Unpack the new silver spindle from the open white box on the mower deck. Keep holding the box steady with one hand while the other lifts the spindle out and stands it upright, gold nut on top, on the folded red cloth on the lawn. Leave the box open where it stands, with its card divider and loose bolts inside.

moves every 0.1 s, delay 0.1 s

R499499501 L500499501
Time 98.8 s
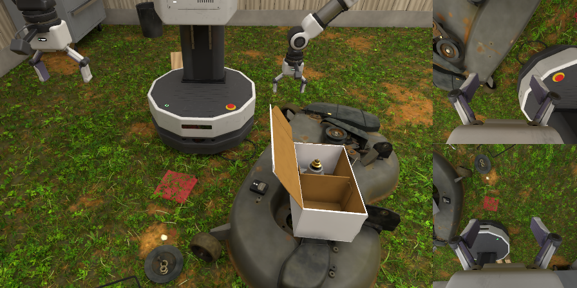C542 R407583404500600500400500507096e412498477 L572649498500600500400500507096e621533501

R503501501500500499500 L500499499500499500500
R509505502499500497490 L501500497499498500500
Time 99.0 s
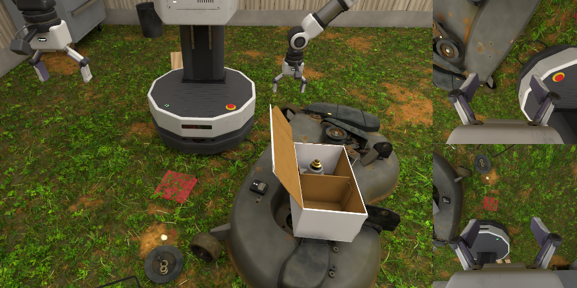C542 R407583404500600500400500507096e412498477 L572649498500600500400500506096e622534501

R518511502499500493500 L503502491498495501500
R527515503499500490482 L505503482496490503496
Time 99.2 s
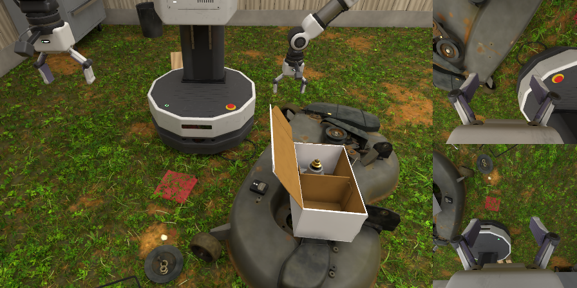C542 R410585404503600500400503507087e413498476 L573649496500600499400500504096e621533501

R536521504499501487500 L509505471493484505500
R543526505499501484489 L513506462490478507500
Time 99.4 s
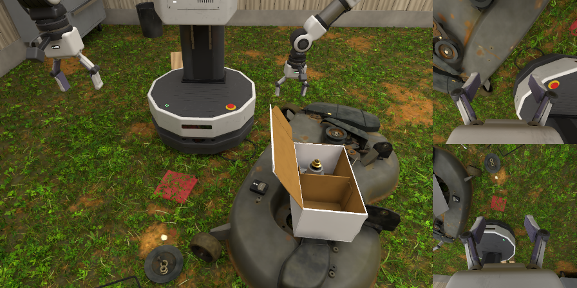C542 R419590405513599499401513507076e415500475 L575651490496600494400496492092e622533503

R548528506498500483500 L516505455488474509497
R549528506498500482489 L518503452487473511494
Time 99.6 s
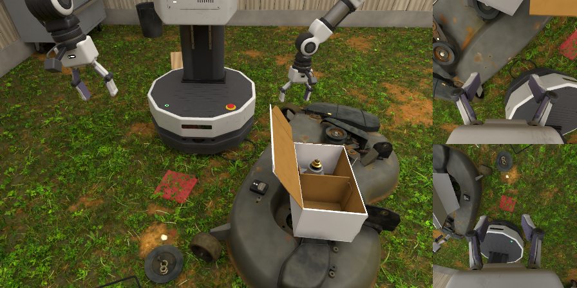C542 R429596406524597498403525507065e418502474 L578652480492599485404488474089e624534506

R549528506498501481500 L521500451489473512500
R549529505498501481490 L523497450490474513497
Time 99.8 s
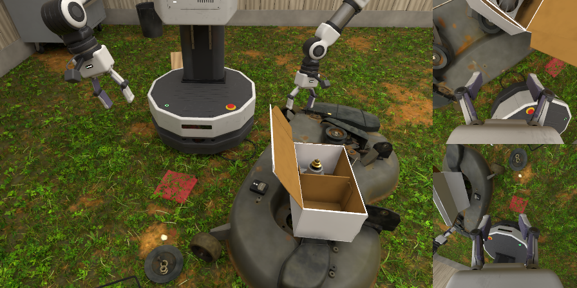C542 R437601406534594497406534507055e419503473 L581653473488597478410480461086e625535507

R548528505498501482500 L523493451492475514500
R548528505498501482500 L523490452493476516496
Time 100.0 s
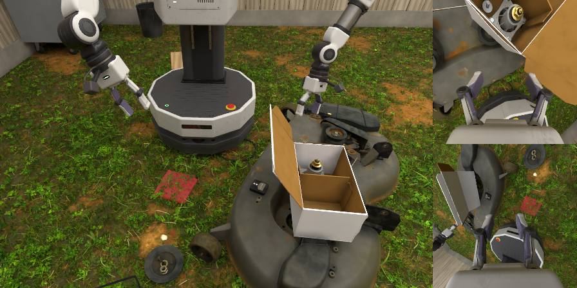C542 R448607407545589495411545507045e422507471 L586652462484594470421469447083e625534507

R549528505498501481500 L522486452495477517500
R549528505498500481500 L519483454498478519500
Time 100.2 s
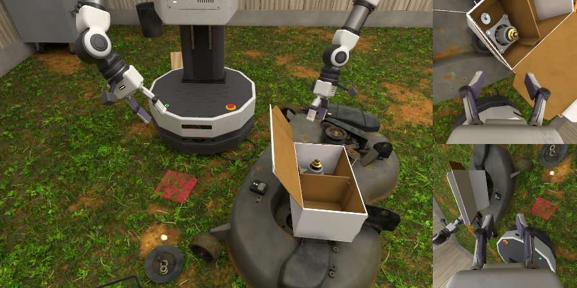C542 R458613408556583494417556507045e426512469 L590650451478590463436458435079e624533506

R548527505498500481500 L511481456501481520500
R548527506498501482500 L502480461505483521500
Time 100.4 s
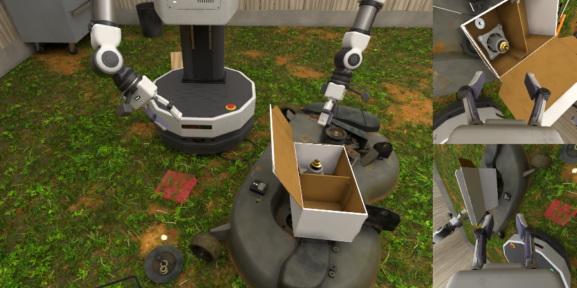C542 R469619409566575493425566506045e429519467 L594647441472587459454450427079e622532502

R548527506498501482500 L490481468510487522500
R548527505498501481500 L479484475514490521500
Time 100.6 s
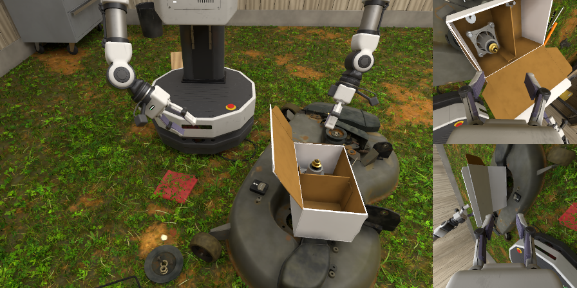C542 R481627410576564492436577506045e435531465 L592643432460583462474450418079e615529493

R548528505498501481500 L467489482519494519500
R548528505498501482500 L459494491522497516500
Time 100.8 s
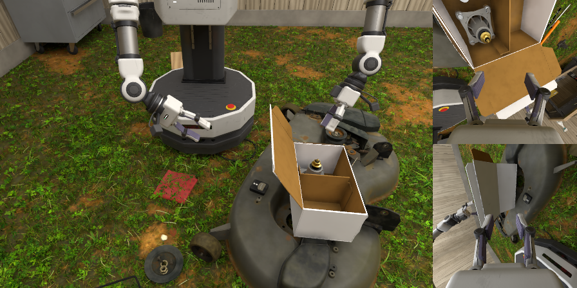C542 R489631411582556491444583506045e436536464 L588641428453582467483455412079e612529489

R545525506498501483500 L456498499524499512500
R539521505498501485500 L456501504525500509500
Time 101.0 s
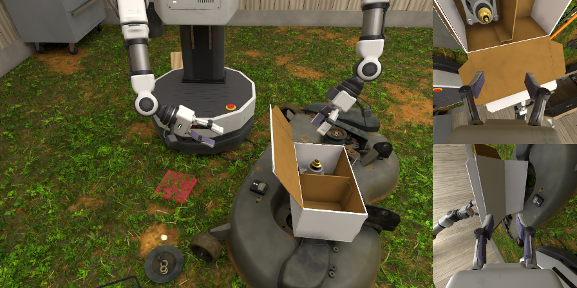C542 R502639412590543491457590505045e441553465 L577640427443581485489474404079e600529477

R530516504498501488500 L458503506522501506500
R520511503499501491500 L463505506517501503500
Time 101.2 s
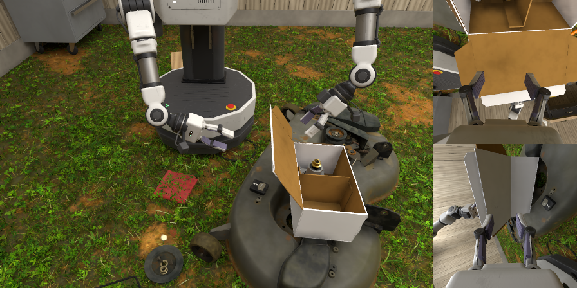C542 R508642412593535490465594504045e443562466 L568641428440580499489491401079e591531470

R511505502499501495500 L468507506510501501500
R504501502 L472509505504501500500
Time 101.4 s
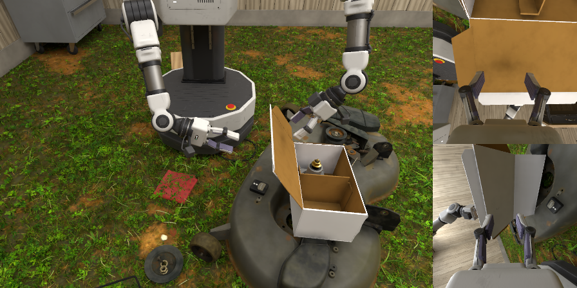C542 R511644413594531489469595504045e443567467 L561643429439579506489499401079e585532466

L475510504
L477512503
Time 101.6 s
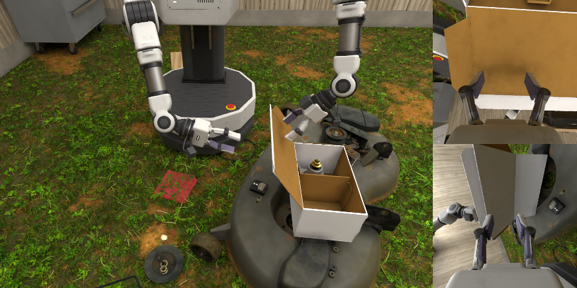C542 R511644413594531489469595504045e444567467 L556645430439579508488500401079e583533465

L478514503
L480516503
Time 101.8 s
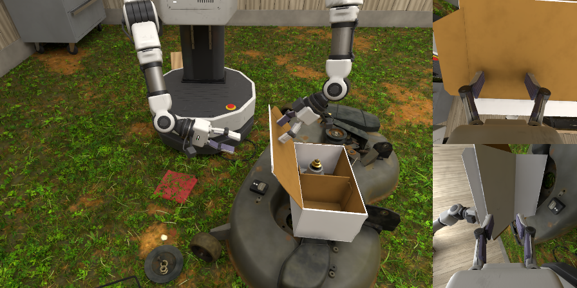C542 R511644413594531489469595504045e444567467 L552648430439579508488500401079e579534463

L482517503
L484517503
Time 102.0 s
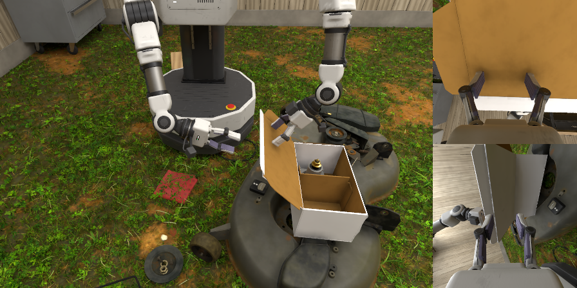C542 R511644413594531489469595504045e444567467 L547651431439579508488500401079e576536461

L489514502
L493509501
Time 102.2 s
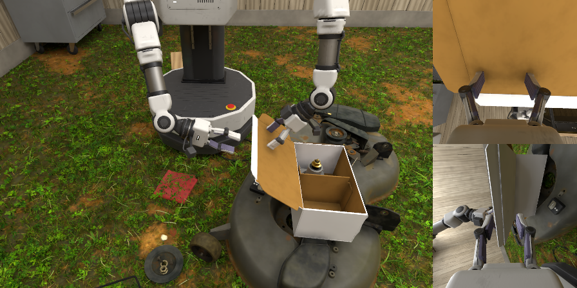C542 R511644413594531489469595504045e444567467 L544656431439579507488500401079e572541459

L501499500
L509489500500499500500
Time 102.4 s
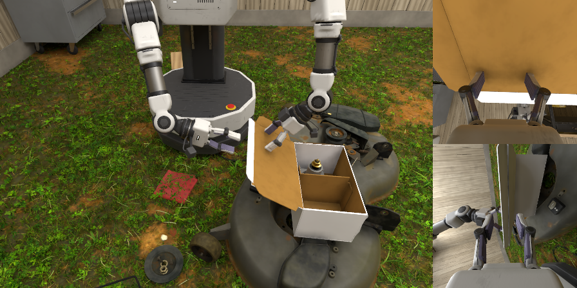C542 R511644413594531489469595504045e444567467 L544656431439579507488500401079e571541459

L520483498500498500500
L529482497500498499500
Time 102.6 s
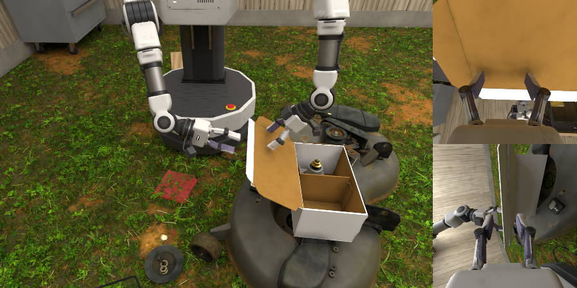C542 R511644413594531489469595504045e444567467 L548653431439579506489500401079e575539460

L537488496500496498500
L543497495500493498500
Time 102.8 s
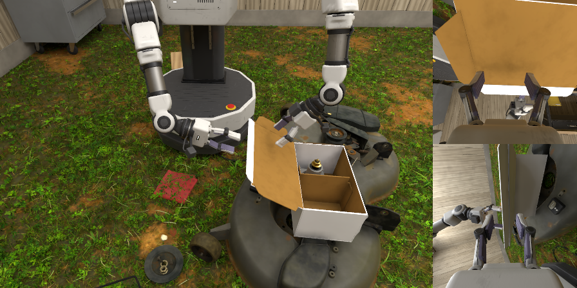C542 R511644413594531489469595504045e444567467 L555650430440580505492500400079e581537463

L547506495501491497500
L550513494501489496500
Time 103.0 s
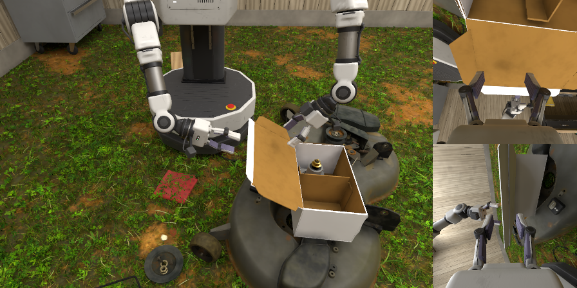C542 R511644413594531489469595504045e444567467 L565651428440580501499500400079e586539466

L551517495500488496500
L551518495500488496500
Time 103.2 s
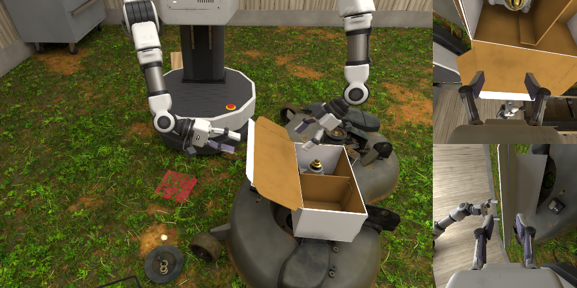C542 R511644413594531489469595504045e444567467 L576655427442582497507501400079e591544468

L546517495500490496500
L541515495500491496500
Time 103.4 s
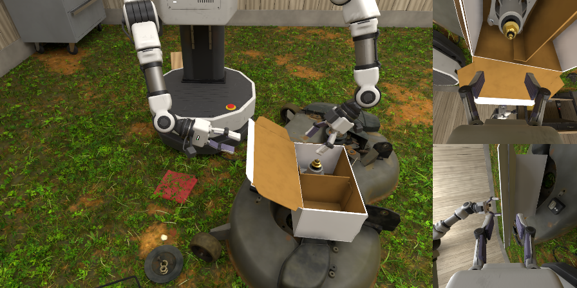C542 R511644413594531489469595504045e444567467 L584658426444583493513501401079e593546469

L532511496500492496500
L522507498499494497500
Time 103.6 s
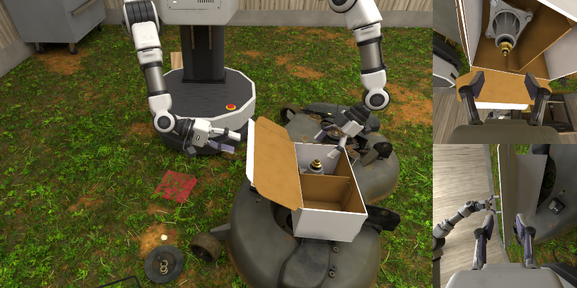C542 R511644413594531489469595504045e444567467 L592661425446584490519501402079e595551470

L511504499
L504501500500499499500
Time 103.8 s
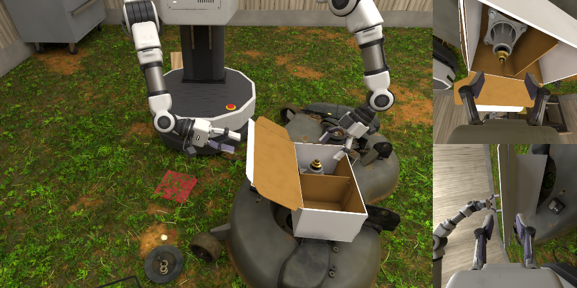C542 R511644413594531489469595504045e444567467 L596663425448585488523500403079e596554471

hold
hold
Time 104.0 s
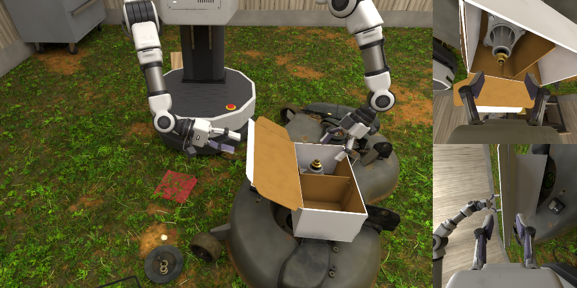C542 R511644413594531489469595504045e443567467 L597663425448585488523501403079e596555472

hold
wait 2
R499498502 L499498501
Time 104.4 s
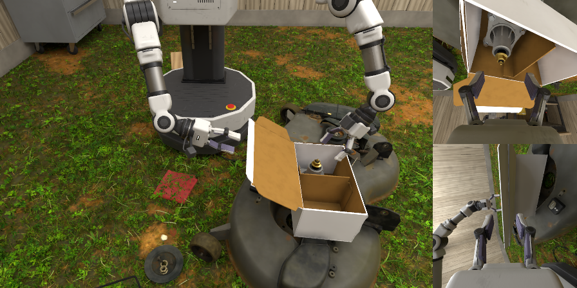C542 R511644413594531489469595504045e443567467 L597663425448585488523500403079e596555472

hold
L499498501
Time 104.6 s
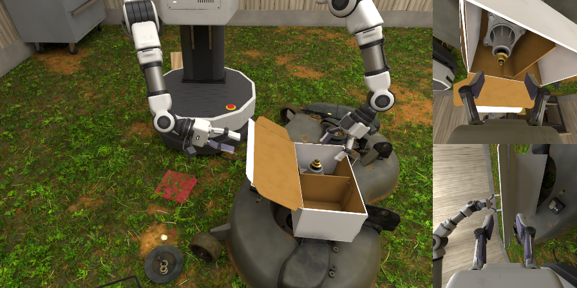C542 R511644413594531489469595504045e444566467 L596663425448585488523500403079e596554472

hold
hold
R503500500 L498502501
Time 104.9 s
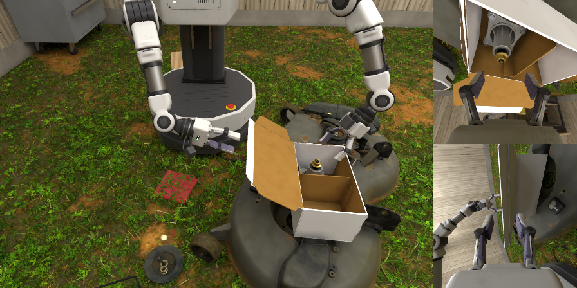C542 R511644413594531489469595504045e444566467 L596663425448585488523500403079e596554472

R506502498500500501497 L497506501
R511504496500501503500 L494513501
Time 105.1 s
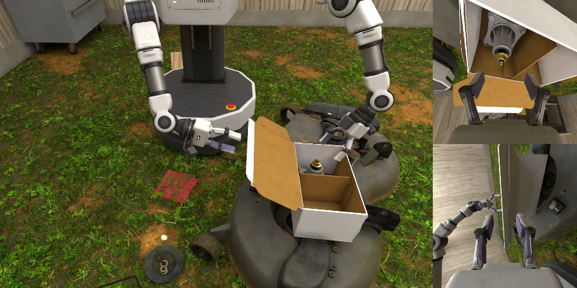C542 R513644412594532489469595504044e444568467 L596664425448585488523500403079e596556471

R515506495500501504496 L492519501500500500497
R516507495500501504500 L490525501
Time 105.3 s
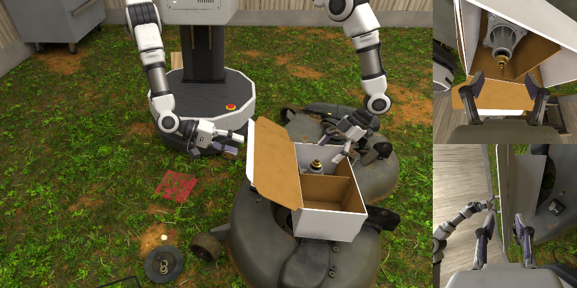C542 R515645411593534489467594504040e445569468 L595667425448585488523501403079e595557471

R515507496500500503500 L488529501
R511506497500500503500 L488529501
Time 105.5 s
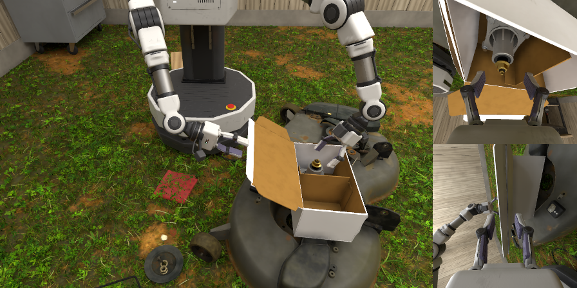C542 R518647410592536489464593504040e446572469 L593673425448585489523501403076e592563470

R505507498500501502500 L489527501
R500507500500501502500 L491523501
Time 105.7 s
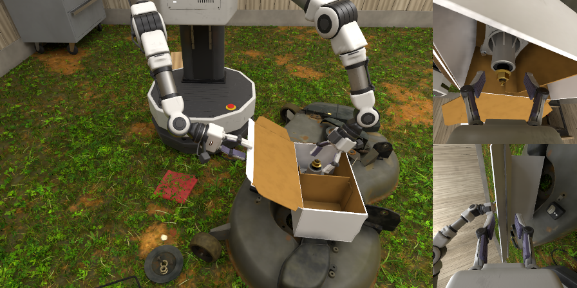C542 R521649409592538489462592505040e448578471 L590681425448585489523501403076e588572469

R498508501500500502486 L493520501
R497507501500500502500 L495516501
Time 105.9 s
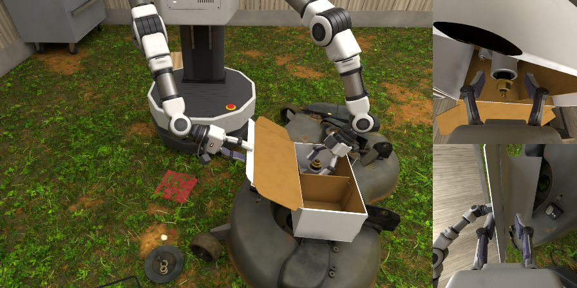C542 R521651409591540489460592505040e447580472 L588686425448585489523501403076e586577470

R497507502500501503476 L497513501
R497503502 L498509501
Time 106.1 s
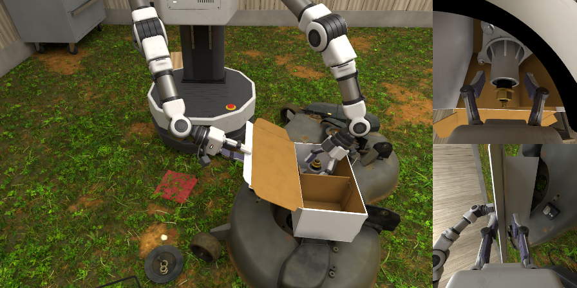C542 R520653409590542489458591505016e447581473 L587689425448585489523501403076e585581471

R498500502500500502500 L498506502
L498502501
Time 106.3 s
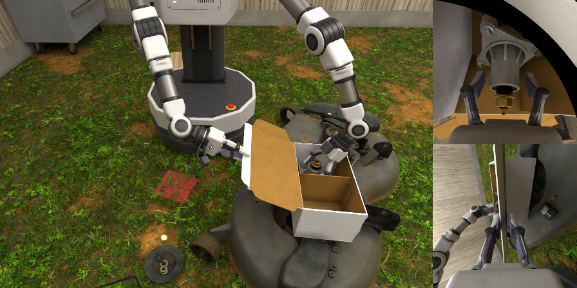C542 R520654409590543488458590505016e447581473 L587690425448585489523501403076e584583471

L499500500
hold
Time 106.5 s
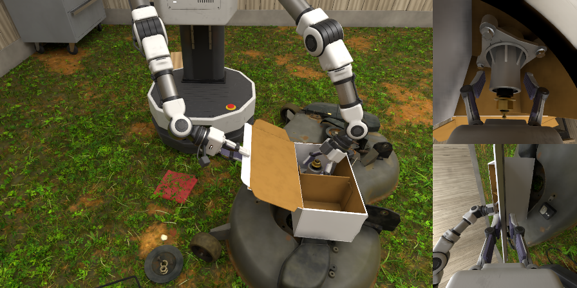C542 R520654409589543489457590505016e447581472 L587691425448585488523501403076e584584472

hold
R499498502500500500484
hold
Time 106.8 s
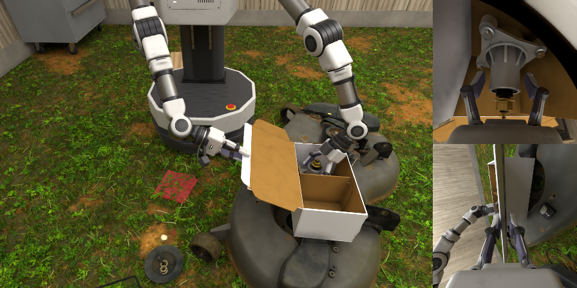C542 R520654409589544489457590505016e447581472 L587691425448585488523501403076e584584472

hold
hold
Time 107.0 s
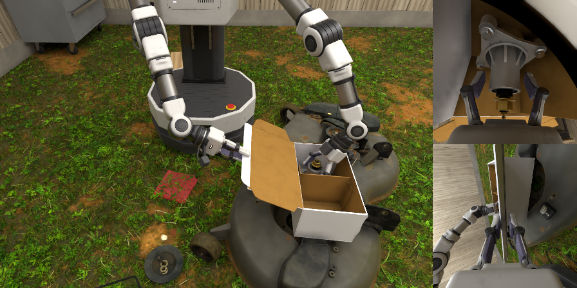C542 R520654409589544489457590505016e447580472 L587691425448585488523501403076e584584472

hold
hold
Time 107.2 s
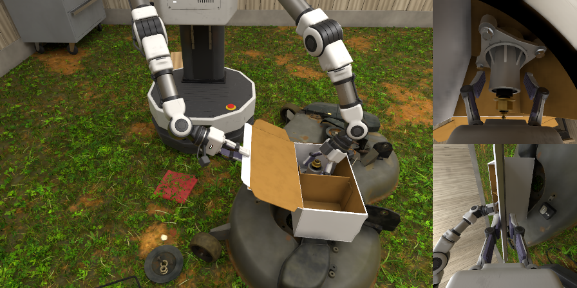C542 R520654409589544489457590505005e447580472 L587691425448585488523501403076e584584472

hold
hold
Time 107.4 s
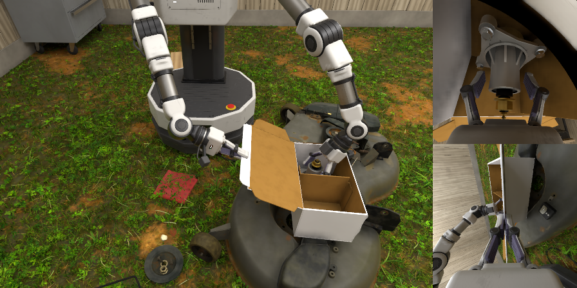C542 R520654409589544489457590505001e447580472 L587691425448585488523501403076e584584472

L500498501500500500460
L500498501500500500460
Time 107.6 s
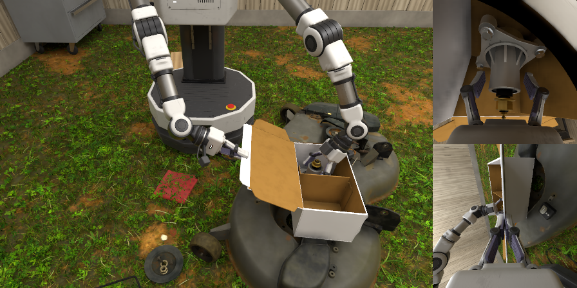C542 R520654409589544489457590505001e447580472 L587691425448585488523501403076e584584472

L499499501499500500460
L499499501499500500460
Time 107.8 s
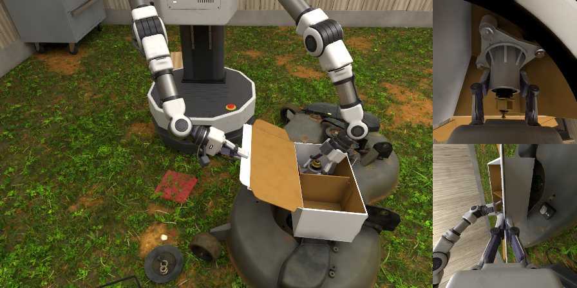C542 R520654409589544489457590505001e447580472 L587691425448585488523501403052e584584472

L499499501500500500490
L499499501499500499490
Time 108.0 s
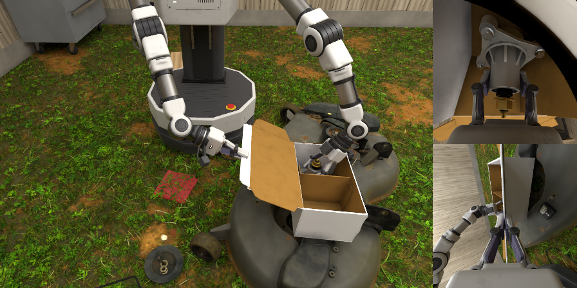C542 R520654409589544489457590505001e447580472 L587691425448585488523501403052e584584472

L499499501499500499490
hold
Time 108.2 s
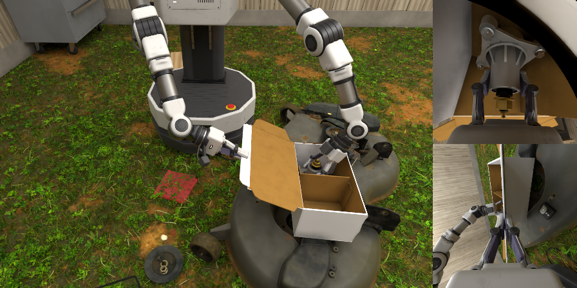C542 R520654409589544489457590505001e447580472 L587691425449585488523500403052e584584472

hold
L499499501499500500500
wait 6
L499497501
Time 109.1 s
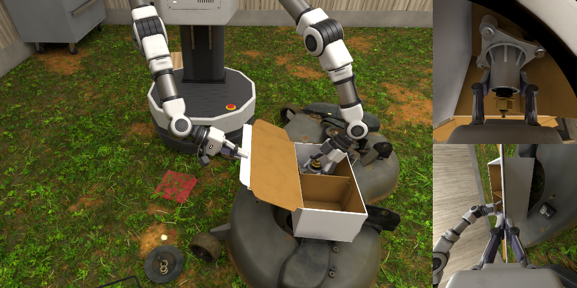C542 R520654409589544489457590505001e447580472 L587691425448585489523501403052e584584472

L499494501
L499485500
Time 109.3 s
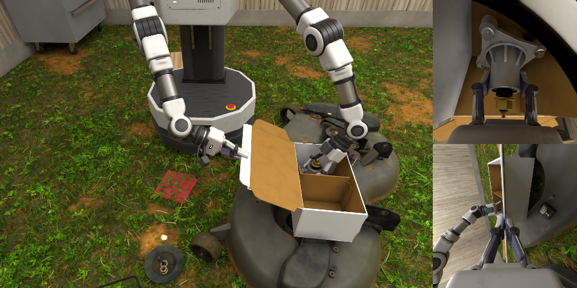C542 R520654409589544489457590505001e447580472 L587691425449585488523500403052e584583471

L500474500
L501460499
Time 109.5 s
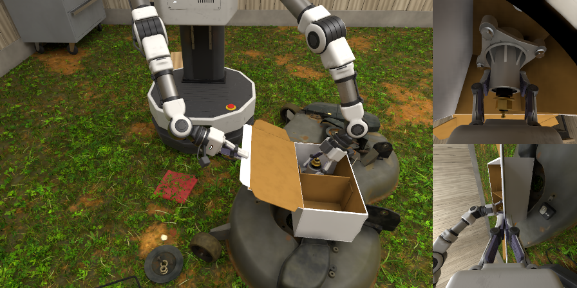C542 R520654409589544489457590505001e447580472 L587688425449585488523500403052e585581470

L501449501
L500441501
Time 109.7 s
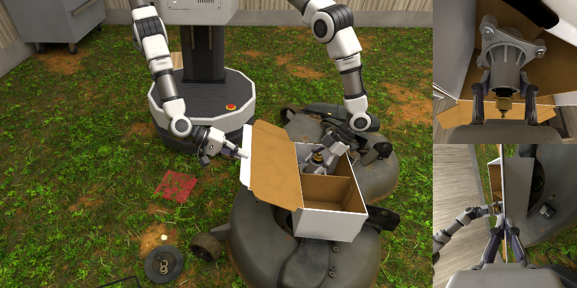C542 R520654409589544489457590505001e447580472 L587678425449585488523500403052e589565468

L500439502
L500440507500501501500
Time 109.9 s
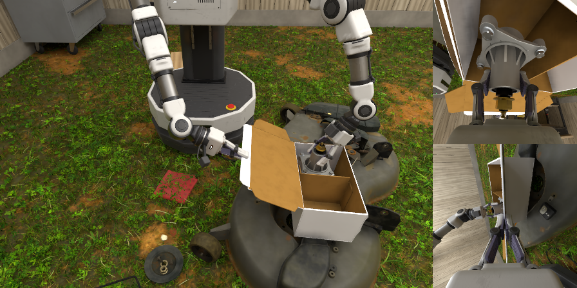C542 R520654409589544489457590505001e447580472 L587669426449585488523500403052e591559468

L500443514500502501500
L500450524500503501500
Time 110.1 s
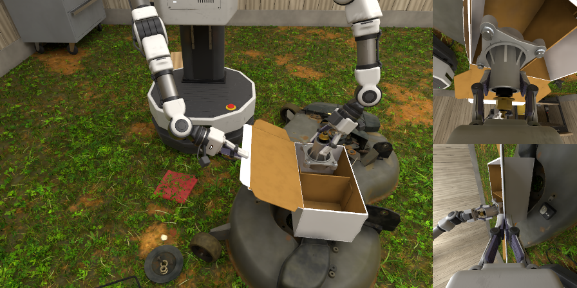C542 R520654409589544489457590505001e447580472 L587655429449585488523500403052e599541473

L500458534500505501500
L499469544500506501500
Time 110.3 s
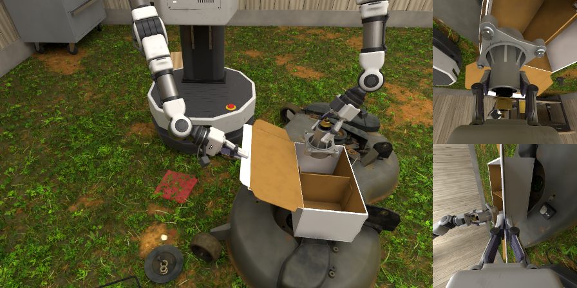C542 R520654409589544489457590505001e447580472 L587647435449585490520500402052e605532481

L498478551500508501500
L497489554500509501500
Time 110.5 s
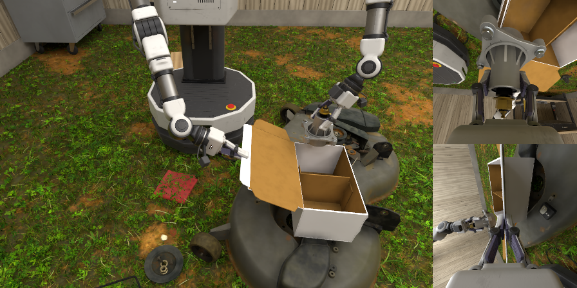C542 R520654409589544489457590505001e447580472 L587643443448585491516500401052e610530486

L497499554500510501500
L496511552500512501500
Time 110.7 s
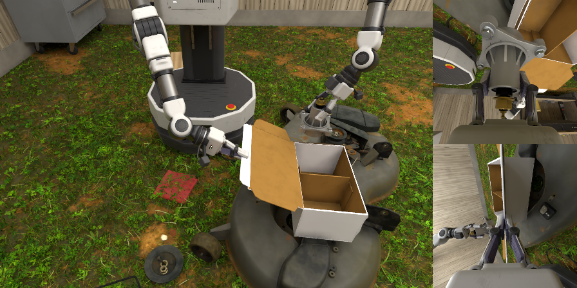C542 R520654409589544489457590505001e447580472 L587642454448585495510500400051e618529497

R499498502 L496520548501513500500
L494528542501513500500
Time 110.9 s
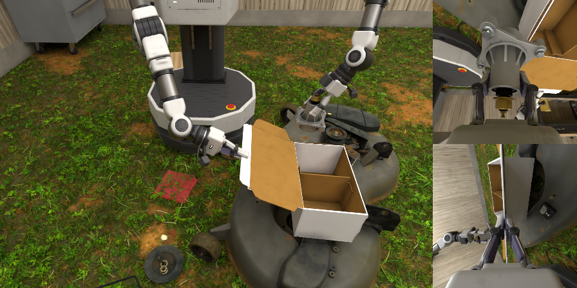C542 R520654409589544489457590505001e447581472 L586647465447585499501499400051e624533506

L492534536501513500500
L488538530501511499500
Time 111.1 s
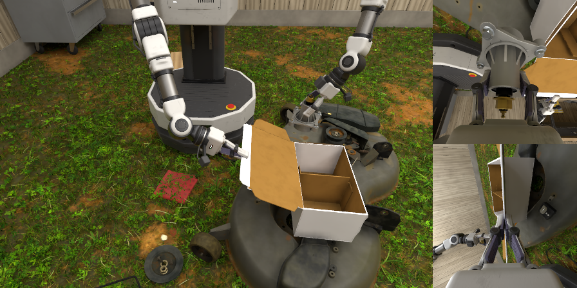C542 R520654409589544489457590505001e447580472 L584654473447584504491500400051e624536506

L483538523500510499500
L477536518500508499500
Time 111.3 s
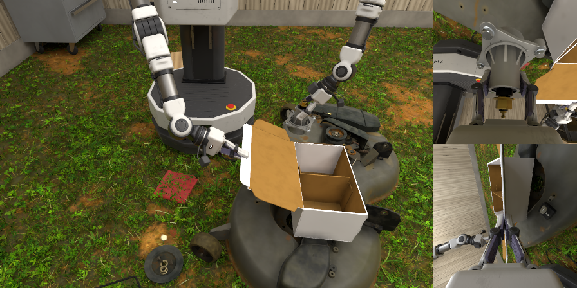C542 R520654409589544489457590505001e447580472 L581663479447584508484500401051e620540497

L471533513501506499500
L463527510
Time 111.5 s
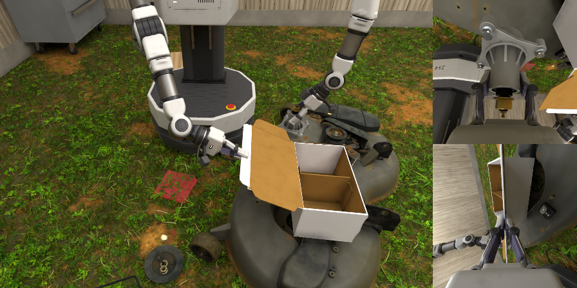C542 R520654409589544489457590505001e447580472 L574673482448584512478500403051e608548482

L457520507500500499500
L451513505500498499500
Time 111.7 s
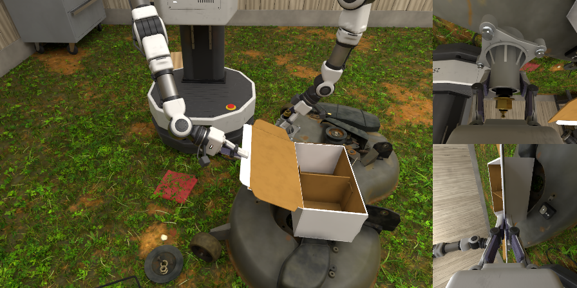C542 R520654409589544489457590505001e447580472 L565678484449585512477500403051e599554474

L448508501500496500500
L445503499500494501500
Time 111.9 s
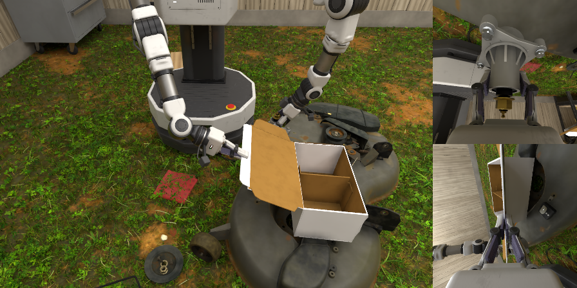C542 R520654409589544489457590505001e447580472 L554681484449585511480500402051e588557467

L444501497500494501500
L444500495500494500500
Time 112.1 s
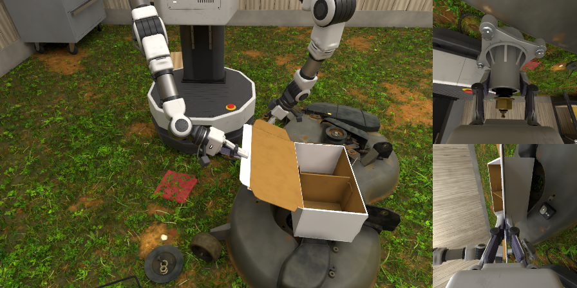C542 R520654409589544489457590505001e447580472 L546682483448585509483500401051e583559464

L444500493500494500500
L444501491500494501500
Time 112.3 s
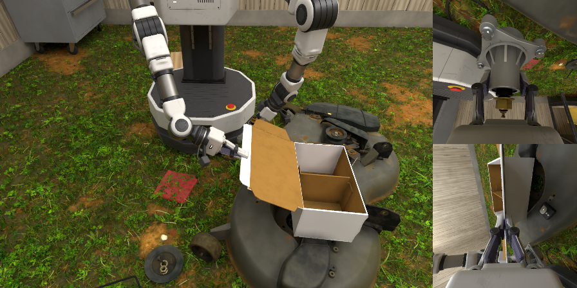C542 R520654409589544489457590505001e448580472 L531684482448585507488501401051e562562457

L445502489500494501500
L446504488499495501500
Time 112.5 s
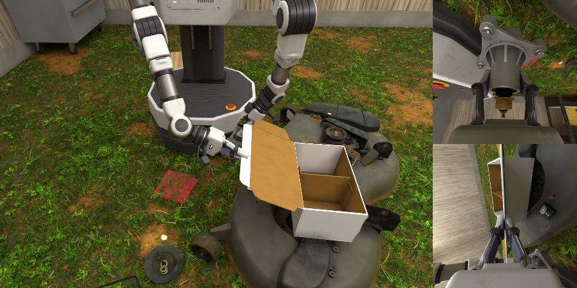C542 R520654409589544489457590505001e448580472 L519685480448585505493501400051e548564455

L446505487499495500500
L447508485499496500500
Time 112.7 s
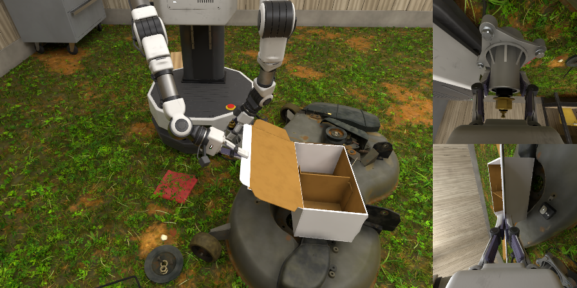C542 R520654409589544489457590505001e448580472 L507687477448585502496500400051e534565455

L448510484500497501500
L449513482500497501500
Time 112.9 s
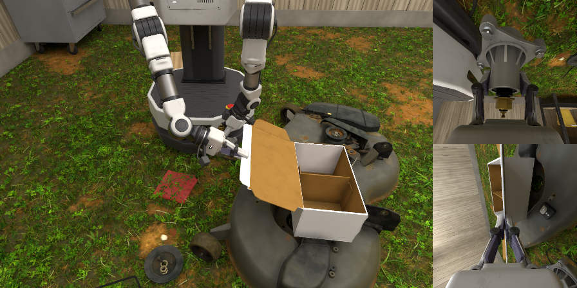C542 R520654409589544489457590505001e448580472 L496691474447585502498501400051e523567457

L450514481499497500500
L451516481
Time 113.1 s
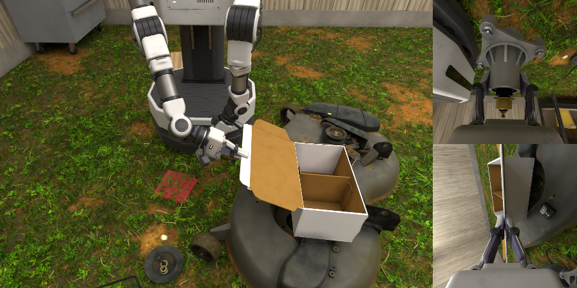C542 R520654409589544489457590505001e448580472 L486695470448585501500501400051e514570460

L452518481499498501500
L454520479
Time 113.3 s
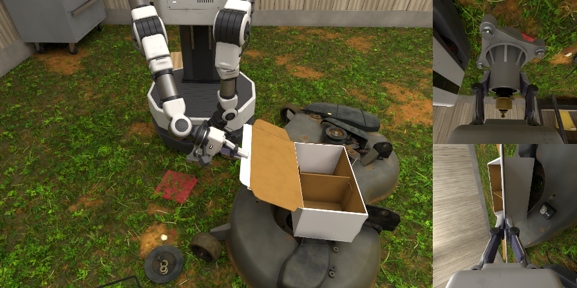C542 R520654409589544489457590505001e448580472 L478698467448585501500501400051e510572462

L457522478
L461523478
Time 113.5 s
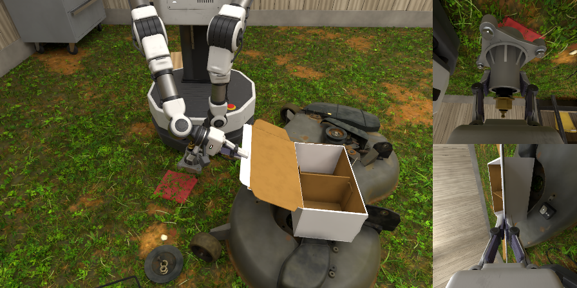C542 R520654409589544489457590505001e448580472 L466705462447585500501501400051e504581467

L467524479
L474521481
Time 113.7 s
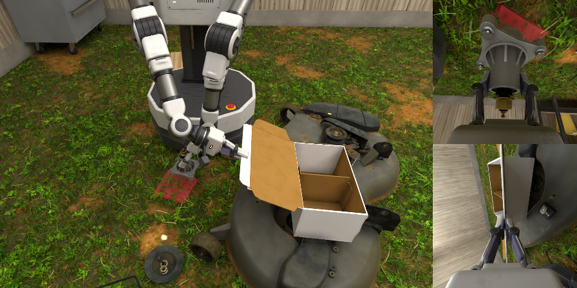C542 R520654409589544489457590505001e448580472 L459712458447585501501501400051e503589471

L483517484
L491511488
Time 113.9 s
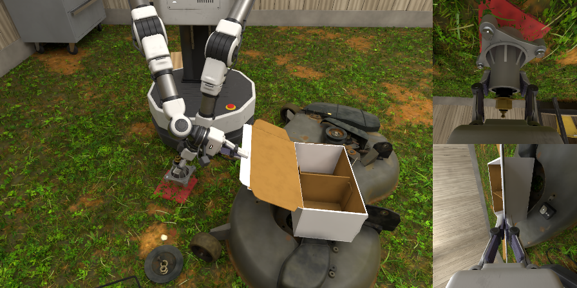C542 R520654409589544489457590505001e448580472 L455715456447585500501501400051e504593474

L496506492499499500500
L499501494
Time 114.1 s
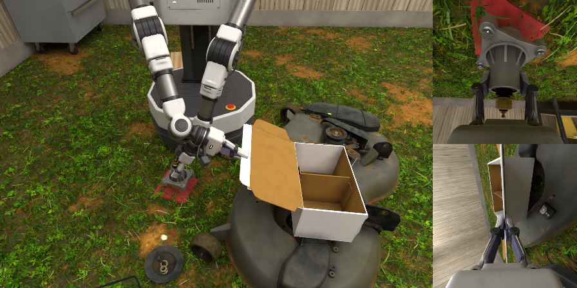C542 R520654409589544489457590505001e448580472 L454718454447585500501501400051e504599477

hold
hold
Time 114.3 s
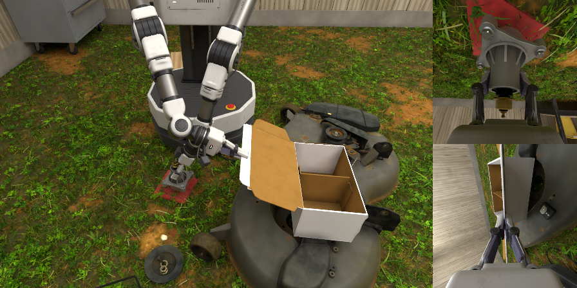C542 R520654409589544489457590505001e448580472 L454719453447585499502501400051e505601478

hold
hold
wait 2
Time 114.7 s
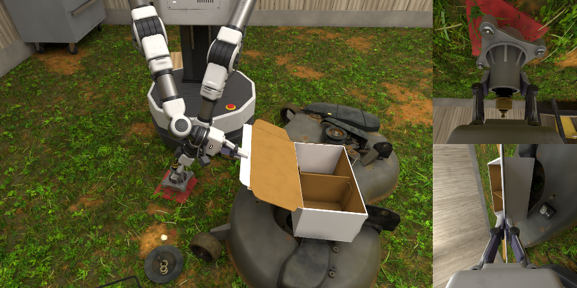C542 R520654409589544489457590505001e448580472 L454719453447585499502500400051e505601478

L501496500
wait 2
L501497500
L501498500
L501499500
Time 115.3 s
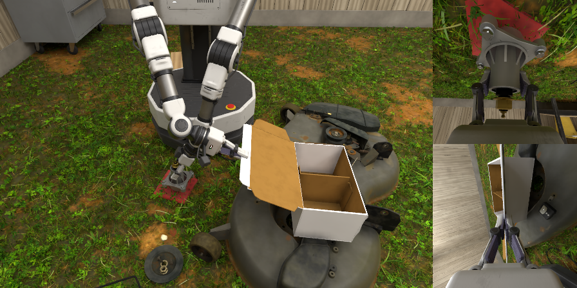C542 R520654409589544489457590505001e448580472 L454719453447585499502500400051e505602479

L501501500
L501502501
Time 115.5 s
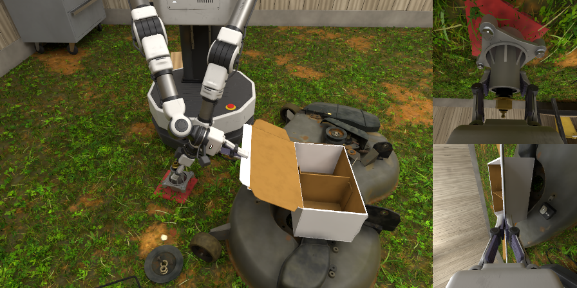C542 R520654409589544489457590505001e448580472 L454720453447585499502500400051e505603479

L501502501
L501501500
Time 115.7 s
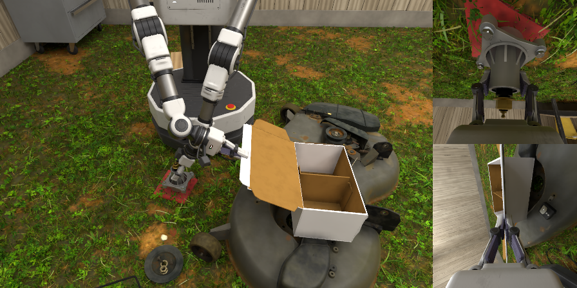C542 R520654409589544489457590505001e448580472 L454721453447585499502500400051e506604480

L500502500
L500502500
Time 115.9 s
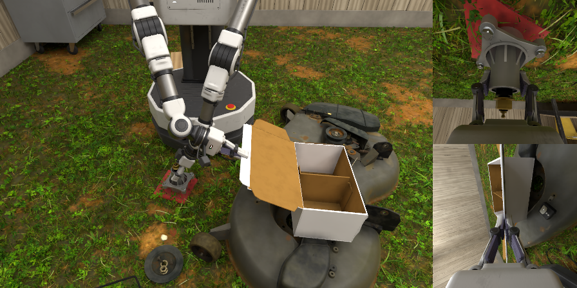C542 R520654409589544489457590505001e448580472 L454722453447585499502500400051e506605481

L501495501
hold
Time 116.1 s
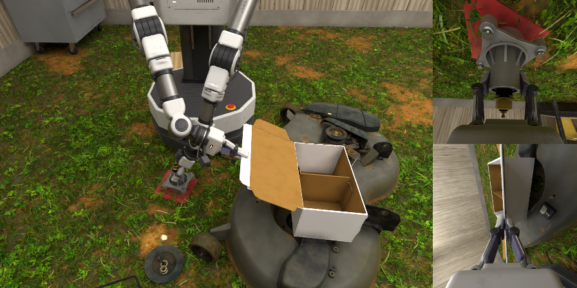C542 R520654409589544489457590505001e448580472 L454722453447585500501501400051e506606481

hold
hold
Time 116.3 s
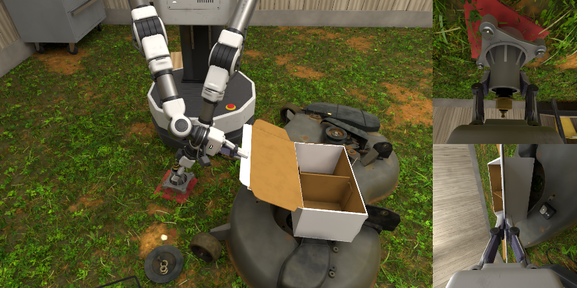C542 R520654409589543489457590505001e448580472 L454722453447585499502500400051e506605481

hold
hold
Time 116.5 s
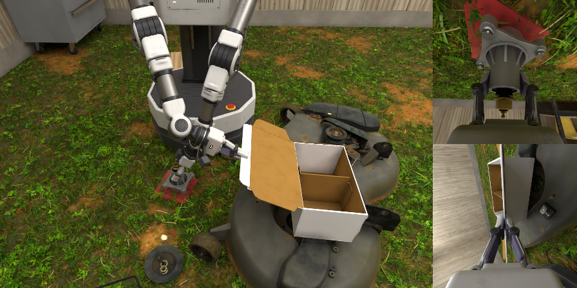C542 R520654409589544489457590505001e448580472 L454722453447585499502500400051e506605481

L500497499
L499499499500500500515
L500499500
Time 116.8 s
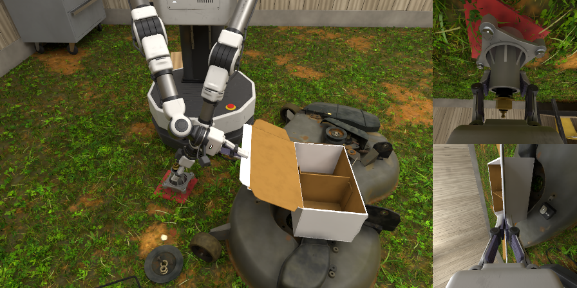C542 R520654409589544489457590505001e448580472 L454722453447585499502500400051e506606481

hold
hold
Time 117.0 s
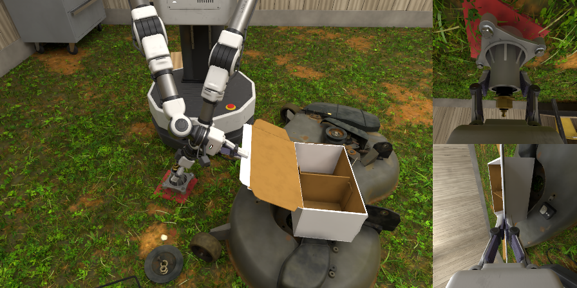C542 R520654409589544489457590505001e448580472 L453722453447585500502501400067e506606481

L501499501500500500517
L501498501
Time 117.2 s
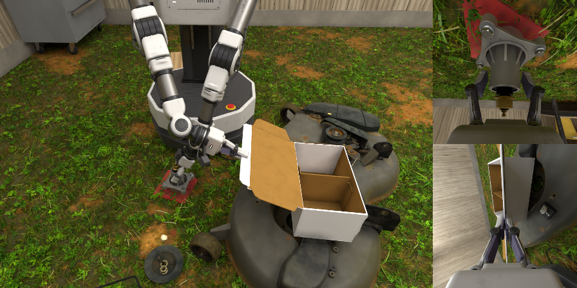C542 R520654409589544489457590505001e448580472 L454722453447585500502500400067e506606481

R499498501500500500513 L502496501
L506490501
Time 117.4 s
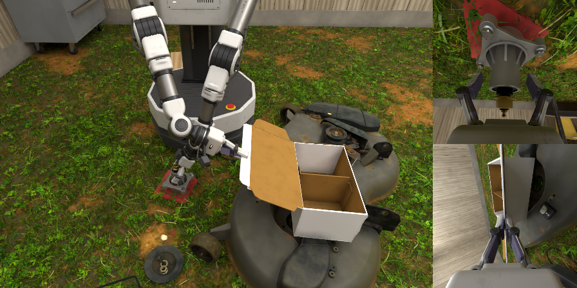C542 R520654409589544489457590505002e447580472 L454721453447585500502501400084e506605481

R500498502500500500540 L510483502
R499499502500500500540 L514476505500499500500
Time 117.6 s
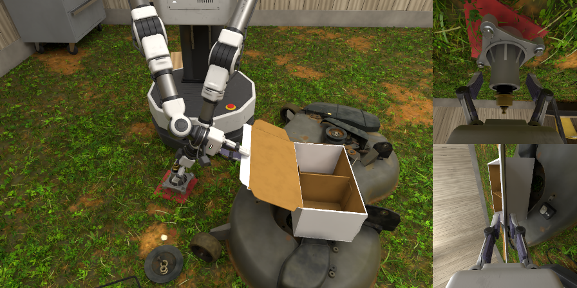C542 R520654409589544489457590505022e448580472 L455719453447585499502500400084e506600477

R498498502500500500530 L517472510
R493496502 L519472518
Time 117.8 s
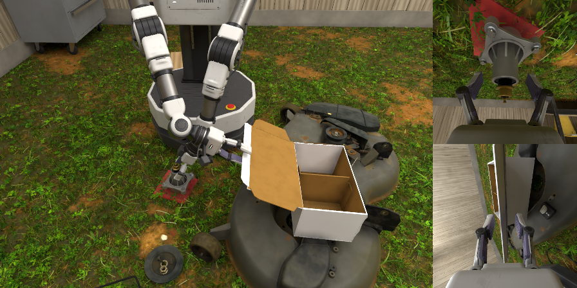C542 R520654409589544489457590505054e448580472 L457716454447585499503500400084e505596474

R487493502 L520473526
R476491502 L521472528500504499500
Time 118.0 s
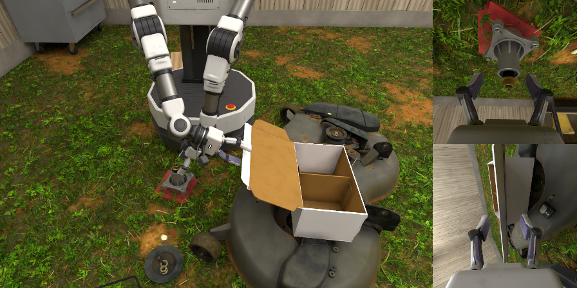C542 R518653410589543489457590506060e447578472 L461710456447585498503500400084e505587470

R467491503 L521471525498509498500
R457490502 L520467515497516498500
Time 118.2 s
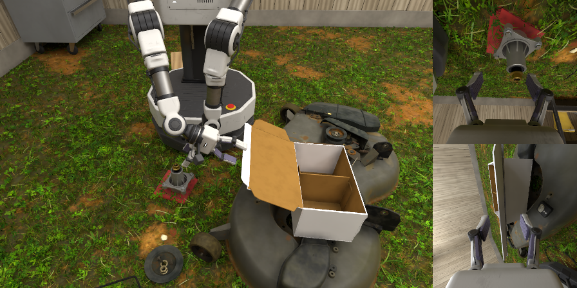C542 R514652410589543488457590505060e445573469 L466704462447585499502499400084e504580467

R450490501 L518464505496521498500
R445491499 L515462494495525498500
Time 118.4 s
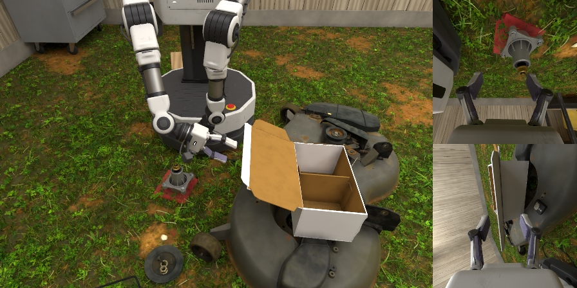C542 R505650410589543488457590505060e441567467 L470697466449586501491496400084e503572465

R441492498 L514461487495527498500
R439493498 L514461481495527497500
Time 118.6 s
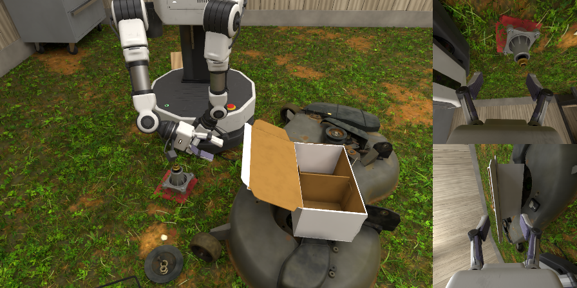C542 R494648410589543488457590506060e435563464 L474690464451587506474492404084e503564463

R440493499 L514462478495527496497
R448493499 L515462476496526495500
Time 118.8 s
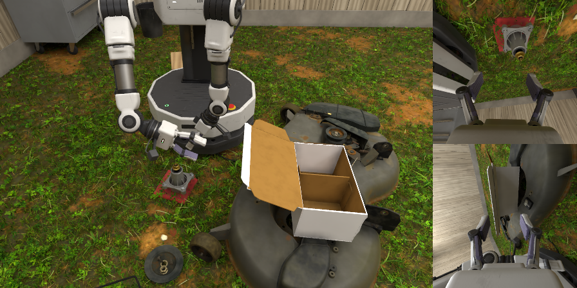C542 R481647409589543488457590506060e427560463 L477681460454588512456489411084e504555461

R456495499 L518460474496526493490
R468496499 L521459473497526491500
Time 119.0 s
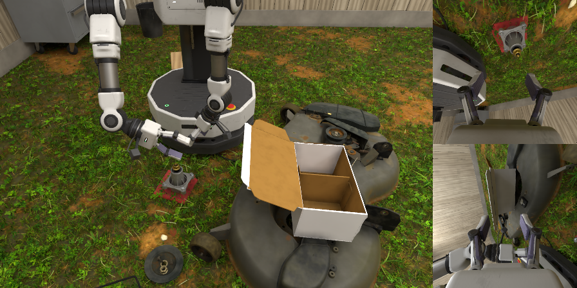C542 R469646409589543488457590505060e420558462 L480674455460590517440488421080e504547461

R479497499 L523458473497525489494
R490498500 L527460475498523486500
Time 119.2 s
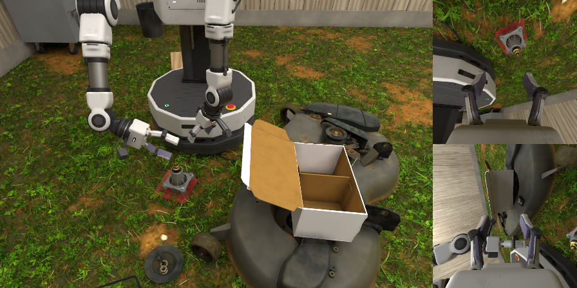C542 R462645409589543488457590505060e415558462 L484665450469593521425490434074e505539461

L530461476498522483494
L533466477498520480500
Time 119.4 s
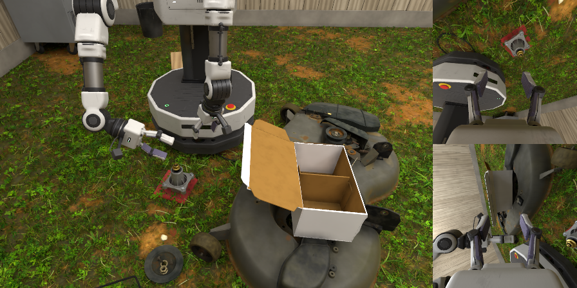C542 R459645408589543489457590505060e413558462 L489656444481595523415496448067e505532462

L535470477497519479500
L534475478496519479500
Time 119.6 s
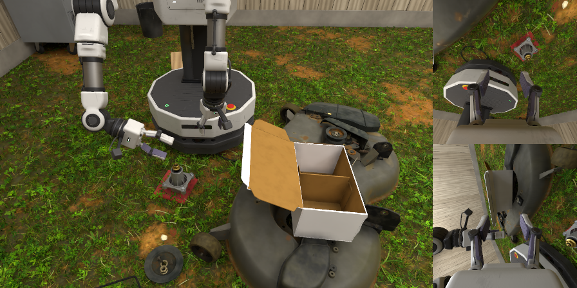C542 R459645409589543489457590505060e413558462 L496649439497597523408507461061e504527464

L532479477495520480500
L529485476494521482500
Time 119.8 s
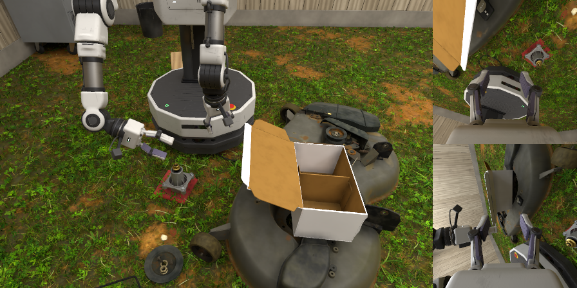C542 R459645409589543489457590505060e413558462 L503644435514597520406519473061e503524465

L525490475493521484500
L520494477494521487500
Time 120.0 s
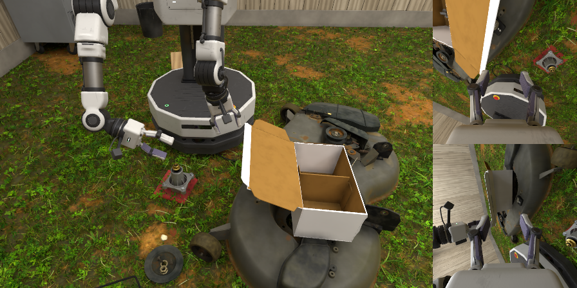C542 R459645409589543489457590505060e413558462 L509641430528595513405530486061e503523466

L514496481495519490500
L509498487496514493500
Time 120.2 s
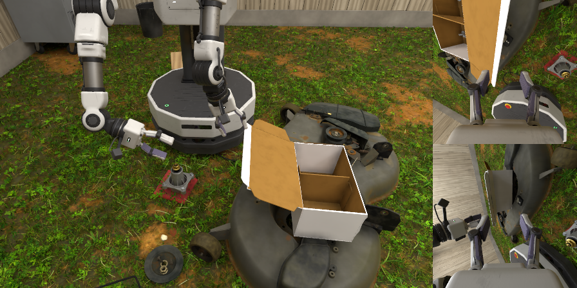C542 R459645409589543489457590505060e413558462 L514639425538592505407538499061e502523466

L506499491497509496500
L503499495498505498500
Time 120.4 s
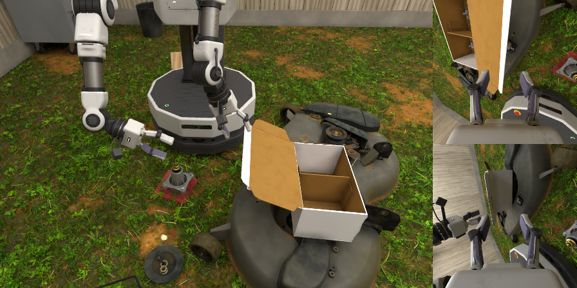C542 R459645409589544489457590505060e413558462 L516639422542591498410542508061e502524466

hold
hold
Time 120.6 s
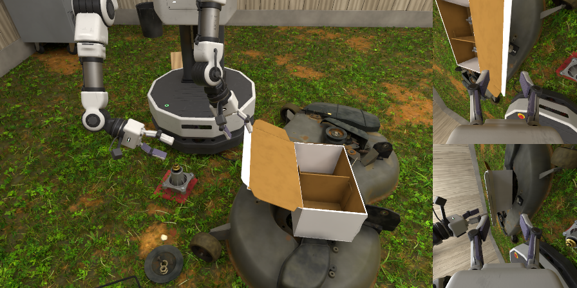C542 R459645409589544489457590505060e413558462 L516639421544590495411544511061e502524466

hold
hold
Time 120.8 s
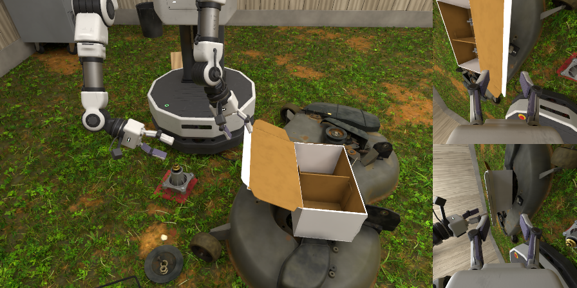C542 R459645409589544489457590505060e413558462 L516639420544590495411544511061e501524466

R500499500
L501500501
R501500500
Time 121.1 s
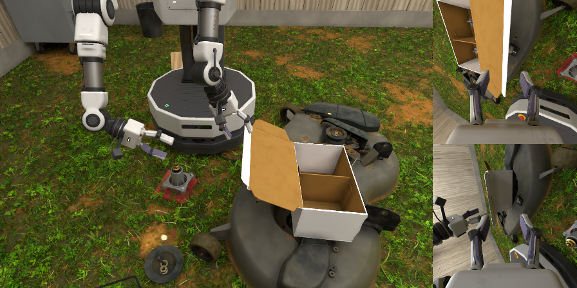C542 R459645408589544489457590505060e413558462 L516639420544590495411544511061e501524466

hold
L500499501
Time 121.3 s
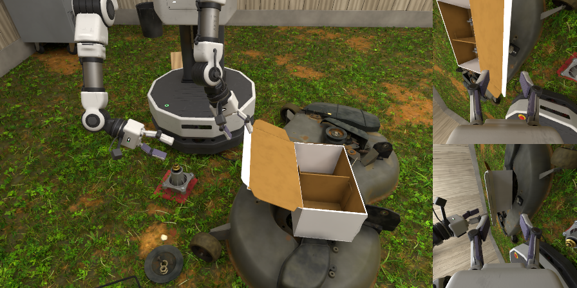C542 R460645408589544489457590506060e413558462 L517639421544590495411544511061e501524466

hold
hold
L502502500
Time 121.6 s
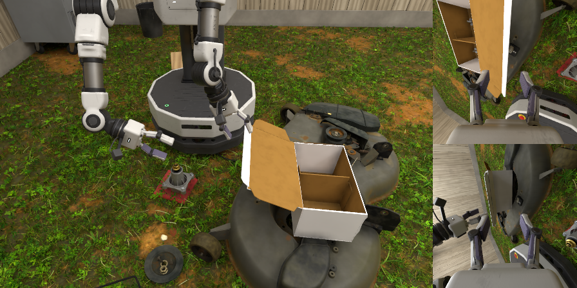C542 R460645408589543489457590505060e413558462 L517639421544590495411544511061e501524466

L504505500500500500495
L507510500
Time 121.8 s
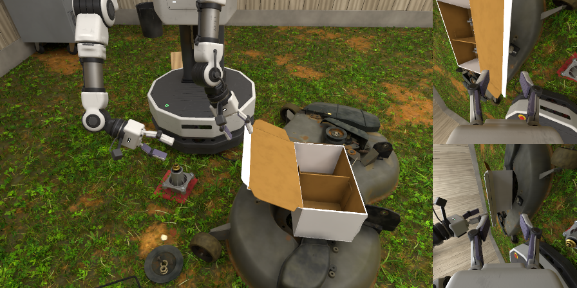C542 R460645408589544489457590505060e413558462 L517640421544590495411544511060e502525465

L509514500500500500491
L511518500
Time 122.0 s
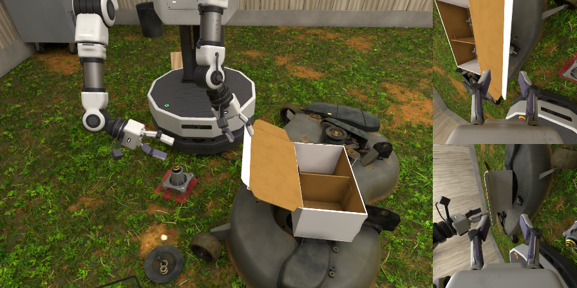C542 R460645408589544489457590505060e413558462 L519643420544590495411544511051e504527464

L511518499500500500490
L510514499
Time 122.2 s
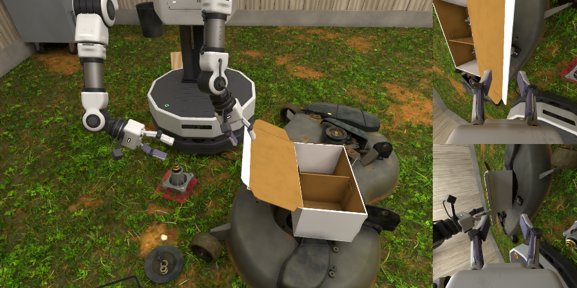C542 R460645408589544489457590505060e413558462 L521647420544590495411544511042e506531462

L508510500499500500488
L505505501
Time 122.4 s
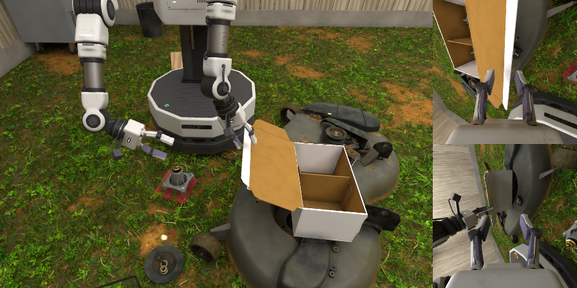C542 R460645408589544489457590506060e413558462 L523649420544590495411544511038e507532461

L503501500
L502499500
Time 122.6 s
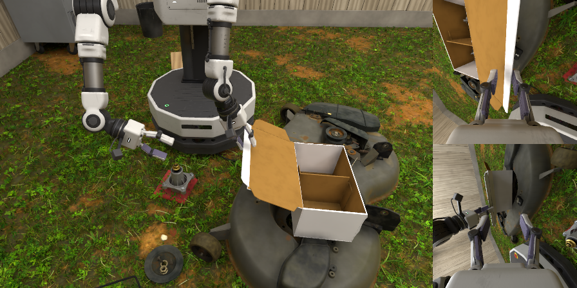C542 R460645408589544489457590505060e413558462 L524650420544590495411544511029e508533461

hold
L501499501
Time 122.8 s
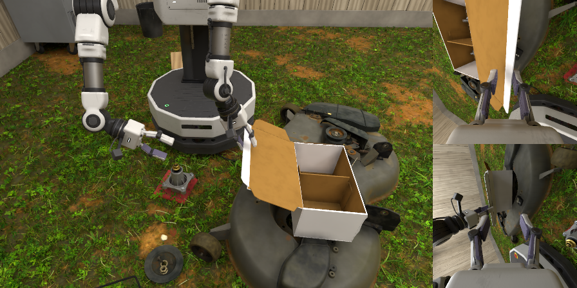C542 R460645408589544489457590505060e413558462 L524650420544590495411544511030e508533461

L501499501500500500470
hold
hold
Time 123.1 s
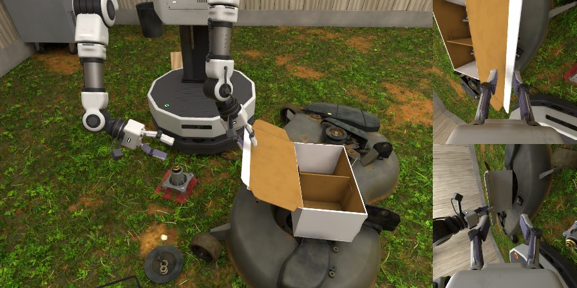C542 R460645408589544489457590505060e413558462 L524650420544590495411544511029e508533461

hold
hold
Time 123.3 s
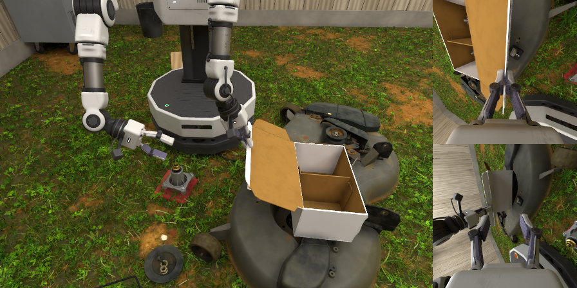C542 R460645408589544489457590505060e413558462 L524650420544590495411544511001e508533461

hold
hold
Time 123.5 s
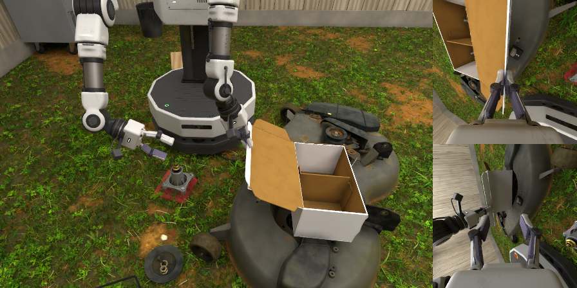C542 R460645408589544489457590505060e413558462 L524650420544590495411544511001e508533461

hold
L501496500
L503493500
L506488500
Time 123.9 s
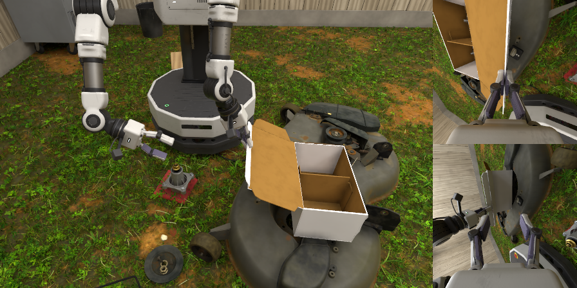C542 R460645408589544489457590505060e413558462 L524650420544590495411544511001e508532461

L510484500
L513480499
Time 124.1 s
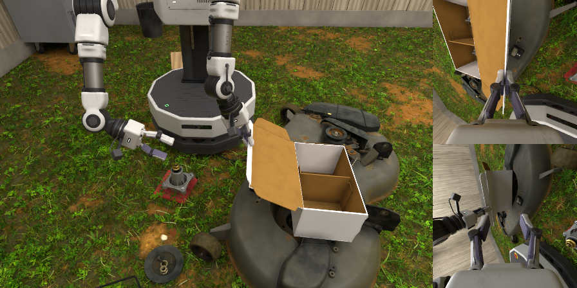C542 R460645408589543489457590505060e413558462 L525648420544590495411544511001e509530461

L515477498
L517477498
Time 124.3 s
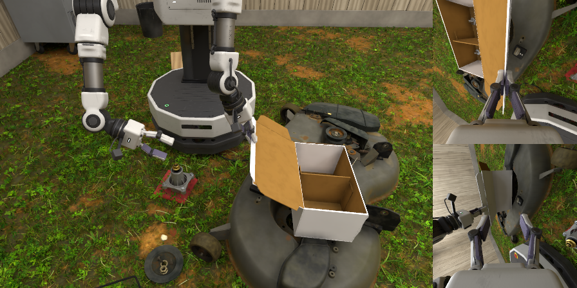C542 R460645408589543489457590505060e413558462 L528644419544590495411544511001e511526461

L519478499
L519480498
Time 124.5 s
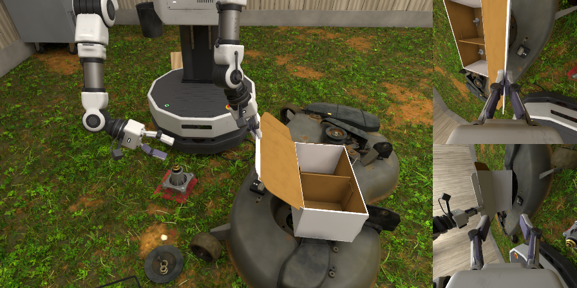C542 R460645408589543489457590505060e413558462 L533638419543590495411544511001e515520462

L519482498
L515486499
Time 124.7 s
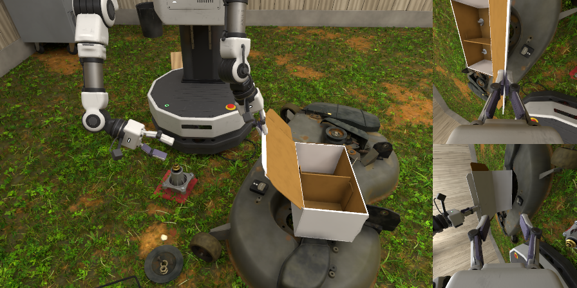C542 R460645408589543489457590505060e413558462 L536635418543590495411544511001e517518462

L512490499500500499510
L507494500500500499506
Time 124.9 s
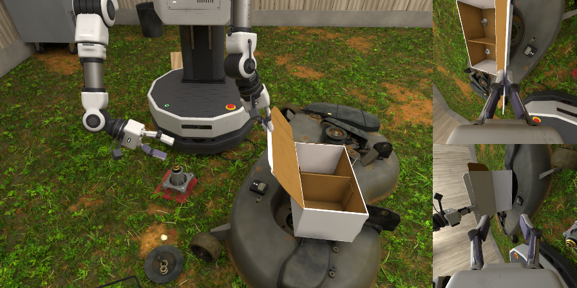C542 R460645408589543489457590505060e413558462 L539632418543590495411544511001e519515462

L503496500500500500536
L500497500
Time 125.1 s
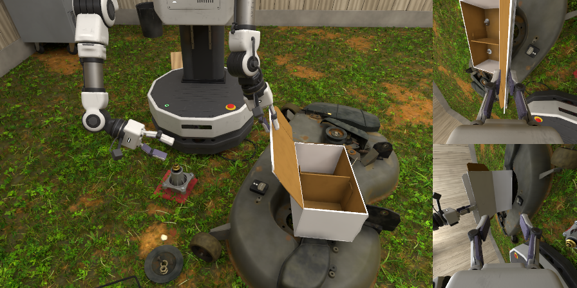C542 R460645408589544489457590505060e413558462 L541631418544590495411544511015e521515462

L499496501
L496491501
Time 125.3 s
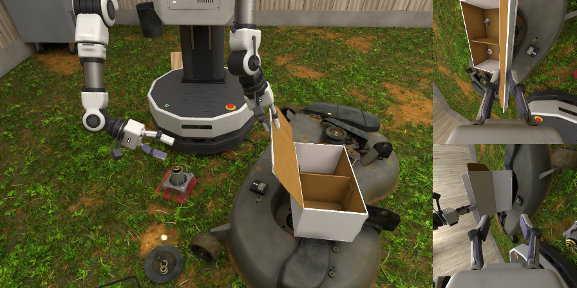C542 R460645408589544489457590505060e413558462 L541630418544590495411544511040e521514463

L493484502
L489477502
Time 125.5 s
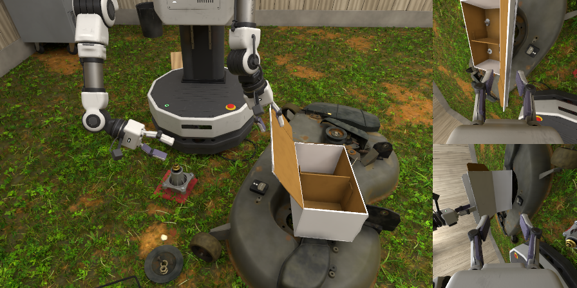C542 R460645408589544489457590505060e413558462 L540628418544590495411544511045e519512464

L487472502
L486472502
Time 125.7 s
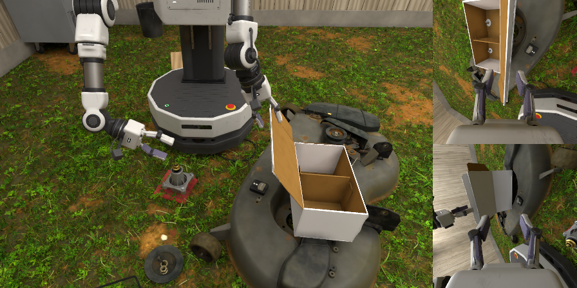C542 R460645408589544489457590505060e413558462 L538624418544590495411544511045e518510465

L488475502
L491481502500500500500
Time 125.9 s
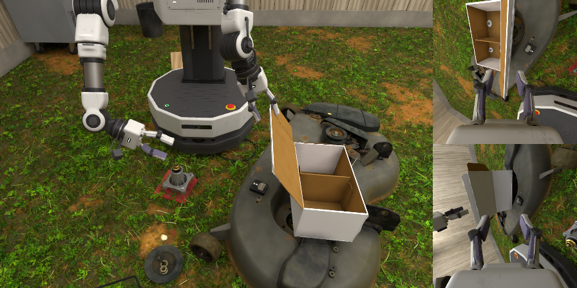C542 R460645408589543489457590505060e413558462 L535618418544590495411544511045e515505468

L494487501
hold
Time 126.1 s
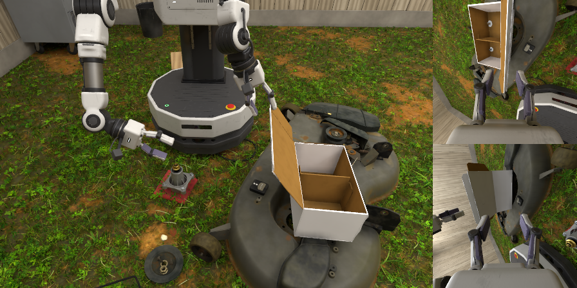C542 R460645408589543489457590505060e413558462 L533614419544590494411544511045e513503470

hold
hold
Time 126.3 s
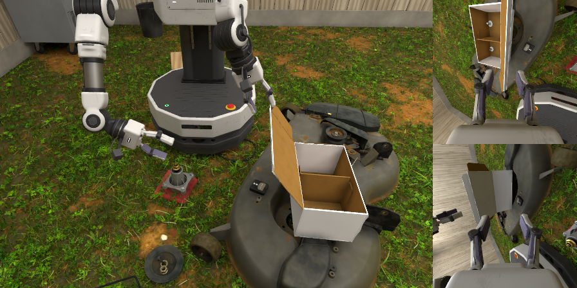C542 R460645408589543489457590505060e413558462 L532612419544590495411544511045e512502471

L500499501
hold
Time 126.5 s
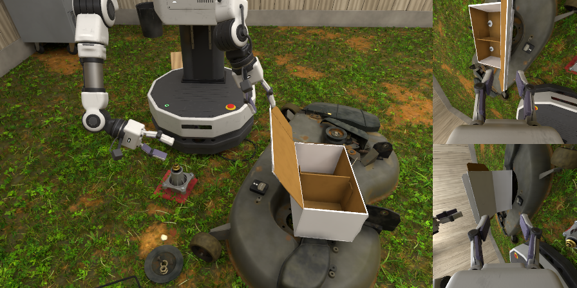C542 R460645408589544489457590505060e413558462 L532613419544590495411544511045e513502471

hold
hold
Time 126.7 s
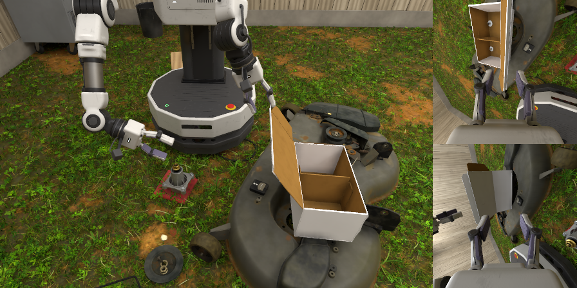C542 R460645408589544489457590505060e413558462 L532612419544590495411544511045e512502471

hold
hold
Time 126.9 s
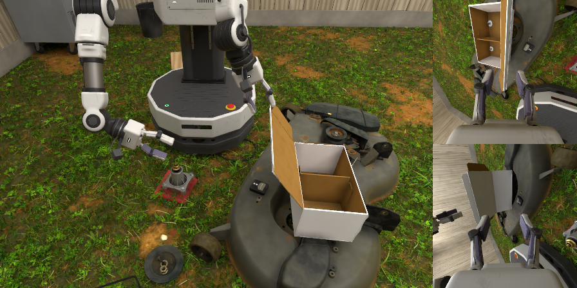C542 R460645408589544489457590505060e413558462 L532612419544590495411544511045e512502471

hold
hold
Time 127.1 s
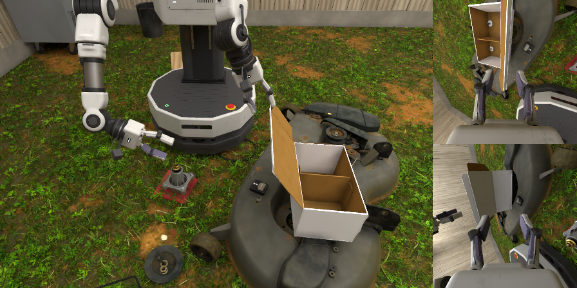C542 R460645408589544489457590505060e413558462 L532612419544590495411544511045e512502471

done
